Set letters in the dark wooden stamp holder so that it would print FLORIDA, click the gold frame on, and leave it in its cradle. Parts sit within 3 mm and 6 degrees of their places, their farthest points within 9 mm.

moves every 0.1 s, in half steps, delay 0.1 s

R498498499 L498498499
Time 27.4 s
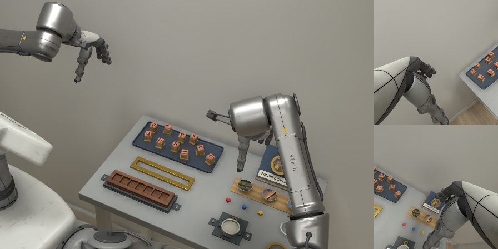C542 R552712457500600500551500586104t509490633i525612635m507613635r489613631e568700363 L443705528500600500449500414104t509510633i525388635m507387635r489387631e350690524

Li499500500m500502500
Li497500500m499521498r499511501
Li494500500m498547484r499545493
Li493500500m500558458r500563468
Lm501541454r501554444
Li497500500m502517467r502525450
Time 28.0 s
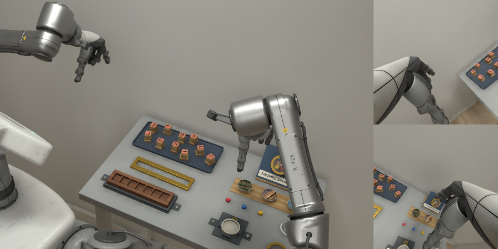C542 R552712457500600500551500586104t509490633i525612635m507613635r489613631e568700363 L443705528500600500449500414075t509510633i517388635m506449597r488452600e350690524

Lm501504487r501505473
Lm500501493r500500492
Lm500500495r500499497
B495499500
Lm500500499 B482498500
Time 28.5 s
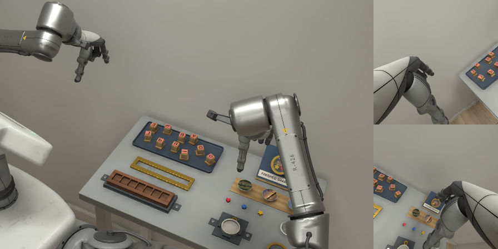C542 R552712457500600500551501586104t509490633i525612635m507613635r489613631e568700363 L443705528500600499449499414074t509510633i516388634m507453581r489456571e349690524

B467496500
B458495500
B460495500
B471497500
L504508511
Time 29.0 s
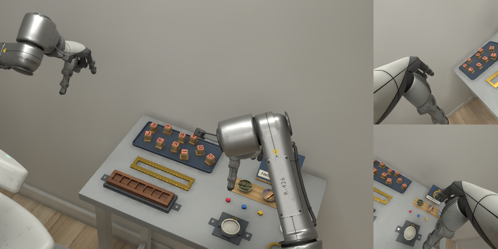C542 R544711438500600501551499586104t509490633i525612635m507613635r489613631e560700346 L435704509500600501449501414074t509510633i516388634m506453580r489456571e342690507

hold
hold
hold
hold
hold
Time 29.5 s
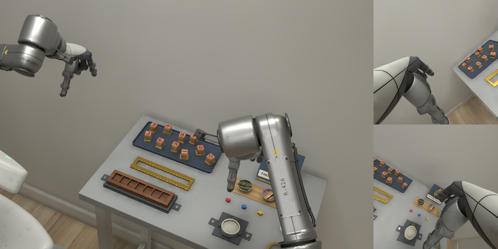C542 R544712441500600500551500586104t509490633i525612635m507613635r489613631e560700346 L435705511500600500449500414074t509510633i516388634m506453580r489456571e342690507

hold
hold
R499500502
hold
hold
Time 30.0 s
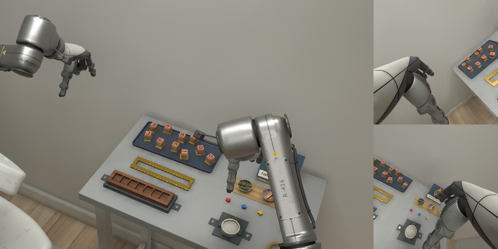C542 R545712440500600500551500586104t509490633i525612635m507613635r489613631e560700346 L435705511500600500449499414074t509510633i516388634m506453580r489456571e342691507

hold
hold
hold
hold
hold
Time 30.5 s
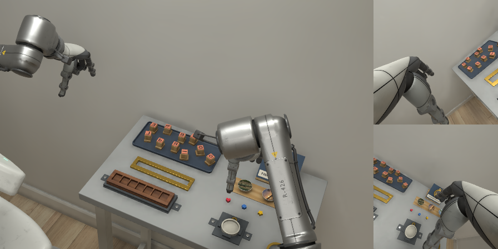C542 R544712440500600500551500586104t509490633i525612635m507613635r489613631e560700346 L435705510500600500449500414074t509510633i516388634m506453580r489456571e342690507

hold
R498498499
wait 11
L502500501t501496501i500506501e504496500
L510500502500498500500t501493501i500510501e509488499
L526498509500496500500t502490501i500511501e523482501
L544498515500496500500t502490500i500510500e543490507
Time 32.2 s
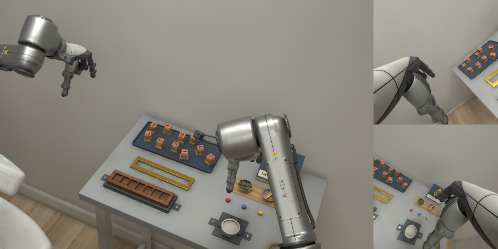C542 R544712440500600500551500586104t509490633i525612635m507613635r489613631e560700346 L438705511499600499450499413062t510503634i516398635m506453580r489456571e344688507

L557498520501494498500t502491500i500510500e559496510
L563498521501494498500t502491500i500511500
L563498521501494498500t502490500i500511500
L561500520501494498500t502490500i500511500
L560508522503494499500t502490500i500511500
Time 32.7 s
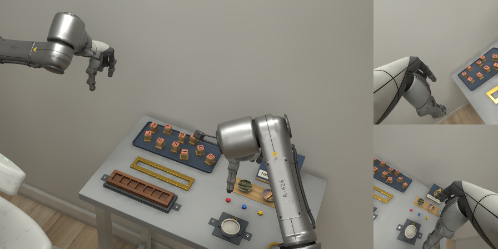C542 R545712440500600500551500586104t509490633i525612635m507613635r489613631e560700346 L454705517500600499455499411038t512488634i516415635m506453580r489456571e360687509

L562520522503492499500t502491500i500511500
L563542521501492498500t501492500i500505500
L563562521501494498500t501493500i500505500
L562574522501494498500t502492500i500504500
L562578522503494499500t500491498i501513497m500500499r500500499
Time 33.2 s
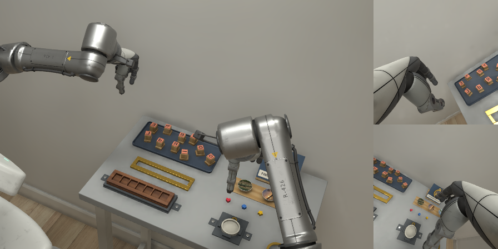C542 R545712440500600500551500586104t509490633i525612635m507613635r489613631e560700346 L472717523499600499460499408020t514475634i517425636m507453580r489456571e376694510

L562582522503494499500t500501500i500501500m501500500r500501500
L560582522501494498500t500501500i499499500m501500500e555540493
L560582522501492498500t500493499i500506499m500500499
L562580522501492498500t502475493i503524492m499500497r500499497
L563580521501494498500t500500501i500498501m499500500r500499500e567558481
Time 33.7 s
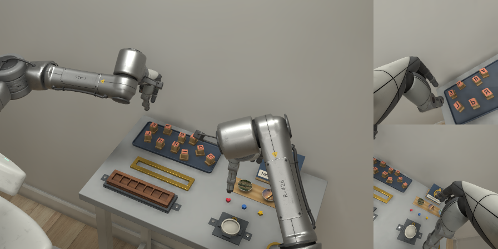C542 R545712440500600500551500586104t509490633i525612635m507613635r489613631e560700346 L489739529499600499466499406002t516464632i518439633m507453579r489457571e391704508

L559580521503494497500r500500501
L547576516503494497500m500500502
L534566512
L517546507501498498500t500501500
L504524502
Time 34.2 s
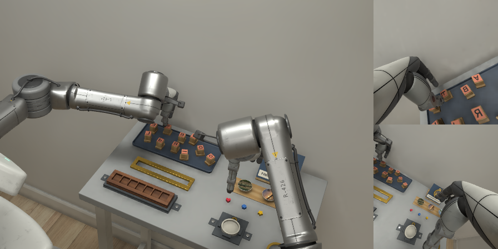C542 R545712440500600500551500586104t509490633i525612635m507613635r489613631e560700346 L501757534499600500470500405015t515471635i517428636m507453580r489457571e403715503

L498508499
hold
hold
hold
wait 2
L494496498
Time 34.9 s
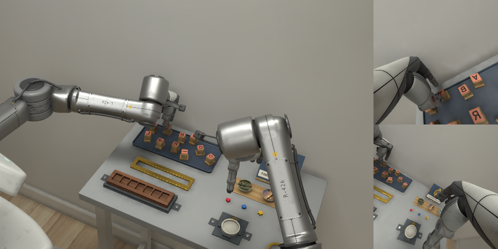C542 R545712440500600500551500586104t509490633i525612635m507613635r489613631e560700346 L501758534500600500470500405014t515471634i517428636m507453580r489457571e403716503

hold
hold
hold
L496508500
L495520502
L495526502
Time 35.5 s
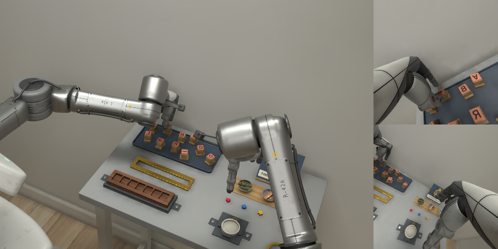C542 R545712440500600500551500586104t509490633i525612635m507613635r489613631e560700346 L500759534500600500470500405014t515471634i517428636m507453580r489457571e402717503

L496526500
L496520498
R496498498 L498512499t501498500i500503500
L498504499t501494500i500506500
Li500506500
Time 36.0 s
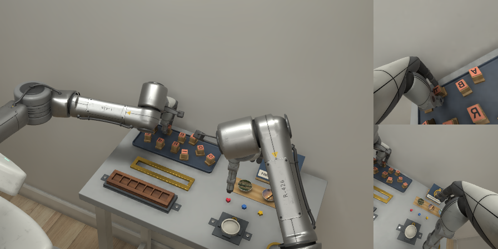C542 R545712440500600500551500586104t509490633i525612635m507613635r489613631e560700346 L500765534500600500470500405013t515470634i517429636m507453580r489457571e402720503

L496498498t501495500i501507500
Lt500499499i500503499
Lt501495498i501507497m500500499r500500499
Lt501490497i501510496m500500496r500500497
Lt501487497i501511497
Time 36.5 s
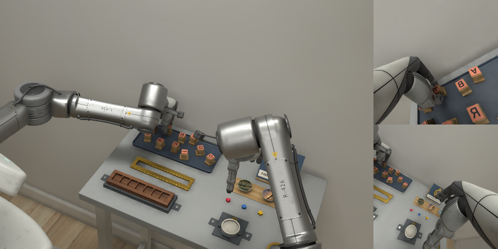C542 R545712440500600500551500586104t509490633i525612635m507613635r489613631e560700346 L500765534500600500470500405007t516467634i517435635m507453580r489457571e402720503

Lt501487497m500500497r500500497
L496490498t501488497i502510497m500500497r500500497
L496478498t501489497i502511496m500500497r500500497
L497454492500504500500t501489497m500500497r500499497
L497434481500512500500t501489497m500500497r500499497e498460506
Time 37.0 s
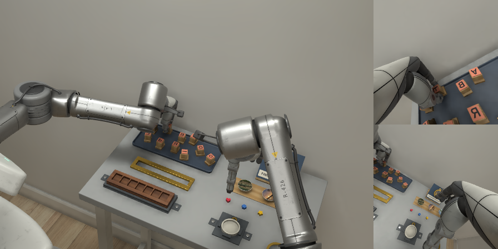C542 R545712440500600500551500586104t509490633i525612635m507613635r489613631e560700346 L500762534500600500470500405006t516466634i517435635m507452574r489457566e402718503

L497430457501528498500t501489497m500500497r500499497
L497438431502546496500t501489497m500500497r500499497
L496462409501560494500t501489497m500500497
L497482396501568494500
L497496392499572493500t501489497m500499498r500499499e458510512
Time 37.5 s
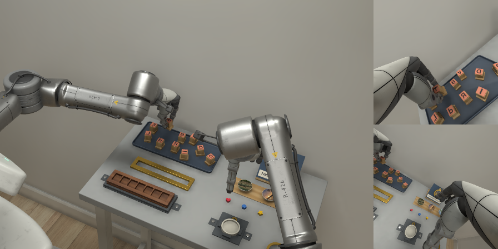C542 R544712440500600500551500586104t509490633i525612635m507613635r489613631e560700346 L500748518503600501438503422006t516466634i517435635m507452570r489455562e393713507

L497500392499574493500
L497500392496574494500
L497500392496574494500
L497500390494574493500
L497500390494574493500
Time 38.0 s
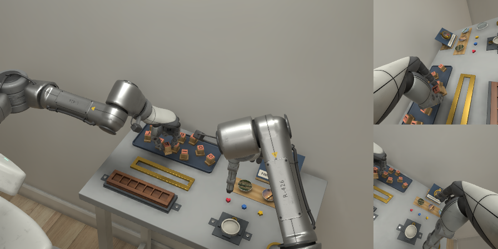C542 R545712440500600500551500586104t509490633i525612635m507613635r489613631e560700346 L500748489508600497403507476007t516466634i517435635m507451568r489454561e386716509

L498498393493572495500
L498500399493570495500
L498506414493558497500
L497514436494544498500
L499526462496524498500
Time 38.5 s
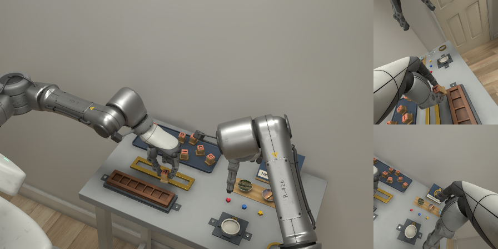C542 R545712440500600500551500586104t509490633i525612635m507613635r489613631e560700346 L500749464508599488406511533007t516466634i517435635m507451568r489454561e391717507

L498534484498510499500
L497528497
L498516499
L498506499498500499500
hold
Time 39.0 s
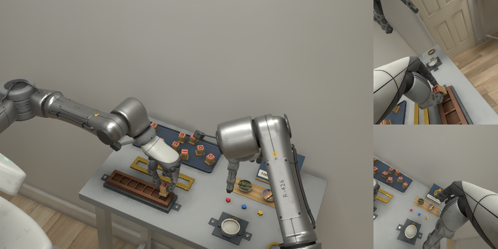C542 R544712440500600500551500586104t509490633i525612635m507613635r489613631e560700346 L500755461507599487409512540007t516466634i517435635m507451568r489454561e391721507

hold
hold
L496504498500498500500
L495508496502496501500
L495512496
L496512498
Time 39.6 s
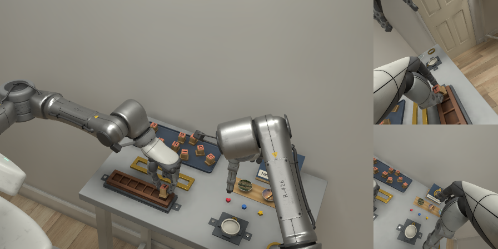C542 R545712440500600500551500586104t509490633i525612635m507613635r489613631e560700346 L500757461507599487409512539007t516466634i517435635m507451568r489454561e391722507

L497510501
L497504501
L497500503
L496500505
L497502501507500503500
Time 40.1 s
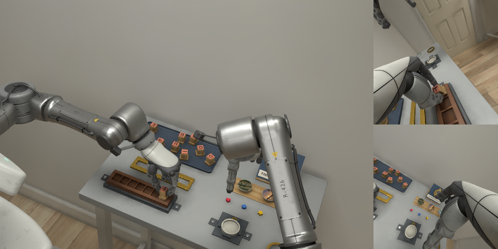C542 R545712440500600500551500586104t509490633i525612635m507613635r489613631e560700346 L500759461507599487409512539007t516466634i517435635m507451568r489454561e390723507

L500502496514500508500
L499504493518500510500
L499504493517500507500e521476496
L498504495511500505500
L497504497506500502500
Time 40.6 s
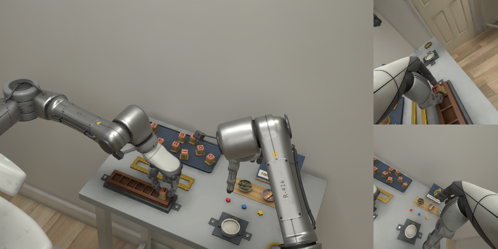C542 R545712440500600500551500586104t509490633i525612635m507613635r489613631e560700346 L500761461501600499408502540007t516466634i517435635m507451568r489454561e395718506

L496502498504500502500
L498500499
hold
hold
Lt501491498i501508498
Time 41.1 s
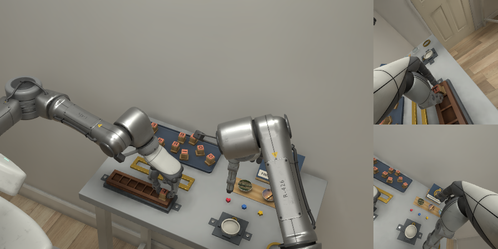C542 R544712440500600500551500586104t509490633i525612635m507613635r489613631e560700346 L500761461500600501408500540007t516466634i517434635m507451568r489454561e396718506

Lt500497499i500503499
Lt500501500i500499500
hold
Lt500501500i500499500
Lt500501500
Lt500503500i500497500
Lt500504500i500495500
Li500495500
Lt500501500
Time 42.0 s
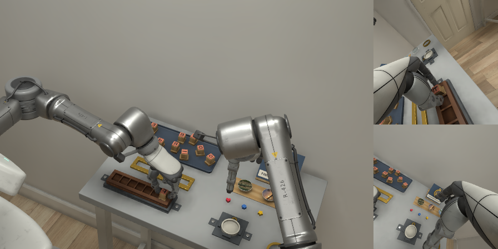C542 R545712440500600500551500586104t509490633i525612635m507613635r489613631e560700346 L500761461500600501408500540015t515471634i517429635m507451568r489454561e396718506

L496496498i499498500m500500501r500500501
L496490498i499500500m500501506r500502505
L498478499r500503507
L504460506500494500500r500502507
L513450516498486499500m500502505r500500505
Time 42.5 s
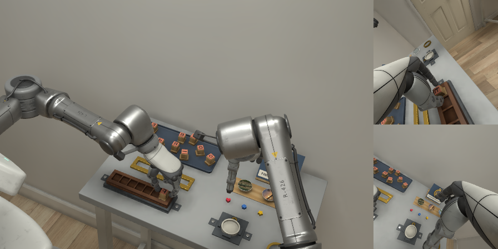C542 R545712440500600500551500586104t509490633i525612635m507613635r489613631e560700346 L500757461500600501408500538015t515471634i516427635m507452574r489457568e396715506

L532460538498468499500r500500503
L550478561500450500500m500501504r500500502
L565490576500436500500
L571496583501430498500m500499502
L573500584501428498500
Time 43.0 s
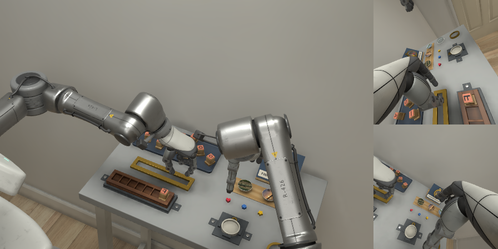C542 R545712440500600500551500586104t509490633i525612635m507613635r489613631e560700346 L514752477499600499400499494014t515471634i516427635m507454578r489457571e404712503

L573498584503428499500e568494464
L572500586503428499500m499499501e575490456
L568506579503432497500e578492451
L555518565503444497500e569504451
L538524547503460497500m500500501e555512458
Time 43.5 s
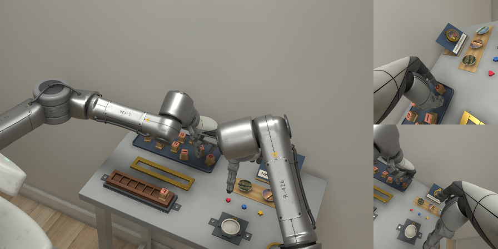C542 R545712440500600500551500586104t509490633i525612635m507613635r489613631e560700346 L532753498500600498421499439015t515471634i516427635m506453580r489457571e422710492

L518524525503478499500e536518472
L503516508503490499500
L497506501
hold
hold
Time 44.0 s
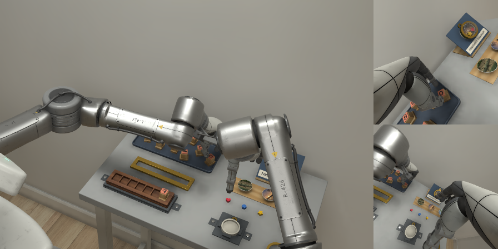C542 R544712440500600500551500586104t509490633i525612635m507613635r489613631e560699346 L535757501500600499428499431014t515471634i516427635m507453580r489457571e426712489

L496510498503508499500
L496522498503514499500
L496528500
L498524499
L496520498
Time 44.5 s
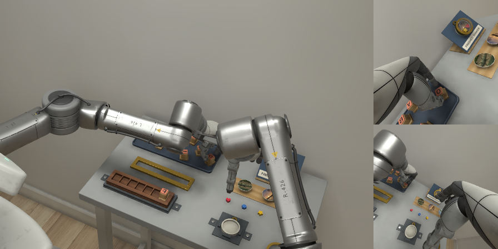C542 R544712440500600500551500586104t509490633i525612635m507613635r489613631e560700346 L535763501500600500423500436014t515471634i516427635m507453580r489457571e425716490

L496514498
hold
hold
Lt500498500i500502500
Lt501495500i500505500
hold
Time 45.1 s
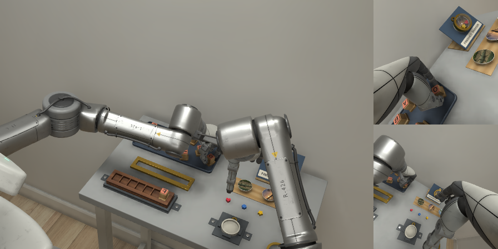C542 R545712440500600500551500586104t509490633i525612635m507613635r489613631e560699346 L535765501500600500423500436012t515469634i516429636m507453580r489457571e425717489

Lt501496500i501506500
Lt501496500i501506500
Lt500501500i500502500
Lt500496499i500504499m500500499
Lt501491497i501508497m500500497r500499497
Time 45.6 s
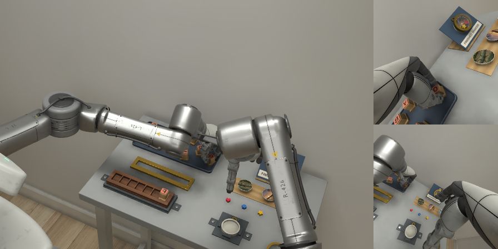C542 R545712440500600500551500586104t509490633i525612635m507613635r489613631e560699346 L535765501500600500424501436008t516467634i517433636m507453580r489457571e425717489

L498496499t501487496i501511496m500500496r500500497
L498488499t501488497r500500497
L494476498t501488497i502511497m500500497r500500497
L488450493t501488497m500500497r500500497
L479428484498496499500t501488497m500500497r500499497e493458510
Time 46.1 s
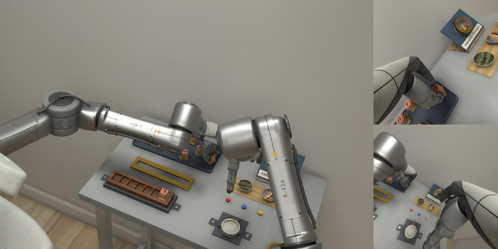C542 R545712440500600500551500586104t509490633i525612635m507613635r489613631e560700346 L534760501500600501424501436005t516465634i517434636m507453575r489456566e424715490

L455428468496488500500t501489497m500500497r500499497
L432442451494482499500
L415468439491478501500t501489497m500500497r500499497
L407488434491476501500
L403498432489474500500t501489497m500500497r500499498e461510525
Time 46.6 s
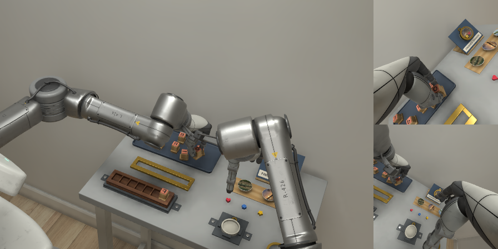C542 R544712440500600500551500586104t509490633i525612635m507613635r489613631e560700346 L518748488502600496435498424006t516465634i517434636m507453571r489455562e414710498

L404500430489474500500e463510521
L404502430489474500500t501489497m500499498r500499499e467516516
L406502431491476501500e469498515
L413510439491478501500e474470515
L428522449493482501500e477462512
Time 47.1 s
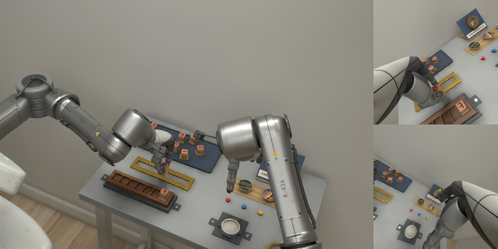C542 R544712440500600500551500586104t509490633i525612635m507613635r489613631e560700346 L494749471507599489453494412006t516465634i517434636m507452569r489453560e404710503

L453534467495488502500e489486506
L475544483497494501500e497516501
L490538493497498501500e497522501
L496522498e500512500
Le500508500
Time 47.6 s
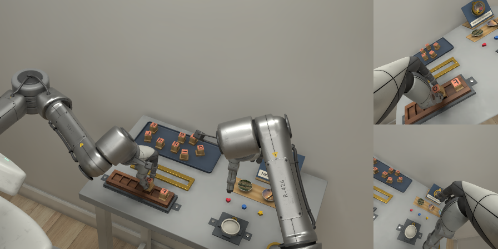C542 R545712440500600500551500586104t509490633i525612635m507613635r489613631e560700347 L488758466508599487458491410006t516465634i517434636m507452569r489453560e402710504

hold
hold
hold
L496502498500498500500
L494506499503496499500
L494506499
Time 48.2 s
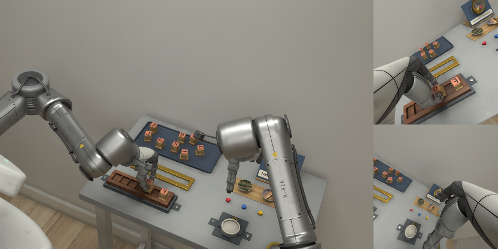C542 R545712440500600500551500586104t509490633i525612635m507613635r489613631e560700347 L488758466508599487459491409006t516465634i517434636m507452569r489453560e402711504

L496504500
L495502502
L494500504
L497502501507500503500
L500502496514500508500e529472489
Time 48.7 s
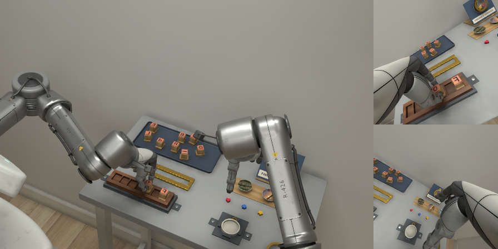C542 R545712440500600500551500586104t509490633i525612635m507613635r489613631e560700347 L487759467508599489460493409006t516465634i517434636m507452569r489453560e403711504

L501504492518500510500e534456486
L501504492517500507500e534462482
L501506494511500505500e526472485
L499504497506500502500e515478491
Le507484494
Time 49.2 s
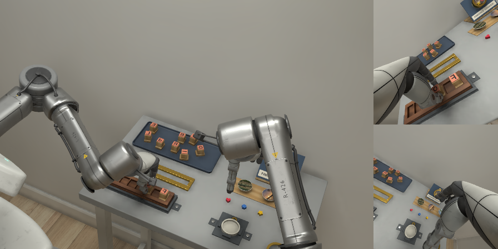C542 R545712440500600500551500586104t509490633i525612635m507613635r489613631e560699346 L488761466501600501460502408006t516465634i517434636m507452569r489453560e409702500

hold
hold
hold
hold
hold
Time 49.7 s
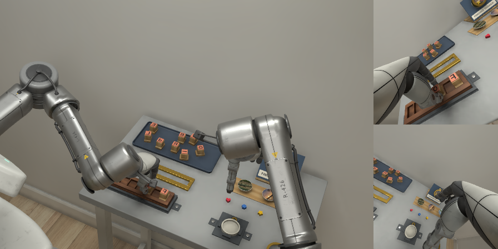C542 R545712440500600500551500586104t509490633i525612635m507613635r489613631e560700347 L488761466501600501460502408006t516465634i517434636m507452569r489453560e410701500

hold
Lt501493498i500507498
Lt500499500i500501500
Lt500501500i500499500
hold
Lt500501500i500499500
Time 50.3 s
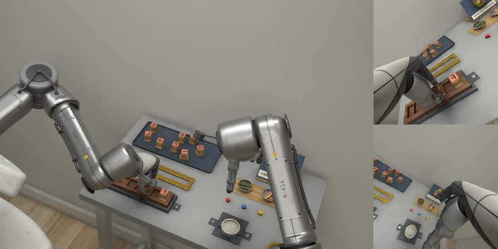C542 R545712440500600500551500586104t509490633i525612635m507613635r489613631e560700347 L488761466501600501460502408008t516466634i517432636m507452569r489453560e410701500

Lt500501500
Lt499504500i500496500
Lt499507500i500494499m500501505r500502504
Lt499507500m500500505r500503507
Lt499506500i499498500m500503506r500503507
L496496498i499501500m500502505r500501506
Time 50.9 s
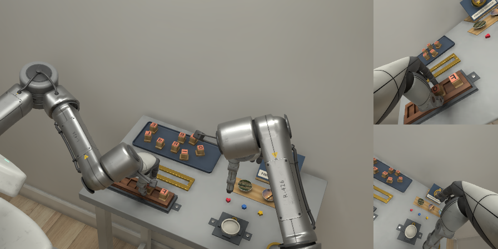C542 R545712440500600500551500586104t509490633i525612635m507613635r489613631e560700347 L488761466501600501460502408018t515473634i517426635m507453574r489456567e410701500

L496486498t500499500m500501504r500500504e501482498
L498472504t500497500r500500503e500456496
L504454511m500499502e495444496
L514450528m500499502e490454498
L531464555500504500500
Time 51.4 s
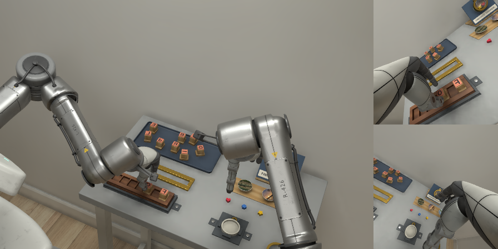C542 R544712440500600500551500586104t509490633i525612635m507613635r489613631e560700346 L489754468501600502460502408015t515472634i516427635m507454578r489457571e408692499

L545482578499506502500m500499502
L552494592500506500500
L554498597500506500500e498526506
L556498598501508498500
L556498598501508498500
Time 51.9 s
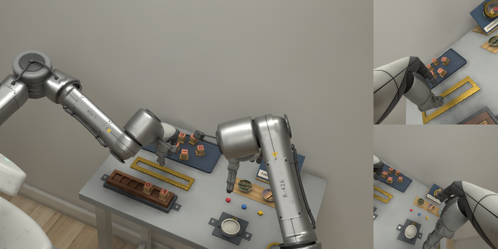C542 R545712440500600500551500586104t509490633i525612635m507613635r489613631e560700346 L503752492499600500454500411015t515471634i516427635m507453580r489457571e407694501

L555498600501508498500
L556500598501506498500e530516487
L556502598501506498500e534516482
L551508589501506498500e540518478
L540520569502506496500
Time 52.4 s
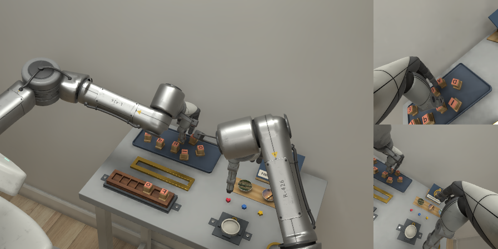C542 R545712440500600500551500586104t509490633i525612635m507613635r489613631e560700346 L518753517498600499449498414015t515471634i516427635m507453580r489457571e414697497

L526526546503504497500
L510522522
L501514507
L496506498501500498500
L496502498
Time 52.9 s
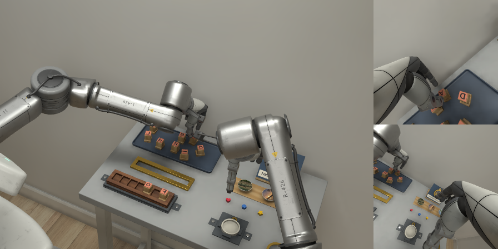C542 R544712440500600500551500586104t509490633i525612635m507613635r489613631e560700346 L522757523499600500448500415015t515471634i516427635m507453580r489457571e418702495

hold
hold
L498510499
L499520497
L499526497
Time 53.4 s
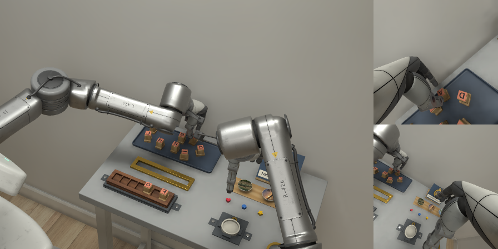C542 R545712440500600500551500586104t509490633i525612635m507613635r489613631e560700346 L522760523500600500448500415015t515471634i516427635m507453580r489457571e418703495

L496526498
L496520498
L496512498t500499500i500501500
Lt500496500i500504500
L496500500
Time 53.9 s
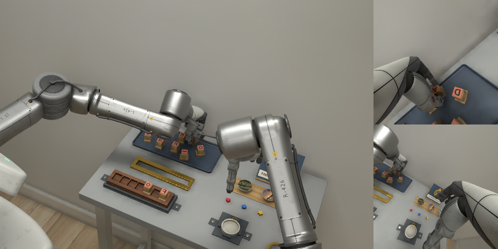C542 R545712440500600500551500586104t509490633i525612635m507613635r489613631e560700346 L522765523500600500448500415014t515470634i516428635m507453580r489457571e418706495

Lt500496500i500505500
Lt501496500i501505500
Li501505500
Lt500501500i500501500
Lt500496499i500504499m500500499
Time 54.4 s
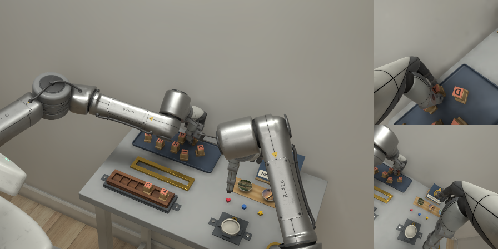C542 R545712440500600500551500586104t509490633i525612635m507613635r489613631e560700346 L522765523500600500448500415008t516467634i517433636m507453580r489457571e418706495

Lt501491497i501508497m500500497r500499497
Lt501488497i502511497m500500496r500500497
L498496499t501489497r500500497
L498490499t501489497m500500497r500500497
L497478497t501489497m500500497r500500497
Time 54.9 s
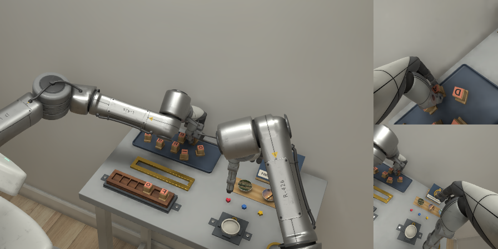C542 R545712440500600500551500586104t509490633i525612635m507613635r489613631e560700346 L522764523500600500448500415006t516465634i517434636m507453576r489456567e418706495

L493454495500504500500t501489497m500500497r500499497
L488432493498512499500t501489497i501511496m500500497r500499497e486462507
L475428483498532499500e460458522
L464438473498550499500t501489497m500500497r500499497e441464531
L452462464496566500500e426478536
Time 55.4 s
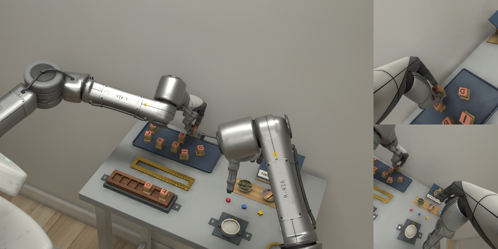C542 R545712440500600500551500586104t509490633i525612635m507613635r489613631e560700346 L518750520500600500431500428006t516466634i517434635m507452572r489455563e409697500

L448484460494574499500t501489497i502510497m500500497r500499498
L446494459493578501500
L447498457495580502500t501489497m500499498r500499499
L447500457495580502500
L447500457495580502500
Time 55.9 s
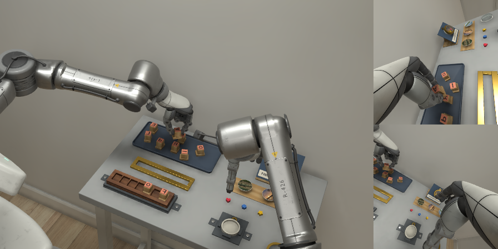C542 R545712440500600500551500586104t509490633i525612635m507613635r489613631e560700346 L505748509498600497401497488006t516466634i517434635m507452568r489454560e392697507

L447500457494580504500
L445500455496580505500
L445500455496578505500
L447500455496578505500
L447500455497580507500e522514494
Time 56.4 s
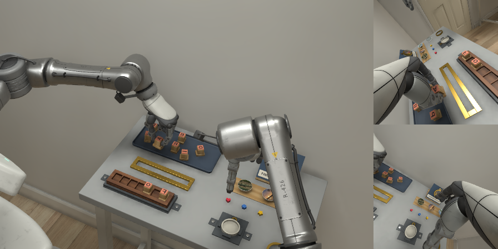C542 R545712440500600500551500586104t509490633i525612635m507613635r489613631e560700346 L491748498493600499417495555006t516466634i517434635m507451568r489454560e388702508

L445500455497580507500e529506493
L446498453497580507500
L445500455499580506500
L447498455499580506500
L445500455501580507500
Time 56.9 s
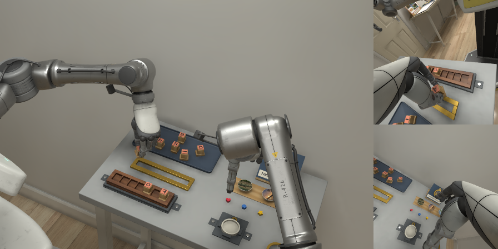C542 R545712440500600500551500586104t509490633i525612635m507613635r489613631e560700346 L478748487490599505474492596006t516466634i517434635m507451568r489454560e393704507

L446500453501580507500e531500489
L447502455502576505500e525492491
L453510462502566505500e518484493
L461522468502554505500e516490494
L476536481501534503500e512508497
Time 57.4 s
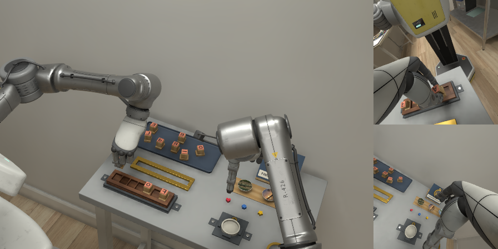C542 R544712440500600500551500586104t509490633i525612635m507613635r489613631e560699346 L466750477493599513535490593006t516466634i517434635m507451568r489454560e397701506

L487544490499516502500e505520498
L494534498e507522499
L496520498
L498506499
hold
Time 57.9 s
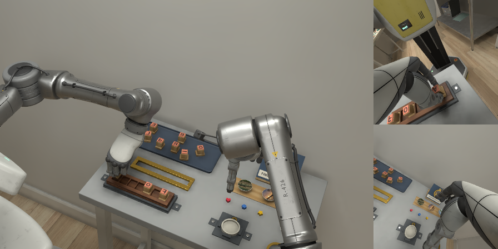C542 R545712440500600500551500586104t509490633i525612635m507613635r489613631e560700346 L465758476493599513542491590006t516466634i517434635m507451568r489454560e398705506

hold
hold
L496502500498496499500
L496506500496494498500
L496506500
L496504498
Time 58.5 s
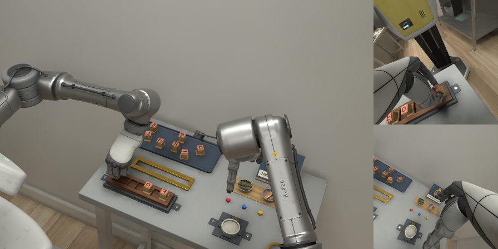C542 R544712440500600500551500586104t509490633i525612635m507613635r489613631e560700346 L464759476493599512539492592006t516466634i517434635m507451568r489454560e397706506

L498502495
L501502492
L499502497493500495500
L495504502486500492500
L492506508482500490500
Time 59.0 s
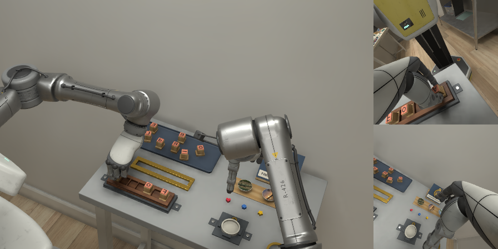C542 R545712440500600500551500586104t509490633i525612635m507613635r489613631e560700346 L465760476496600507539495592006t516466634i517434635m507451568r489454560e395709506

L495506507484500491500
L496504505489500495500
L497504501494500498500
hold
hold
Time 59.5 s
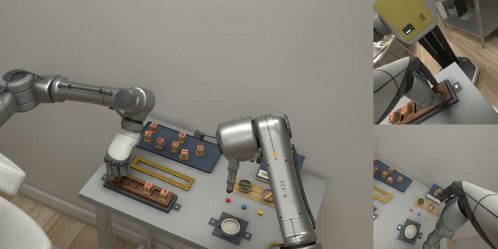C542 R545712440500600500551500586104t509490633i525612635m507613635r489613631e560700346 L465761476500600498539501592006t516466634i517434635m507451568r489454560e392712507

hold
Lt502492498i500507498
Lt501497499i500503499
Lt500501500i500499500
hold
Lt500501500i500499500
Lt500501500
Lt499503500i500497500
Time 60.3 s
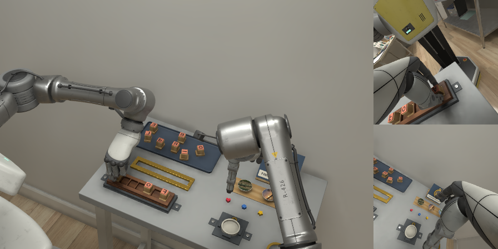C542 R545712440500600500551500586104t509490633i525612635m507613635r489613631e560700346 L464761476500600499539501592010t516468634i517432635m507451568r489454560e392712507

Lt499504500i500496500
hold
Li500499500
hold
L496490498
L498478499498498499500t500499500
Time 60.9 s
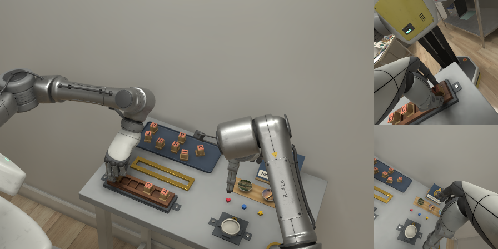C542 R545712440500600500551500586104t509490633i525612635m507613635r489613631e560700346 L464761476500600498539501592015t515471634i517429635m507451568r489454560e392712507

L503462503498494499500i500499500m500501504r500501503
L512452507500486500500t500499500m500502507r500503507e507470499
L531460518502466501500t500501500i499499500m499502508r500503507e510470498
L553476529500444500500t500501500m499500507r500501507e510480498
L567490537500430500500m500500502
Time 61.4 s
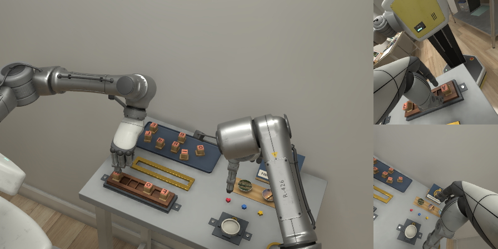C542 R545712440500600500551500586104t509490633i525612635m507613635r489613631e560700346 L471752480500600498516502599014t515471634i516427635m507454576r489457568e393706507

L575496543501424498500m500500502r500500503
L578498542501420498500m500500502
L578498542501418498500
L578498542503420499500m500499502e511488496
L577500544503420499500e513480495
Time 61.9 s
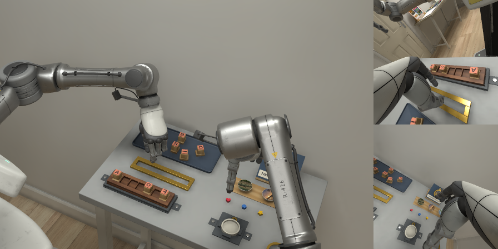C542 R544712440500600500551500586104t509490633i525612635m507613635r489613631e560700346 L492752491499600499448501586015t515471634i516427635m507454579r489457571e396704506

L579498545502420496500e516480494
L579500545502418496500e519482491
L579498543503418497500e528476486
L578498540503420497500e541472481
L576502541503422497500e552472475
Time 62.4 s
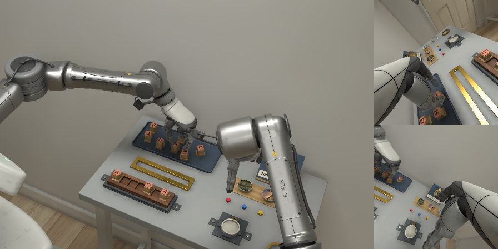C542 R545712440500600500551500586104t509490633i525612635m507613635r489613631e560700346 L513752503499600499404500529015t515471634i516427635m507453580r489457571e403697503

L572506540502426496500
L558516532502440496500
L541526522503456499500
L519524511503476499500
L506516502503490499500
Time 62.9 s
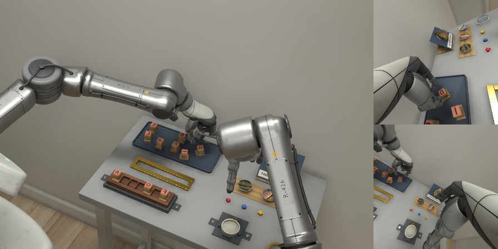C542 R545712440500600500551500586104t509490633i525612635m507613635r489613631e560700346 L527756510499600499401499483015t515471634i516427635m507453580r489457571e414695497

hold
L496502498
hold
hold
L496510498501502498500
L497522497
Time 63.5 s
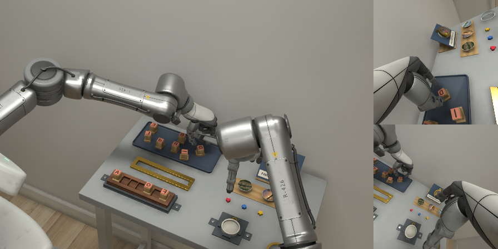C542 R545712440500600500551500586104t509490633i525612635m507613635r489613631e560700346 L527757511500600500402500482015t515471634i516427635m507453580r489457571e414696497

L497530497
L499526497
L498518499
L496512500t500499500i500502500
Lt500496500i500505500
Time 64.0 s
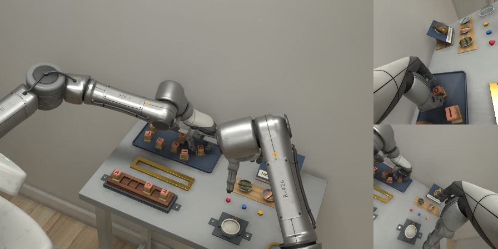C542 R545712440500600500551500586104t509490633i525612635m507613635r489613631e560700346 L527764510500600500401500483015t515471634i516427635m507453580r489457571e414701497

L496500498
Lt501496500i501505500
Lt501497500i501505500
Lt501497500i501505500
Lt500499500i500503499
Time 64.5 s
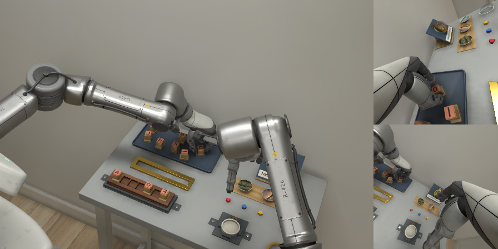C542 R545712440500600500551500586104t509490633i525612635m507613635r489613631e560700346 L527765510500600500401500483008t516467634i517433636m507453580r489457571e414701497

Lt500494498i500506497m500500499r500500499
Lt501489497i501510497m500500496r500500497
Lt501488497i502510497
Lt501489497m500500497r500500497
L496490498t501489497i502511497m500500497r500500497
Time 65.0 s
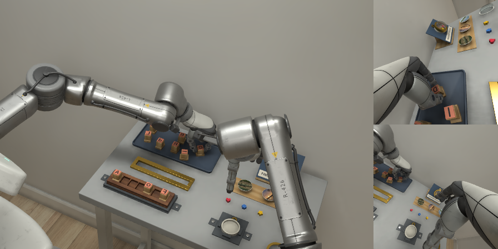C542 R545712440500600500551500586104t509490633i525612635m507613635r489613631e560700346 L527765510500600500401500483006t516466634i517435635m507453576r489457568e414701497

L496476498t501489497m500500497r500500497e504484495
L490450493502498501500t501489497m500500497r500499497
L480430487502492501500t501489497m500500497r500499497
L455428472502480501500
L433440458503468503500t501489497m500500497r500499497
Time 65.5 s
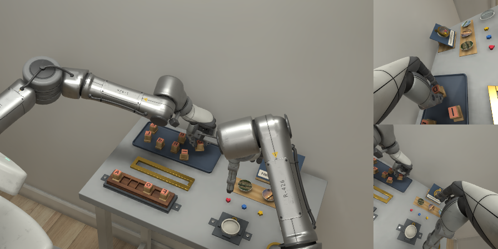C542 R545712440500600500551500586104t509490633i525612635m507613635r489613631e560699346 L525754509500600501402500479006t516466634i517435636m507452572r489456564e409691499

L415464446504460506500
L408486441501456507500t501489497m500500497r500499498e455456509
L404498439501454507500e463460504
L404500439501454509500e474464500
L405500437501454509500e483466495
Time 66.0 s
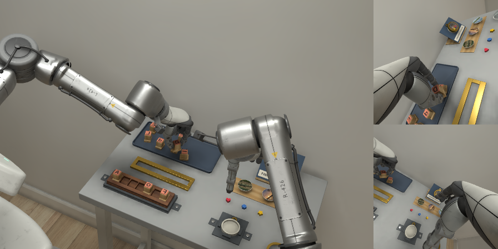C542 R545712440500600500551500586104t509490633i525612635m507613635r489613631e560700346 L502748495495600503417498444006t516466634i517435636m507452568r489454561e396678501

L403502436500454511500t501489497m500499499r500499499
L402500438500454511500
L406502440500454511500
L417512449498458510500e509478489
L433522458499466508500
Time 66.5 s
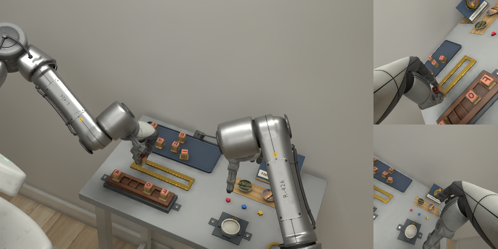C542 R544712440500600500551500586104t509490633i525612635m507613635r489613631e560700346 L478748479489599499447493416007t516466634i517435636m507451567r489453560e394671500

L457534473499480506500
L478544486498490506500
L491538496
L496522498
L496508498
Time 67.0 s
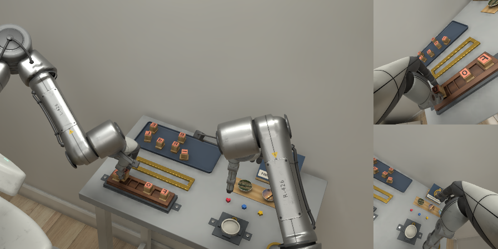C542 R545712440500600500551500586104t509490633i525612635m507613635r489613631e560700346 L470757474485599496459491409007t516466634i517435636m507451567r489453560e397674500

hold
hold
hold
L500502500504496500500
L500506500507494499500
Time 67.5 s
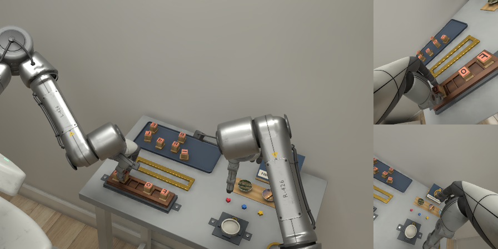C542 R545712440500600500551500586104t509490633i525612635m507613635r489613631e560700346 L470758474485599496459491409007t516466634i517435636m507451567r489453560e397675500

L501506498
L499504497
L500502500500498500500
L502500501501498498500
L500500500501500492500
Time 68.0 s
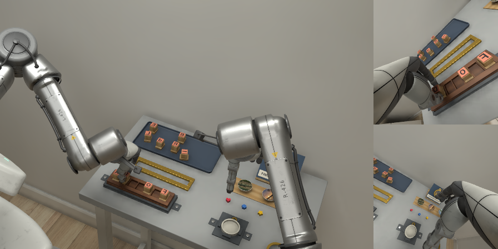C542 R544712440500600500551500586104t509490633i525612635m507613635r489613631e560700346 L471759474486599499462493408007t516466634i517435636m507451567r489453560e400676499

L494502499503500484500
L489504500504500480500
L490506498505500483500
L492508499503500488500
L496506498501500494500
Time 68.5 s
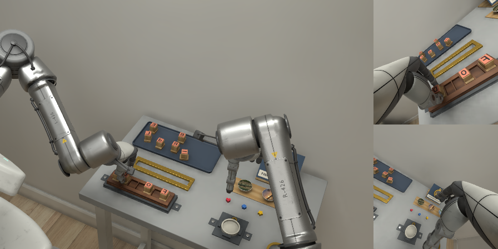C542 R544712440500600500551500586104t509490633i525612635m507613635r489613631e560700346 L470761474499600502462501408007t516466634i517435636m507451567r489453560e396679502

hold
L496500498501500498500
hold
hold
hold
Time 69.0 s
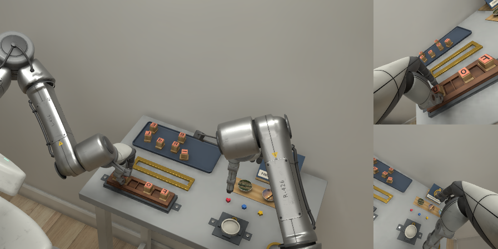C542 R545712440500600500551500586104t509490633i525612635m507613635r489613631e560700346 L470761474501600502462502408007t516466634i517435636m507451567r489453560e395680502

hold
Lt501495499i500505499
Lt500501500i500501500
Li500499500
Lt500501500
Lt500501500i500499500
hold
Lt499505500i500495500m500500501r500500501
Lt499507500i499493499m500500502r500502505
Lt499507500i499494499m500501507
Lt499506500i499498499r500501506
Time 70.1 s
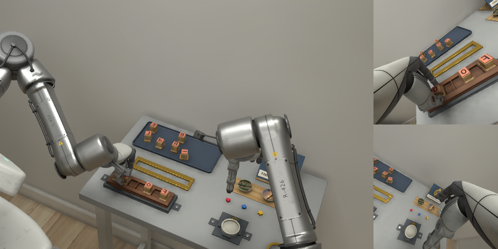C542 R545712440500600500551500586104t509490633i525612635m507613635r489613631e560700346 L470761474501600502462502408016t515472634i517428635m507452569r489455563e395680502

L498494499t500502500m499500507r500501506
L498486499t500498500i500501500m499500502r500501506e500486496
L498470504t501496500m500500502
L500454511500498500500m500500502
L506452531500494500500
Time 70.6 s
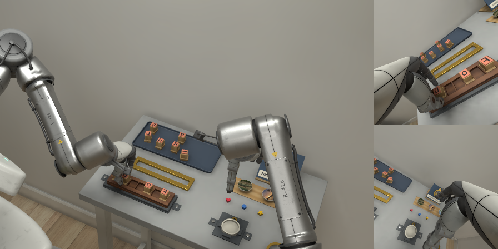C542 R545712440500600500551500586104t509490633i525612635m507613635r489613631e560700346 L470757475501600502462502408017t515472634i516427635m507453576r489456571e393676502

L513468560500490500500m500500502
L522484586498488499500m500500502e481500505
L526496601497486501500m500500502
L526498607500484500500m500500502
L526498607500482500500
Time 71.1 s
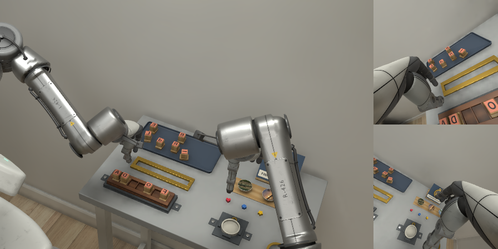C542 R545712440500600500551500586104t509490633i525612635m507613635r489613631e560700346 L476752494500600501471500404015t515471634i516427635m507453579r489456571e389675503

L527500605501482498500e509518504
L527504603501484498500e517518501
L524512591501486498500
L516522570501490498500
L508526543501494498500
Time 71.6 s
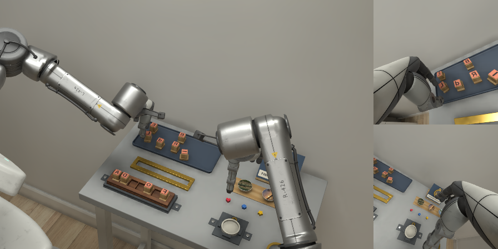C542 R545712440500600500551500586104t509490633i525612635m507613635r489613631e560700346 L483754520500600499485499401015t515471634i516427635m507453580r489456571e392681503

L501520518
L498510504503498499500
hold
hold
hold
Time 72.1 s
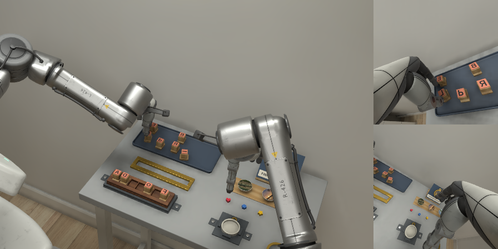C542 R545712440500600500551500586104t509490633i525612635m507613635r489613631e560700346 L484757524500600500487500401015t515471634i516427635m507453580r489456571e393683504

hold
L497512497
L498522495
L498528495498502499500
L497526497
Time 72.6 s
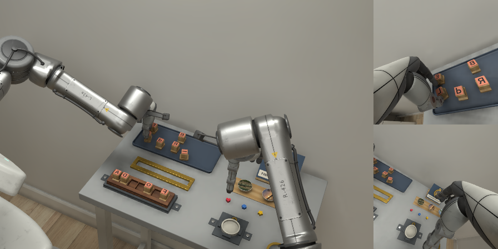C542 R545712440500600500551500586104t509490633i525612635m507613635r489613631e560700346 L484761523500600500487500401015t515471634i516427635m507453580r489456571e394686504

L496520498500500500500
L498512499e507506499
L498504499e505498498
Le504504500
hold
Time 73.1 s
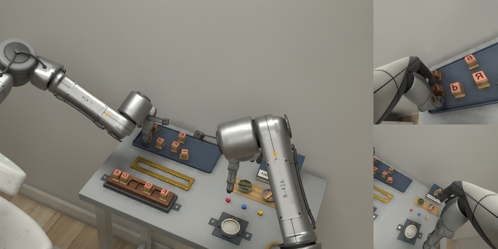C542 R545712440500600500551500586104t509490633i525612635m507613635r489613631e560700346 L484765523500600500487500401015t515471634i516427635m507453580r489456571e394687504

hold
L497498501t501497500i500504500
hold
Lt501497500i500504500
Lt500497500i500504500
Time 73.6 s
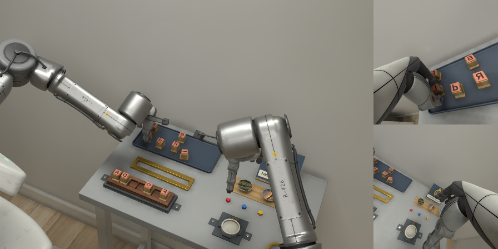C542 R545712440500600500551500586104t509490633i525612635m507613635r489613631e560700346 L484765523500600500487500401011t515469634i517430635m507453580r489456571e394687505

Li500504500
Lt500497500i500504500
Lt500500501i499500500
Lt500497499i500503499
Lt500493498i501508498m500500497r500500498
Lt501489497i502511497r500500497
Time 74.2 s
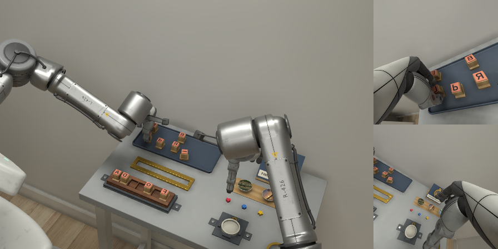C542 R545712440500600500551500586104t509490633i525612635m507613635r489613631e560700346 L484765523500600500487500401008t516467634i517433635m507453580r489456571e394687505

L496490498t501490497m500500496r500500497
L497480497t501489497i502511497m500500497r500500497
L499456493t501489497m500500497r500500497
L500436485500502500500t500489497m500500497r500500497e499464491
L504430460499506502500t501489497m500500497r500499497e506454485
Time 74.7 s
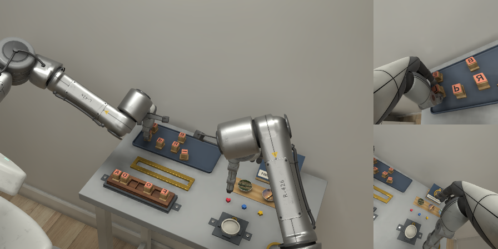C542 R545712440500600500551500586104t509490633i525612635m507613635r489613631e560700346 L484759522500600500487500401006t516466634i517435635m507453574r489456566e393683504

L509436434498510506500e517456481
L514458412495512507500t501489497m500500497r500499497e526468481
L515480400495514507500e535478480
L515494395497516507500t501489497m500500497r500499498e540484478
L515496395497516507500
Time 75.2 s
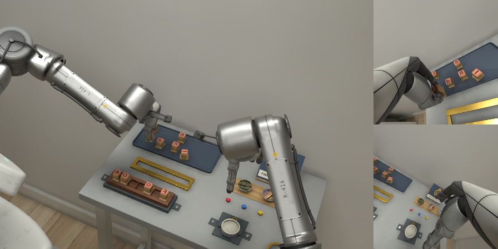C542 R545712440500600500551500586104t509490633i525612635m507613635r489613631e560700346 L488748502496600498477497403006t516466634i517435635m507453570r489455562e399674499

L515500395497514507500t501489497m500499498r500499499
L517498396497514507500
L515500395496516509500
L516500398497516507500e552490466
L511510413498512506500
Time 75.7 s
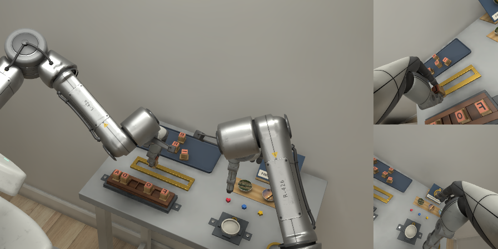C542 R545712440500600500551500586104t509490633i525612635m507613635r489613631e560700346 L492748475488599497464493407007t516466634i517435635m507452568r489454561e412671491

L509522434498510506500
L504534460
L501540483
L498532495
L496518500498500499500
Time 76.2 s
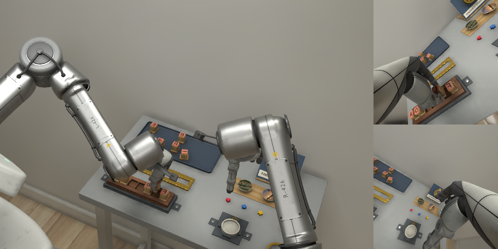C542 R545712440500600500551500586104t509490633i525612635m507613635r489613631e560700347 L494756463484599497459490409007t516466634i517435635m507452568r489454561e419675488

L496506498
hold
L498498499
hold
hold
hold
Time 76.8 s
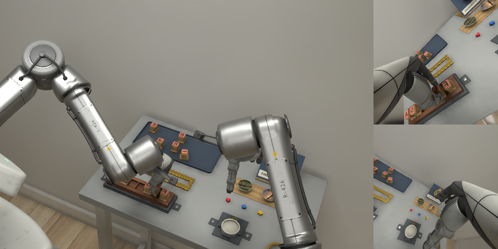C542 R545712440500600500551500586104t509490633i525612635m507613635r489613631e560700347 L494757463485599496459490410007t516466634i517435635m507452568r489454561e419676488

L497502501505496498500
L499508502510494498500
L500508500
L500504500
L500502500
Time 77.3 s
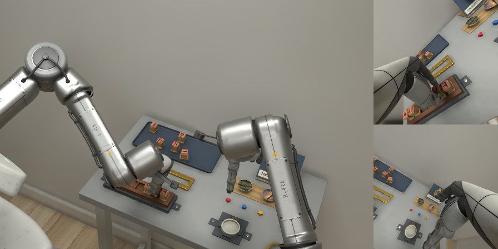C542 R545712440500600500551500586104t509490633i525612635m507613635r489613631e560700347 L494759463486599500461494408007t516466634i517435635m507452568r489454561e421677487

L502500501501500498500
L497502501504500491500
L492504499505500483500
L490504498504500480500
L490504498503500484500
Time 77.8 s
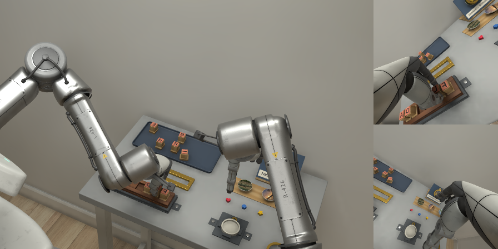C542 R545712440500600500551500586104t509490633i525612635m507613635r489613631e560700347 L494760463495600503461500408007t516466634i517435635m507452568r489454561e419678489

L492506499503500488500
L494506498
hold
hold
L496500498499500497500
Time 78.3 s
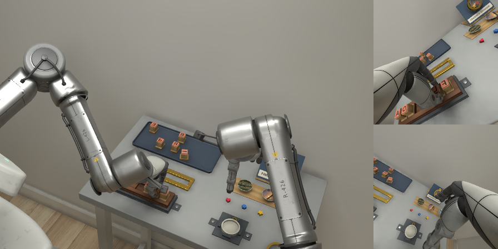C542 R545712440500600500551500586104t509490633i525612635m507613635r489613631e560700346 L494761463500600504461504408006t516466634i517435636m507452568r489454561e418679490

Le501498498
L498500499500500500500
L498498499
hold
Lt502492498i501508497
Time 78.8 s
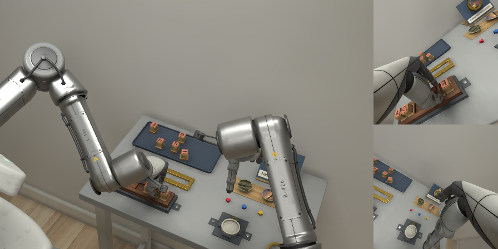C542 R545712440500600500551500586104t509490633i525612635m507613635r489613631e560700347 L494761463501600504461504408006t516466634i517434636m507452568r489454561e418678490

Lt500497499i500503499
Lt500501500i500499500
hold
Lt500501500i500499500
Lt500501500
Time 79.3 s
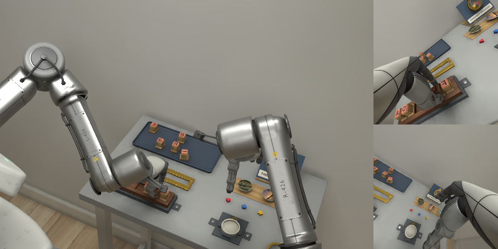C542 R545712440500600500551500586104t509490633i525612635m507613635r489613631e560700347 L494761463501600504461504408009t516467634i517432636m507452568r489454561e418678490

Lt500503500i500497500
Lt499505500i500496500
Lt499505500i500497500
Lt499505500
hold
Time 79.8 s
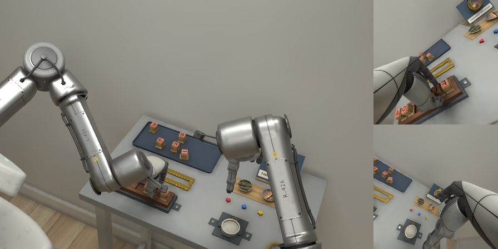C542 R545712440500600500551500586104t509490633i525612635m507613635r489613631e560700347 L494761463501600504461504408016t515472634i517429636m507452568r489454561e418678490

L496492498t500501500i500499500m500501504r500501503
L497480501t500498501i499499500m500501507r500501506
L499462506500504500500m500502508r500501506
L506450516500514500500t500498500m499500506r500501506
L516458538500532500500m499500505r500501505
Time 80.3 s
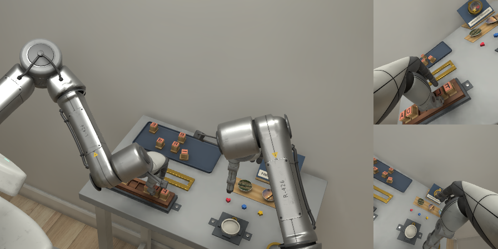C542 R545712440500600500551500586104t509490633i525612635m507613635r489613631e560700347 L495755465501600503457503410015t515472634i516428636m507454576r489455567e415675491

L526474561498550499500m500500502
L533490580497566501500m500500503r500501502e431518544
L539498591497574501500e434524541
L542498594498578499500e446526533
L541498592498578499500e467520521
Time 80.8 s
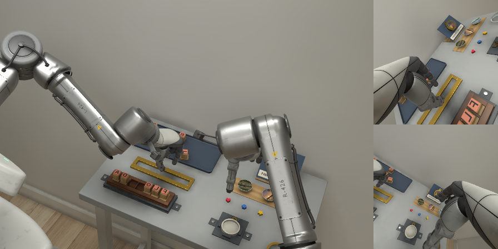C542 R544712441500600500551500586104t509490633i525612635m507613635r489613631e560700346 L504752485500600501415500448015t515471634i516427636m507453580r489457571e400678500

L538502584498572499500
L536504579498566499500
L530512567501556498500
L524520552501542498500
L511524529501526498500
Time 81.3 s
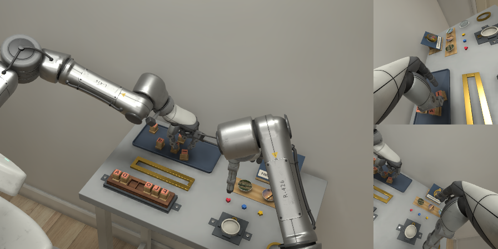C542 R545712440500600500551500586104t509490633i525612635m507613635r489613631e560700346 L513755503499600500400499500015t515471634i516427636m507453580r489457571e402684501

L503516512501512498500
L499508502
hold
hold
hold
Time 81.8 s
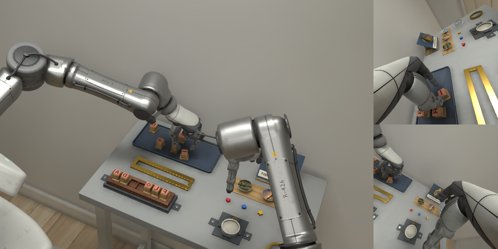C542 R544712440500600500551500586104t509490633i525612635m507613635r489613631e560700346 L514757505500600500400500505015t515471634i516427636m507453580r489457571e403687501

L496510498
L496522498500502500500
L496528498
L496524498e509516499
L496520498e507512499
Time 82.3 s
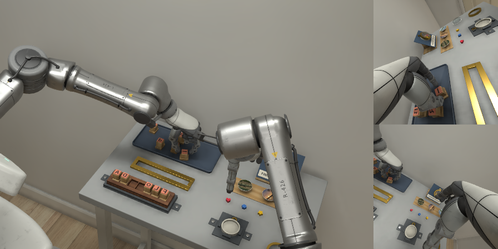C542 R545712440500600500551500586104t509490633i525612635m507613635r489613631e560700346 L514763505500600500400500506015t515471634i516427636m507453580r489457571e403690502

L496512498t500499501i500503500e507510499
L496506498t500496501i500506500e507508499
Lt501495500
Lt501494500i501507500
Lt501494500i501506500
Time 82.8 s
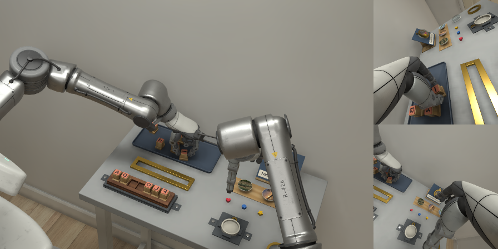C542 R545712440500600500551500586104t509490633i525612635m507613635r489613631e560700346 L514765505500600500400500506008t516467635i517433636m507453580r489457571e404691502

Lt500498499i500503499
Lt501494498i501507498m500500499r500500499
Lt501489496i502511496m500500496r500500497
Lt501487496i502511496
L496490498t501487496i501512496m500500496r500500497
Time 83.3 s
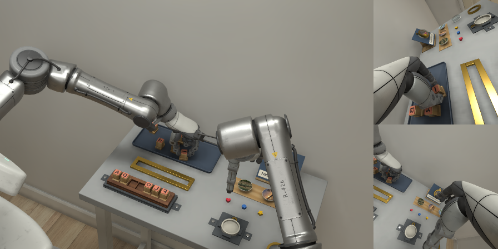C542 R545712440500600500551500586104t509490633i525612635m507613635r489613631e560700346 L514765505500600500400500506006t516466634i517435636m507453577r489457569e404691502

L496478498t501487497i501512496m500500497r500500497
L493454495500496500500t501488497m500500497r500500497
L486434487500488500500t501488497m500500497r500499497
L466428472504472502500
L446438453505456504500t501488496m500500497r500499497
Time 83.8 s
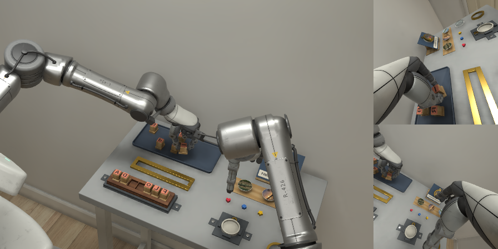C542 R545712440500600500551500586104t509490633i525612635m507613635r489613631e560700346 L511753502499600501400499496006t516466634i517435636m507453573r489456564e400681501

L431460438504440506500t501488496m500500497r500499497
L424482430503430508500t501488496m500500497r500499497
L420496428503428508500t501488497m500499497r500499498e498452480
L419500430502428510500e515452471
L419500430502426512500e528454466
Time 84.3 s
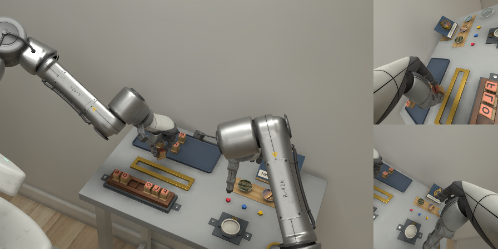C542 R545712440500600500551500586104t509490633i525612635m507613635r489613631e560700346 L492748485493600502420495441006t516466634i517435636m507452569r489454561e394664496

L421502431502428512500e537460464
L432512440500440511500e540472467
L447524455500454511500
L468538473499470508500
L484544487
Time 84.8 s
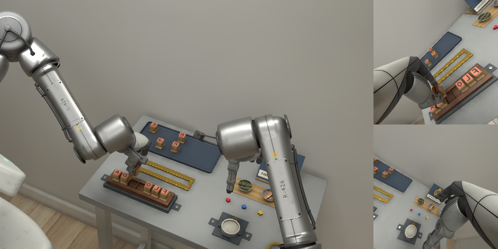C542 R545712440500600500551500586104t509490633i525612635m507613635r489613631e560700346 L477752472486599497457491410006t516466634i517435636m507452568r489454561e402659490

L493534495
L494520498
L496506498
hold
L498498499500498500500
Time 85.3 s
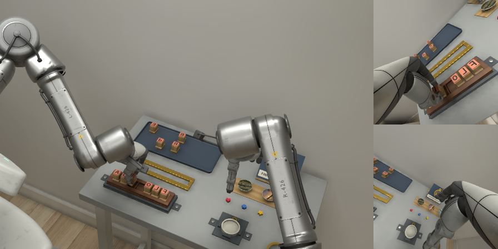C542 R544712440500600500551500586104t509490633i525612635m507613635r489613631e560700346 L476757471485599496458490410006t516466634i517435636m507452568r489454561e404662491

L498500499
L498500499500500500500
hold
L498502499503500499500
L500506500504498500500
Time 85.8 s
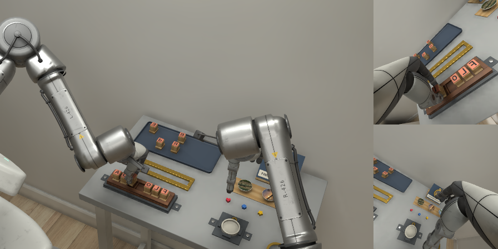C542 R545712440500600500551500586104t509490633i525612635m507613635r489613631e560700346 L476758471485599497459491409006t516466634i517435636m507452568r489454561e405662491

L500508500
L500506500
L500502500
L502500501501500498500
L498502499502500490500
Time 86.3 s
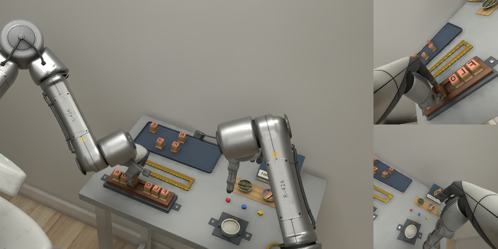C542 R545712440500600500551500586104t509490633i525612635m507613635r489613631e560700346 L477759472485599498459492409006t516466634i517435636m507452568r489454561e407663490

L493504497503500484500
L490506498503500482500
L490506498505500485500
L492506499503500488500
L494504498501500492500e496506505
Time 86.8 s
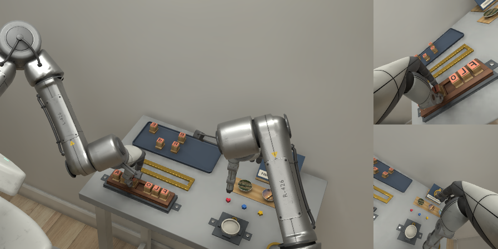C542 R544712440500600500551500586104t509490633i525612635m507613635r489613631e560700346 L476761471498600501459501409006t516466634i517435636m507452568r489454561e404666494

L496502498
hold
hold
Lt501491498i502509498r500499500
Lt500497499i500503499
Lt500501500i500500499r500501500
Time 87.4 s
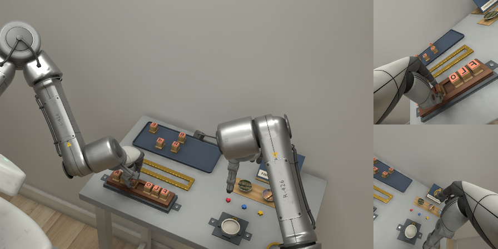C542 R545712440500600500551500586104t509490633i525612635m507613635r489613631e560700346 L476761471500600501459501409007t516466634i517434636m507452568r489454561e403666493

Li500499500r500501500
Lt500501500
Lt500501500i500499500
Lt499504500i499498500
Lt499506500i499494499m500500502r500501503
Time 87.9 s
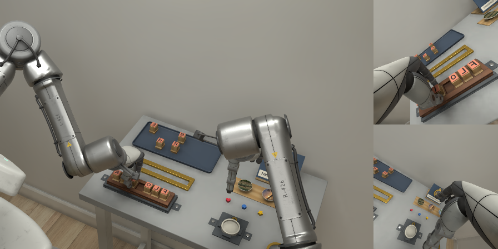C542 R545712440500600500551500586104t509490633i525612635m507613635r489613631e560700346 L476761471500600501459501409009t516467634i517432636m507452568r489455561e403666493

Lt499507500i499493499m500500505r500501506
Lt499506500i500495500m500501504r500502507
L496498498i500499500m500501507r500501506
L496490498t500499500m500500505r500500505
L497478501t500497500i500502500r500500503
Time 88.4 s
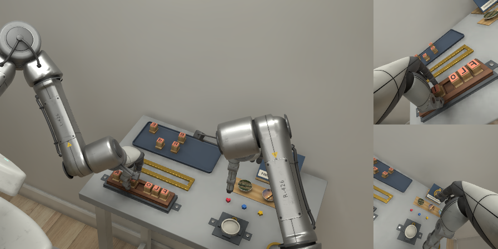C542 R545712440500600500551500586104t509490633i525612635m507613635r489613631e560700346 L476761471500600501459501409019t514475634i516426635m507453575r489457569e403666493

L503460508m500500502
L510450517m500500502
L527458538m500500502
L542478559m500500502e497500501
L555492578e507514505
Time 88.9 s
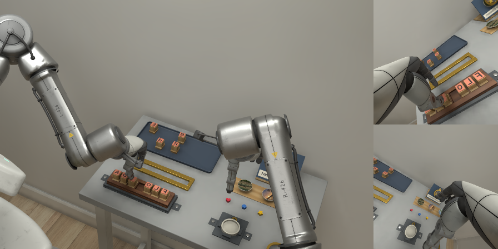C542 R544712440500600500551500586104t509490633i525612635m507613635r489613631e560700346 L480752477500600501459501409016t515472634i516427635m507453579r489457571e400662493

L562496588e515524506
L564498589e521530507
L562498588499500497500e526532505
L562500588e532536503
L559506584e538540499
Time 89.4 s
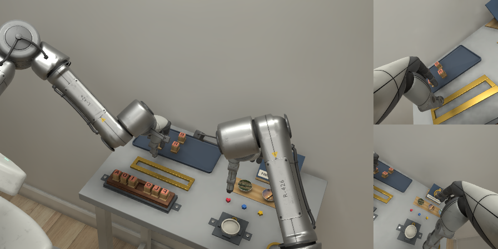C542 R545712440500600500551500586104t509490633i525612635m507613635r489613631e560699346 L497752500499600500459500409015t515472634i516427635m507453579r489457571e405668494

L548518566
L531526544
L514524523
L503516508501498498500
hold
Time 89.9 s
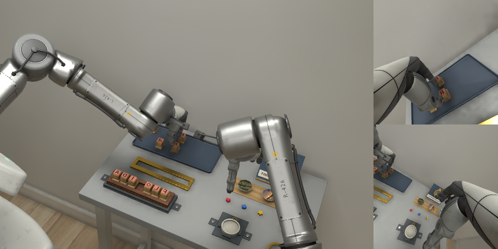C542 R545712440500600500551500586104t509490633i525612635m507613635r489613631e560700346 L507757513500600500459500409015t515472634i516427635m507453579r489457571e411676494

L498500499
hold
hold
L496512500
L496524500
L496530498
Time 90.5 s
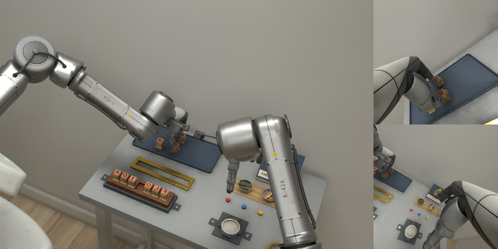C542 R545712440500600500551500586104t509490633i525612635m507613635r489613631e560700346 L507759513500600500460500408015t515472634i516427635m507453579r489457571e411678494

L498526499
L496518498
L496512498
hold
L498500499
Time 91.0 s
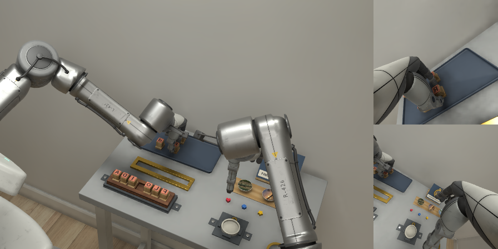C542 R545712440500600500551500586104t509490633i525612635m507613635r489613631e560700346 L507765513500600500460500408015t515472634i516427635m507453579r489457571e412681495

Lt500499500i500501500
Lt501496500i500505500
hold
Lt500496500i500505500
Lt501497500i501505500
Lt501497500i501505500
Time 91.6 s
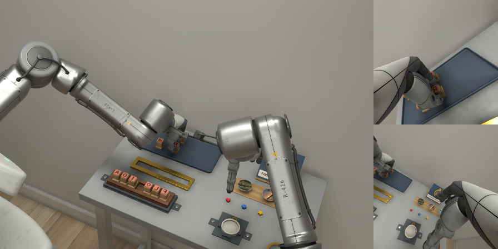C542 R545712440500600500551500586104t509490633i525612635m507613635r489613631e560700346 L507765513500600500460500408009t516467634i516432635m507453580r489457571e412681495

Lt500501500i500501500
Lt500496499i500504499
Lt501491497i501508497m500500497r500500497
Lt501488497i502511497
Lt501489497i502510497m500500496r500500497
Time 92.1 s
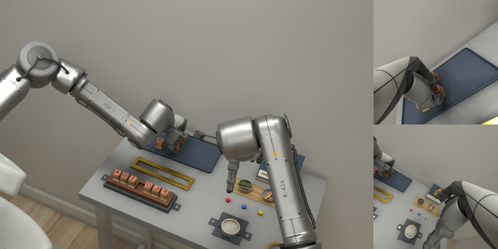C542 R545712440500600500551500586104t509490633i525612635m507613635r489613631e560700346 L507765513500600500460500408007t516466634i517435635m507453578r489457569e412681495

L496490498t501489497i502511496m500500497r500500497
L496480498t501489497m500500497r500500497
L493456495502500501500t501489497m500500497r500499497e499472491
L489436484t501489497i501510497m500500497r500499497e495456487
L477428462498500504500e488448486
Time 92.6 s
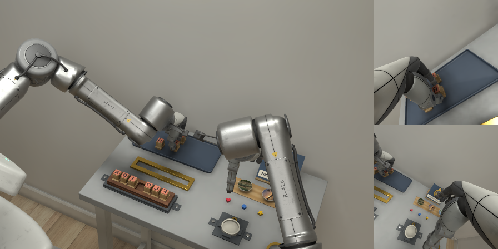C542 R545712440500600500551500586104t509490633i525612635m507613635r489613631e560700346 L506759512500600501460501408006t516466634i517435635m507453573r489456565e410675494

L465438439498500506500t501489497m500500497r500499497e484448487
L455460424499500508500e487454486
L449482411498502510500t501489497m500500497r500499498e491462485
L447494405495502511500e496468485
L447498405495502511500t501489497m500499498r500499499e501472483
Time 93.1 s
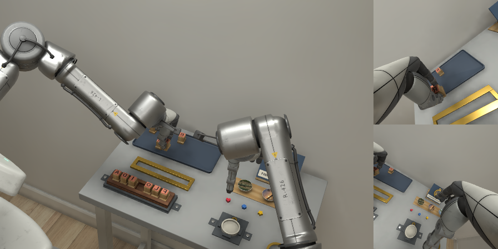C542 R545712440500600500551500586104t509490633i525612635m507613635r489613631e560700346 L496748494495600500459497409006t516466634i517435635m507453569r489455561e406662490

L446502407497500512500e505476483
L447504410498500510500e511478481
L453514421496500509500
L464524437497500507500
L477538462498500506500
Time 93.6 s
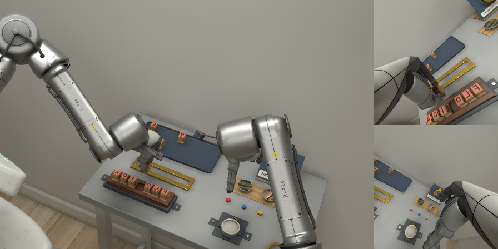C542 R544712440500600500551500586104t509490633i525612635m507613635r489613631e560700346 L484750472487599497459492409007t516466634i517435635m507452568r489454560e408658486

L489542484
L495534496
L496518498
L496506498
hold
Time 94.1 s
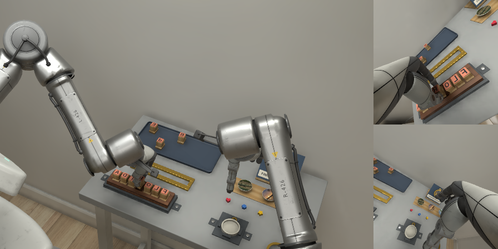C542 R545712440500600500551500586104t509490633i525612635m507613635r489613631e560700347 L482758469485599497459491409007t516466634i517435635m507452568r489454560e411662487

hold
hold
L500502500500498500500
L501506498502496501500
L501506498
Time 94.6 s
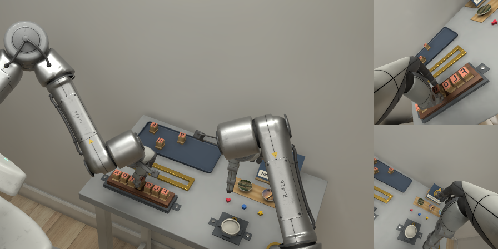C542 R545712440500600500551500586104t509490633i525612635m507613635r489613631e560700346 L482759469485599497461491409007t516466634i517435635m507452568r489454560e412662487

L501504498
L502502501
L502500501501500498500
L498500499502500490500
L492502499505500485500
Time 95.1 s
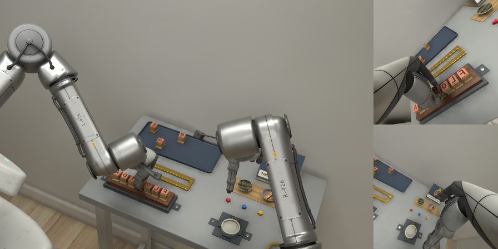C542 R545712440500600500551500586104t509490633i525612635m507613635r489613631e560700347 L483760469487599498461493408007t516466634i517435635m507452568r489454560e412663487

L490504498503500482500
L490506498503500482500e488508512
L492506499503500488500
L494506498501500492500
hold
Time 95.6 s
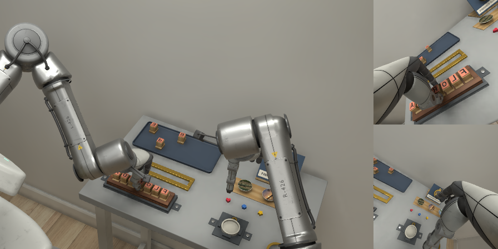C542 R545712440500600500551500586104t509490633i525612635m507613635r489613631e560700346 L482761469500600501460501408007t516466634i517435635m507452568r489454560e410665490

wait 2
Lt501494499i501505499
Lt500500501i500501500
Lt500501500i500499500
hold
Lt500501499i500499499
Lt500501500
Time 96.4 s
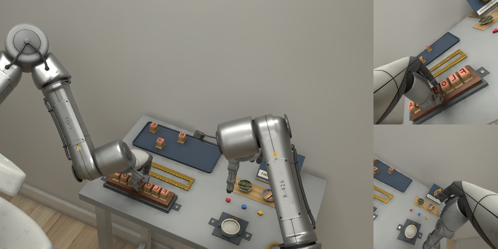C542 R545712440500600500551500586104t509490633i525612635m507613635r489613631e560700346 L482761469500600501460501408009t516467634i517433635m507452568r489454560e409665490

Lt499504500i499496500
Lt499505500
Lt499505500i500498500
hold
L496494498
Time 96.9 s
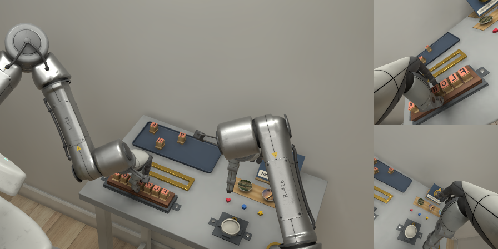C542 R545712440500600500551500586104t509490633i525612635m507613635r489613631e560700346 L482761469500600501460501408016t515472634i517430635m507452568r489454560e409665490

L496488498t500498500
L498474499i500499500m500501504r500501503
L498456499m500501506r500502506
L498454499i500498500m499500506r500503507
L498466499t500501500m499499505r500502507
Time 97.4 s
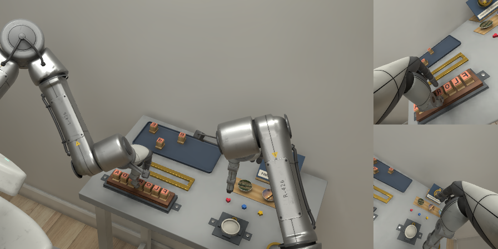C542 R545712440500600500551500586104t509490633i525612635m507613635r489613631e560700346 L482754468501600501460501408014t515471634i517428635m507453573r489456566e407660489

L497482501m499499504
Lm500500502r500500503
Lm500500502
L496498498m500500502
Lm500500502r500500501
Lt500501501i499498501
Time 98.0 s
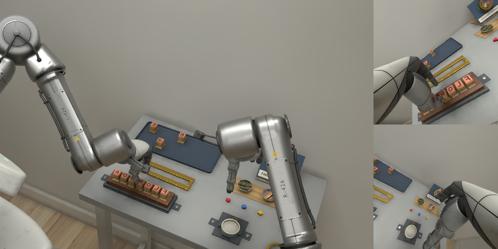C542 R545712440500600500551500586104t509490633i525612635m507613635r489613631e560700346 L482752469500600501460501408016t515471634i517427635m507452578r489457571e406659488

Lt499509502i499489502m500500501
Lt496522502i499475502m500500501
Lt495532499i500470499m500500502
Lt496529497i501473497m500501501
Li501485497m500501501
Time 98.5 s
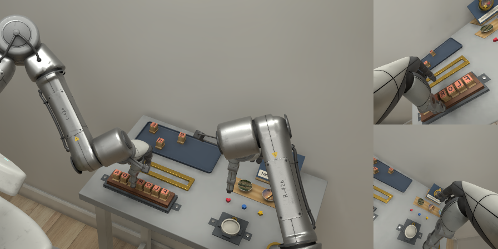C542 R545712440500600500551500586104t509490633i525612635m507613635r489613631e560700346 L482752469500600501460501408056t511498635i516398637m507452580r489457571e406659488

hold
hold
Lt500501500
L500496500t501494501i500503501
L501492503t502490501i500506500
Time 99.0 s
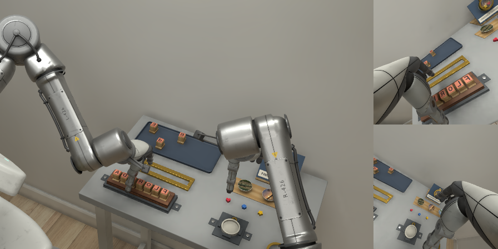C542 R545712440500600500551500586104t509490633i525612635m507613635r489613631e560700346 L482752469500600501460501408071t509509633i517391635m507453580r489457571e406659488

L507488509t502488501i500509500
L514486519500502500500t502489500i500510499e502496496
L520490524t502489497i500509499
L525494528t502489493i499510495
L526498531500502500500t501496496
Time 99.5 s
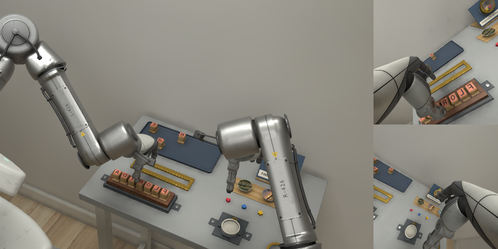C542 R545712440500600500551500586104t509490633i525612635m507613635r489613631e560700346 L487750474500600501460500409043t512489631i516407634m507453580r489457571e406659488

L526498531t501497496i500505495
L526498531500502500500t500497500i500502500
L526498531t501492498i501506500m500500497r500499498
L526498531501502498500t500499500i500501500m500499500r500499500
L526500531501502498500t500498499i501504498m500500499r500500499e511512500
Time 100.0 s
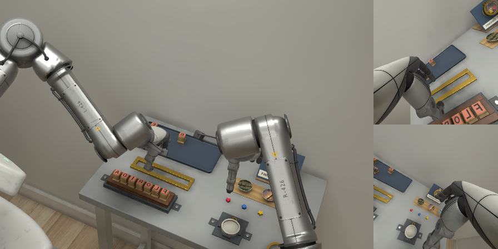C542 R545712440500600500551500586104t509490633i525612635m507613635r489613631e560700346 L495750482499600500458500409032t514482628i517415630m507453579r489456570e407662489

L523512527t500496499i501505498m500500497r500500497
L517530521t500493499i501507499
L508546512t499504500i499495500m500500502r500500502
L502556505500502500500i499493500
L500550500
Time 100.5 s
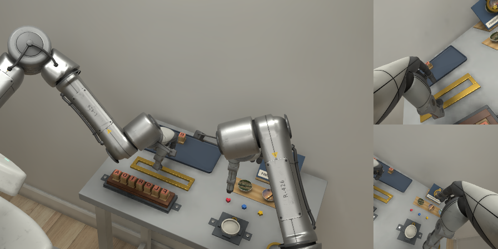C542 R545712440500600500551500586104t509490633i525612635m507613635r489613631e560700346 L499759487499600500457500410034t514484627i517414629m507453579r489456571e411669491

L496534498501500498500
L496516498
Le505502498
hold
hold
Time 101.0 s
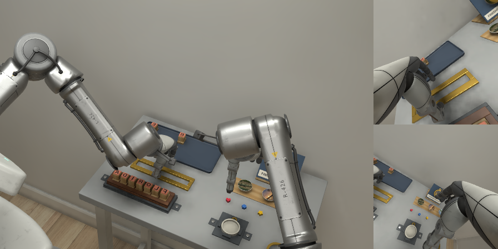C542 R545712440500600500551500586104t509490633i525612635m507613635r489613631e560699346 L499764487500600500457500410037t513486627i516412629m507453580r489456572e412672491

hold
L496510500
L494522499498500499500
L494528499
L496526500
L498520499
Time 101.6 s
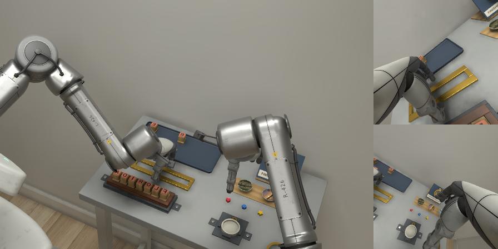C542 R545712440500600500551500586104t509490633i525612635m507613635r489613631e560700346 L499768487500600500457500410037t513486627i516412629m507453580r489456572e413676493

L498512499
L496510498t501498498i500501498
Lt501495495i500505495
L498508499
Li500506497
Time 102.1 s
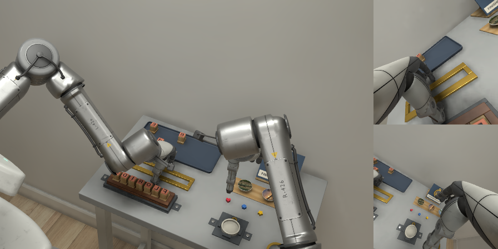C542 R544712440500600500551500586104t509490633i525612635m507613635r489613631e560700346 L499771487500600500457500410033t514484624i516416625m507453580r489456572e413678493

Lt500499500i500505500
Lt499503504
Lt499498503i500503499r500500499
Lt500490501i501509497m500500497r500500497
Lt501483498i503515494
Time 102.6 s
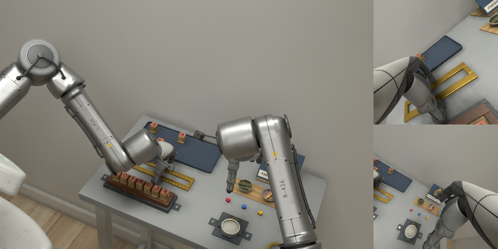C542 R544712440500600500551500586104t509490633i525612635m507613635r489613631e560700346 L499770487500600500457500410029t514482624i517419623m507453580r489456571e413677493

Lt500484498i502514496m500500496r500500497
Lt500488497i501510498m500500497r500500497
Lt500493498i500506500m500500497r500500497
Lt500496498i500503500m500500497r500499497
L496500498t500496499m500500499r500499499
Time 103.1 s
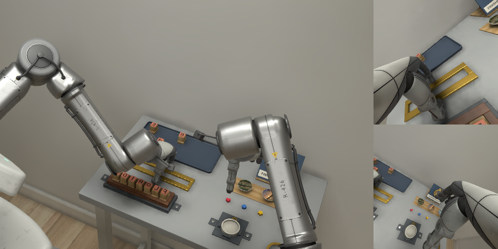C542 R545712440500600500551500586104t509490633i525612635m507613635r489613631e560700346 L499770487500600500457500410028t514481624i517421623m507453574r489456566e413677493

L496496498
L496490498
L496484498t500495499i500504500m500500501r500500501
L498480499e501486494
L498472499t500496498i501505499m500500501
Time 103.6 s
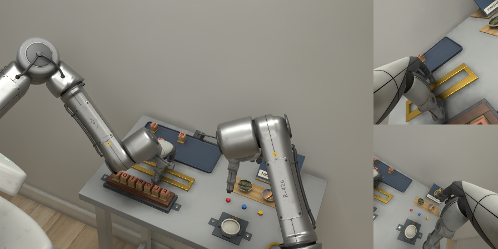C542 R545712440500600500551500586104t509490633i525612635m507613635r489613631e560700346 L499768487500600500457500410026t515479623i517421624m507453574r489455566e413675492

L497448501t500495498i501506499
L494424498t500494498
L488424488496498500500t501491498i501509498m500500499r500500499e481452489
L478438475489498504500t501490497i501510497e477458492
L462464457480498507500t501490498i502511497m500500498e474472500
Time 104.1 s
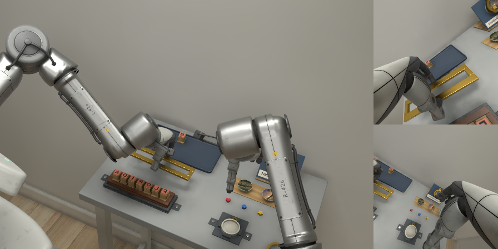C542 R544712440500600500551500586104t509490633i525612635m507613635r489613631e560700346 L497753484499600496458496409026t515479622i517422624m507453574r489455565e408665491

L449488446473498508500t501489497i502512496r500500499e467486510
L446508439471498507500t501488497i502513496m500500498e472498514
L448516445473498506500t501487497i501514496r500499498e477506514
L463516460481500505500t501486497i502514495
L477512477489500504500t501486497i502515495m500499499
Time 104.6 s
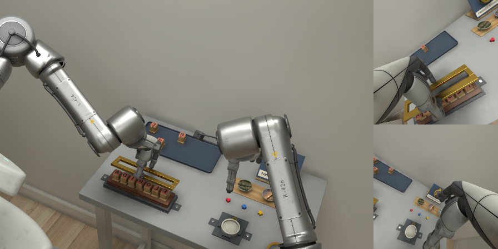C542 R544712440500600500551500586104t509490633i525612635m507613635r489613631e560700346 L485754470495597475460475412026t515479622i517422624m507453572r489455563e400663493

L489506491495500502500t501485496i502516494m500499498r500500499
Lt501484496i502517494r500500499
L498498499t502483496i503518494
Lt501482495i503519493m500500499r500499499
Lt501481495m500500499r500499499
L498502499t502481495i503520492m500500498r500499498
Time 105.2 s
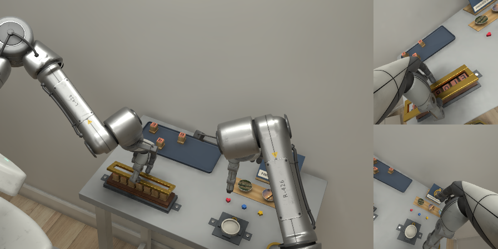C542 R545712440500600500551500586104t509490633i525612635m507613635r489613631e560700346 L484755469494596472460472413026t515479622i517422624m507452570r489454562e400664494

L498508499503498499500t502481495
L498510499t502481495
L498510499t502481495
L498508499t502481495
L496504498t502481495
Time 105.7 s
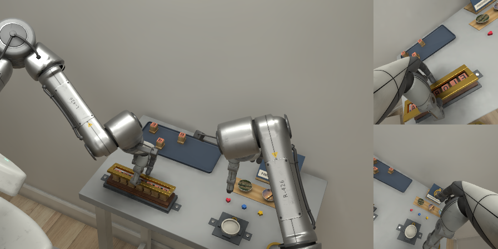C542 R545712440500600500551500586104t509490633i525612635m507613635r489613631e560700346 L484757469494596473461473412026t515479622i517422624m507452568r489453560e401666494

L495500496503500499500t502481495
L494498493505500498500t502481495
L494500493511500496500t502481495
L494500493514500493500t502481495
L496500494517500492500t502481495
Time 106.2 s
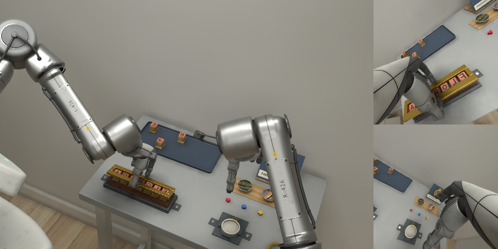C542 R545712440500600500551500586104t509490633i525612635m507613635r489613631e560700346 L484758468496598479460479411026t515479622i517422624m507452568r489453560e402665493

L496500494519500491500t502481495
L496502494519500491500t502481495
L493504495519500491500t502481495
L495504496517500492500t502481495
L496504498513500495500t502481495e519502491
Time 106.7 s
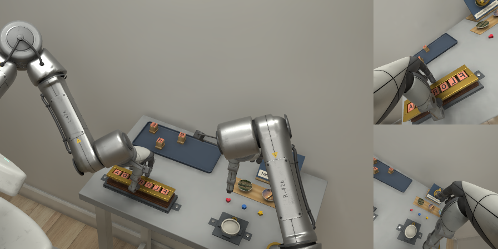C542 R545712440500600500551500586104t509490633i525612635m507613635r489613631e560700347 L483759468504600495459497409026t515479622i517422624m507452568r489453560e406666492

L496502498508500497500t502481495
Lt502481495
Lt502481495m500499500
Lt502481495
L498498499t502477494i504524490
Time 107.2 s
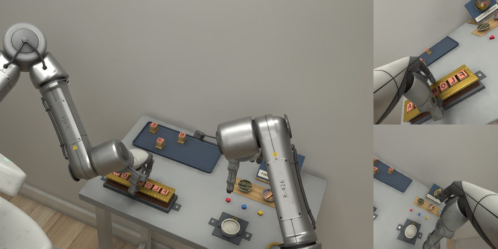C542 R545712440500600500551500586104t509490633i525612635m507613635r489613631e560700346 L483760468506600500459503409027t515479622i517422624m507451568r489453560e408665491

L498502499498502499500t503467489i506533483
L497508501t504465488i507534482
L495510502499500497500t504465487i506534481
L496512500t503465487
L498512499t504465487
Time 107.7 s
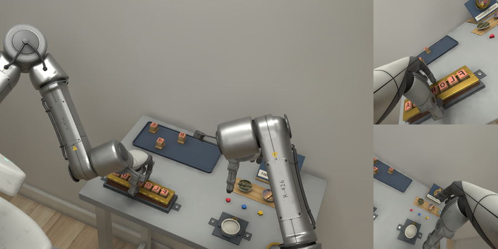C542 R545712440500600500551500586104t509490633i525612635m507613635r489613631e560700346 L483762468507600499459502409026t515479623i518422624m507451568r489453560e407668492

L498512499t504465487
L498516499t504465487
L498522499t504465488
L498528499t504465488
L499532502t503466488
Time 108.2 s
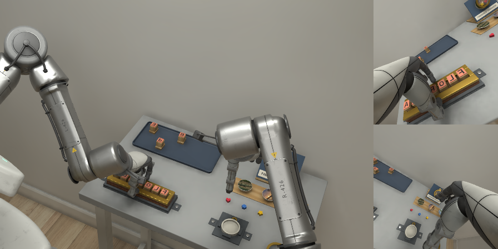C542 R544712440500600500551500586104t509490633i525612635m507613635r489613631e560700346 L483763468508600500459503409026t515478622i518421624m507451568r489453560e408669493

L499534502t503466489
Lt503466490i506535483
Lt503465490
L499528502t503465490
L497520501t503465490e507508499
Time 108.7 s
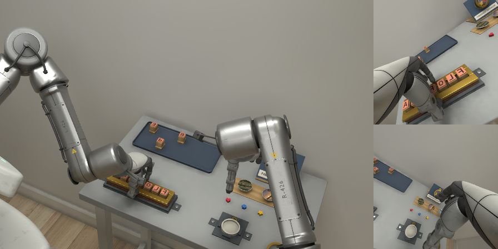C542 R544712440500600500551500586104t509490633i525612635m507613635r489613631e560700347 L483764468508600500458503409027t515479621i517421622m507451568r489453560e408670493

L497512501t503465490
L497504501t504465489
L498498499t504465489
L498494499t504465489
L498490499t504464488
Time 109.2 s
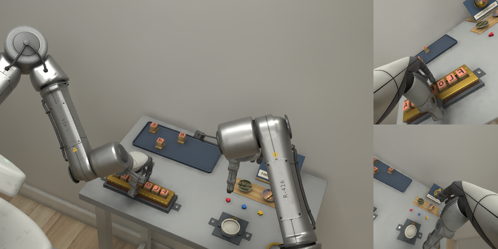C542 R545712440500600500551500586104t509490633i525612635m507613635r489613631e560700347 L483763468507600499458502409027t515479622i517421623m507451568r489453560e407668492

L498490499t504465487
Lt504465486
Lt504465486
Lt504465486
Lt504465486i507535482
L497498501t504465486
L497502501t502473491i505528488
Lt500490498i501510497
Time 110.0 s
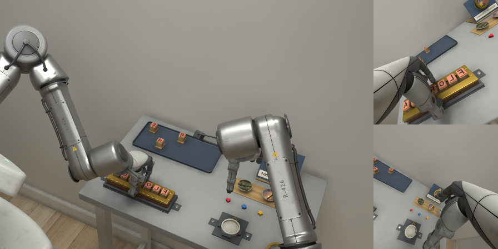C542 R545712440500600500551500586104t509490633i525612635m507613635r489613631e560700347 L483762468507600499459502409026t515478623i517421624m507451568r489453560e407668492

Lt500501500i499500500
Lt500501501i500499500
Lt500501502i500498500
Lt500501502
L496500498t499504504i499496500
Lt498507506i499493504m500501503r500501503
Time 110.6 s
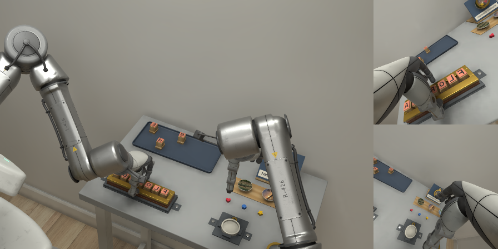C542 R545712440500600500551500586104t509490633i525612635m507613635r489613631e560700347 L483763468507600499459502409029t514480625i517420624m507451568r489453560e407668492

Lt498511504i500493504m500502507r500503506
Lt499505501m500502508r500503507
Lt500500498m500501508r500502507
L498494499t501497498
L498490499t501498498m500500503r500500503
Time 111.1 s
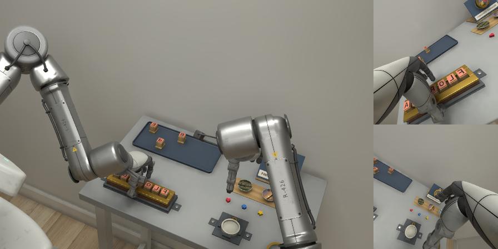C542 R545712440500600500551500586104t509490633i525612635m507613635r489613631e560700347 L483763468507600499459502409038t513488629i517412628m507453578r489457569e407668492

L498488499m500500502
L496486498r500500501
L496472498
L496456500e486470492
L488440503e471456492
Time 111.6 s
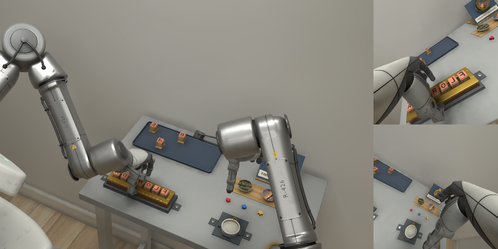C542 R545712440500600500551500586104t509490633i525612635m507613635r489613631e560700346 L483758468507600499459502409037t513486627i517412628m507453580r489457571e405664491

L475430509e455450494
L454428515e435452500
L437430521e418454504
L431436523e411462503
L438446521e419470502
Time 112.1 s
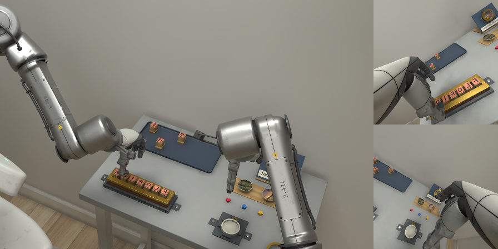C542 R544712440500600500551500586104t509490633i525612635m507613635r489613631e560700346 L473740472508600499459503409037t513486627i517412628m507453580r489457571e387651491

L456466516e445482500
L477480508
L490494502
hold
hold
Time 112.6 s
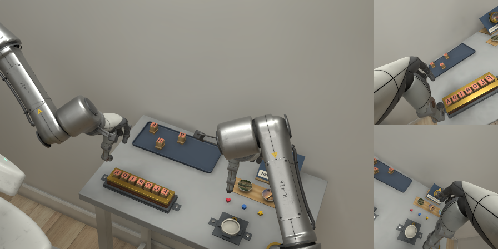C542 R545712440500600500551500586104t509490633i525612635m507613635r489613631e560700346 L466734475507600499459502409037t513486627i517412628m507453580r489457571e379648491

hold
hold
hold
hold
hold
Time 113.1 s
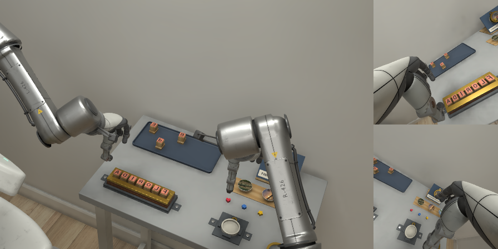C542 R545712440500600500551500586104t509490633i525612635m507613635r489613631e560700346 L466734475507600499459502409037t513486627i517412628m507453580r489457571e379648491

hold
hold
hold
hold
hold
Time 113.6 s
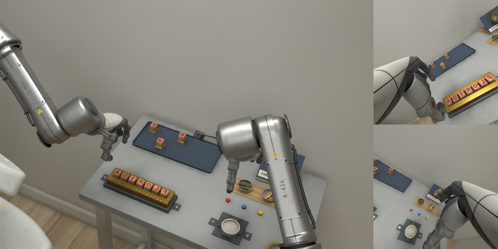C542 R545712440500600500551500586104t509490633i525612635m507613635r489613631e560700346 L466734475507600499459502409037t513486627i517412628m507453580r489457571e379648491

done
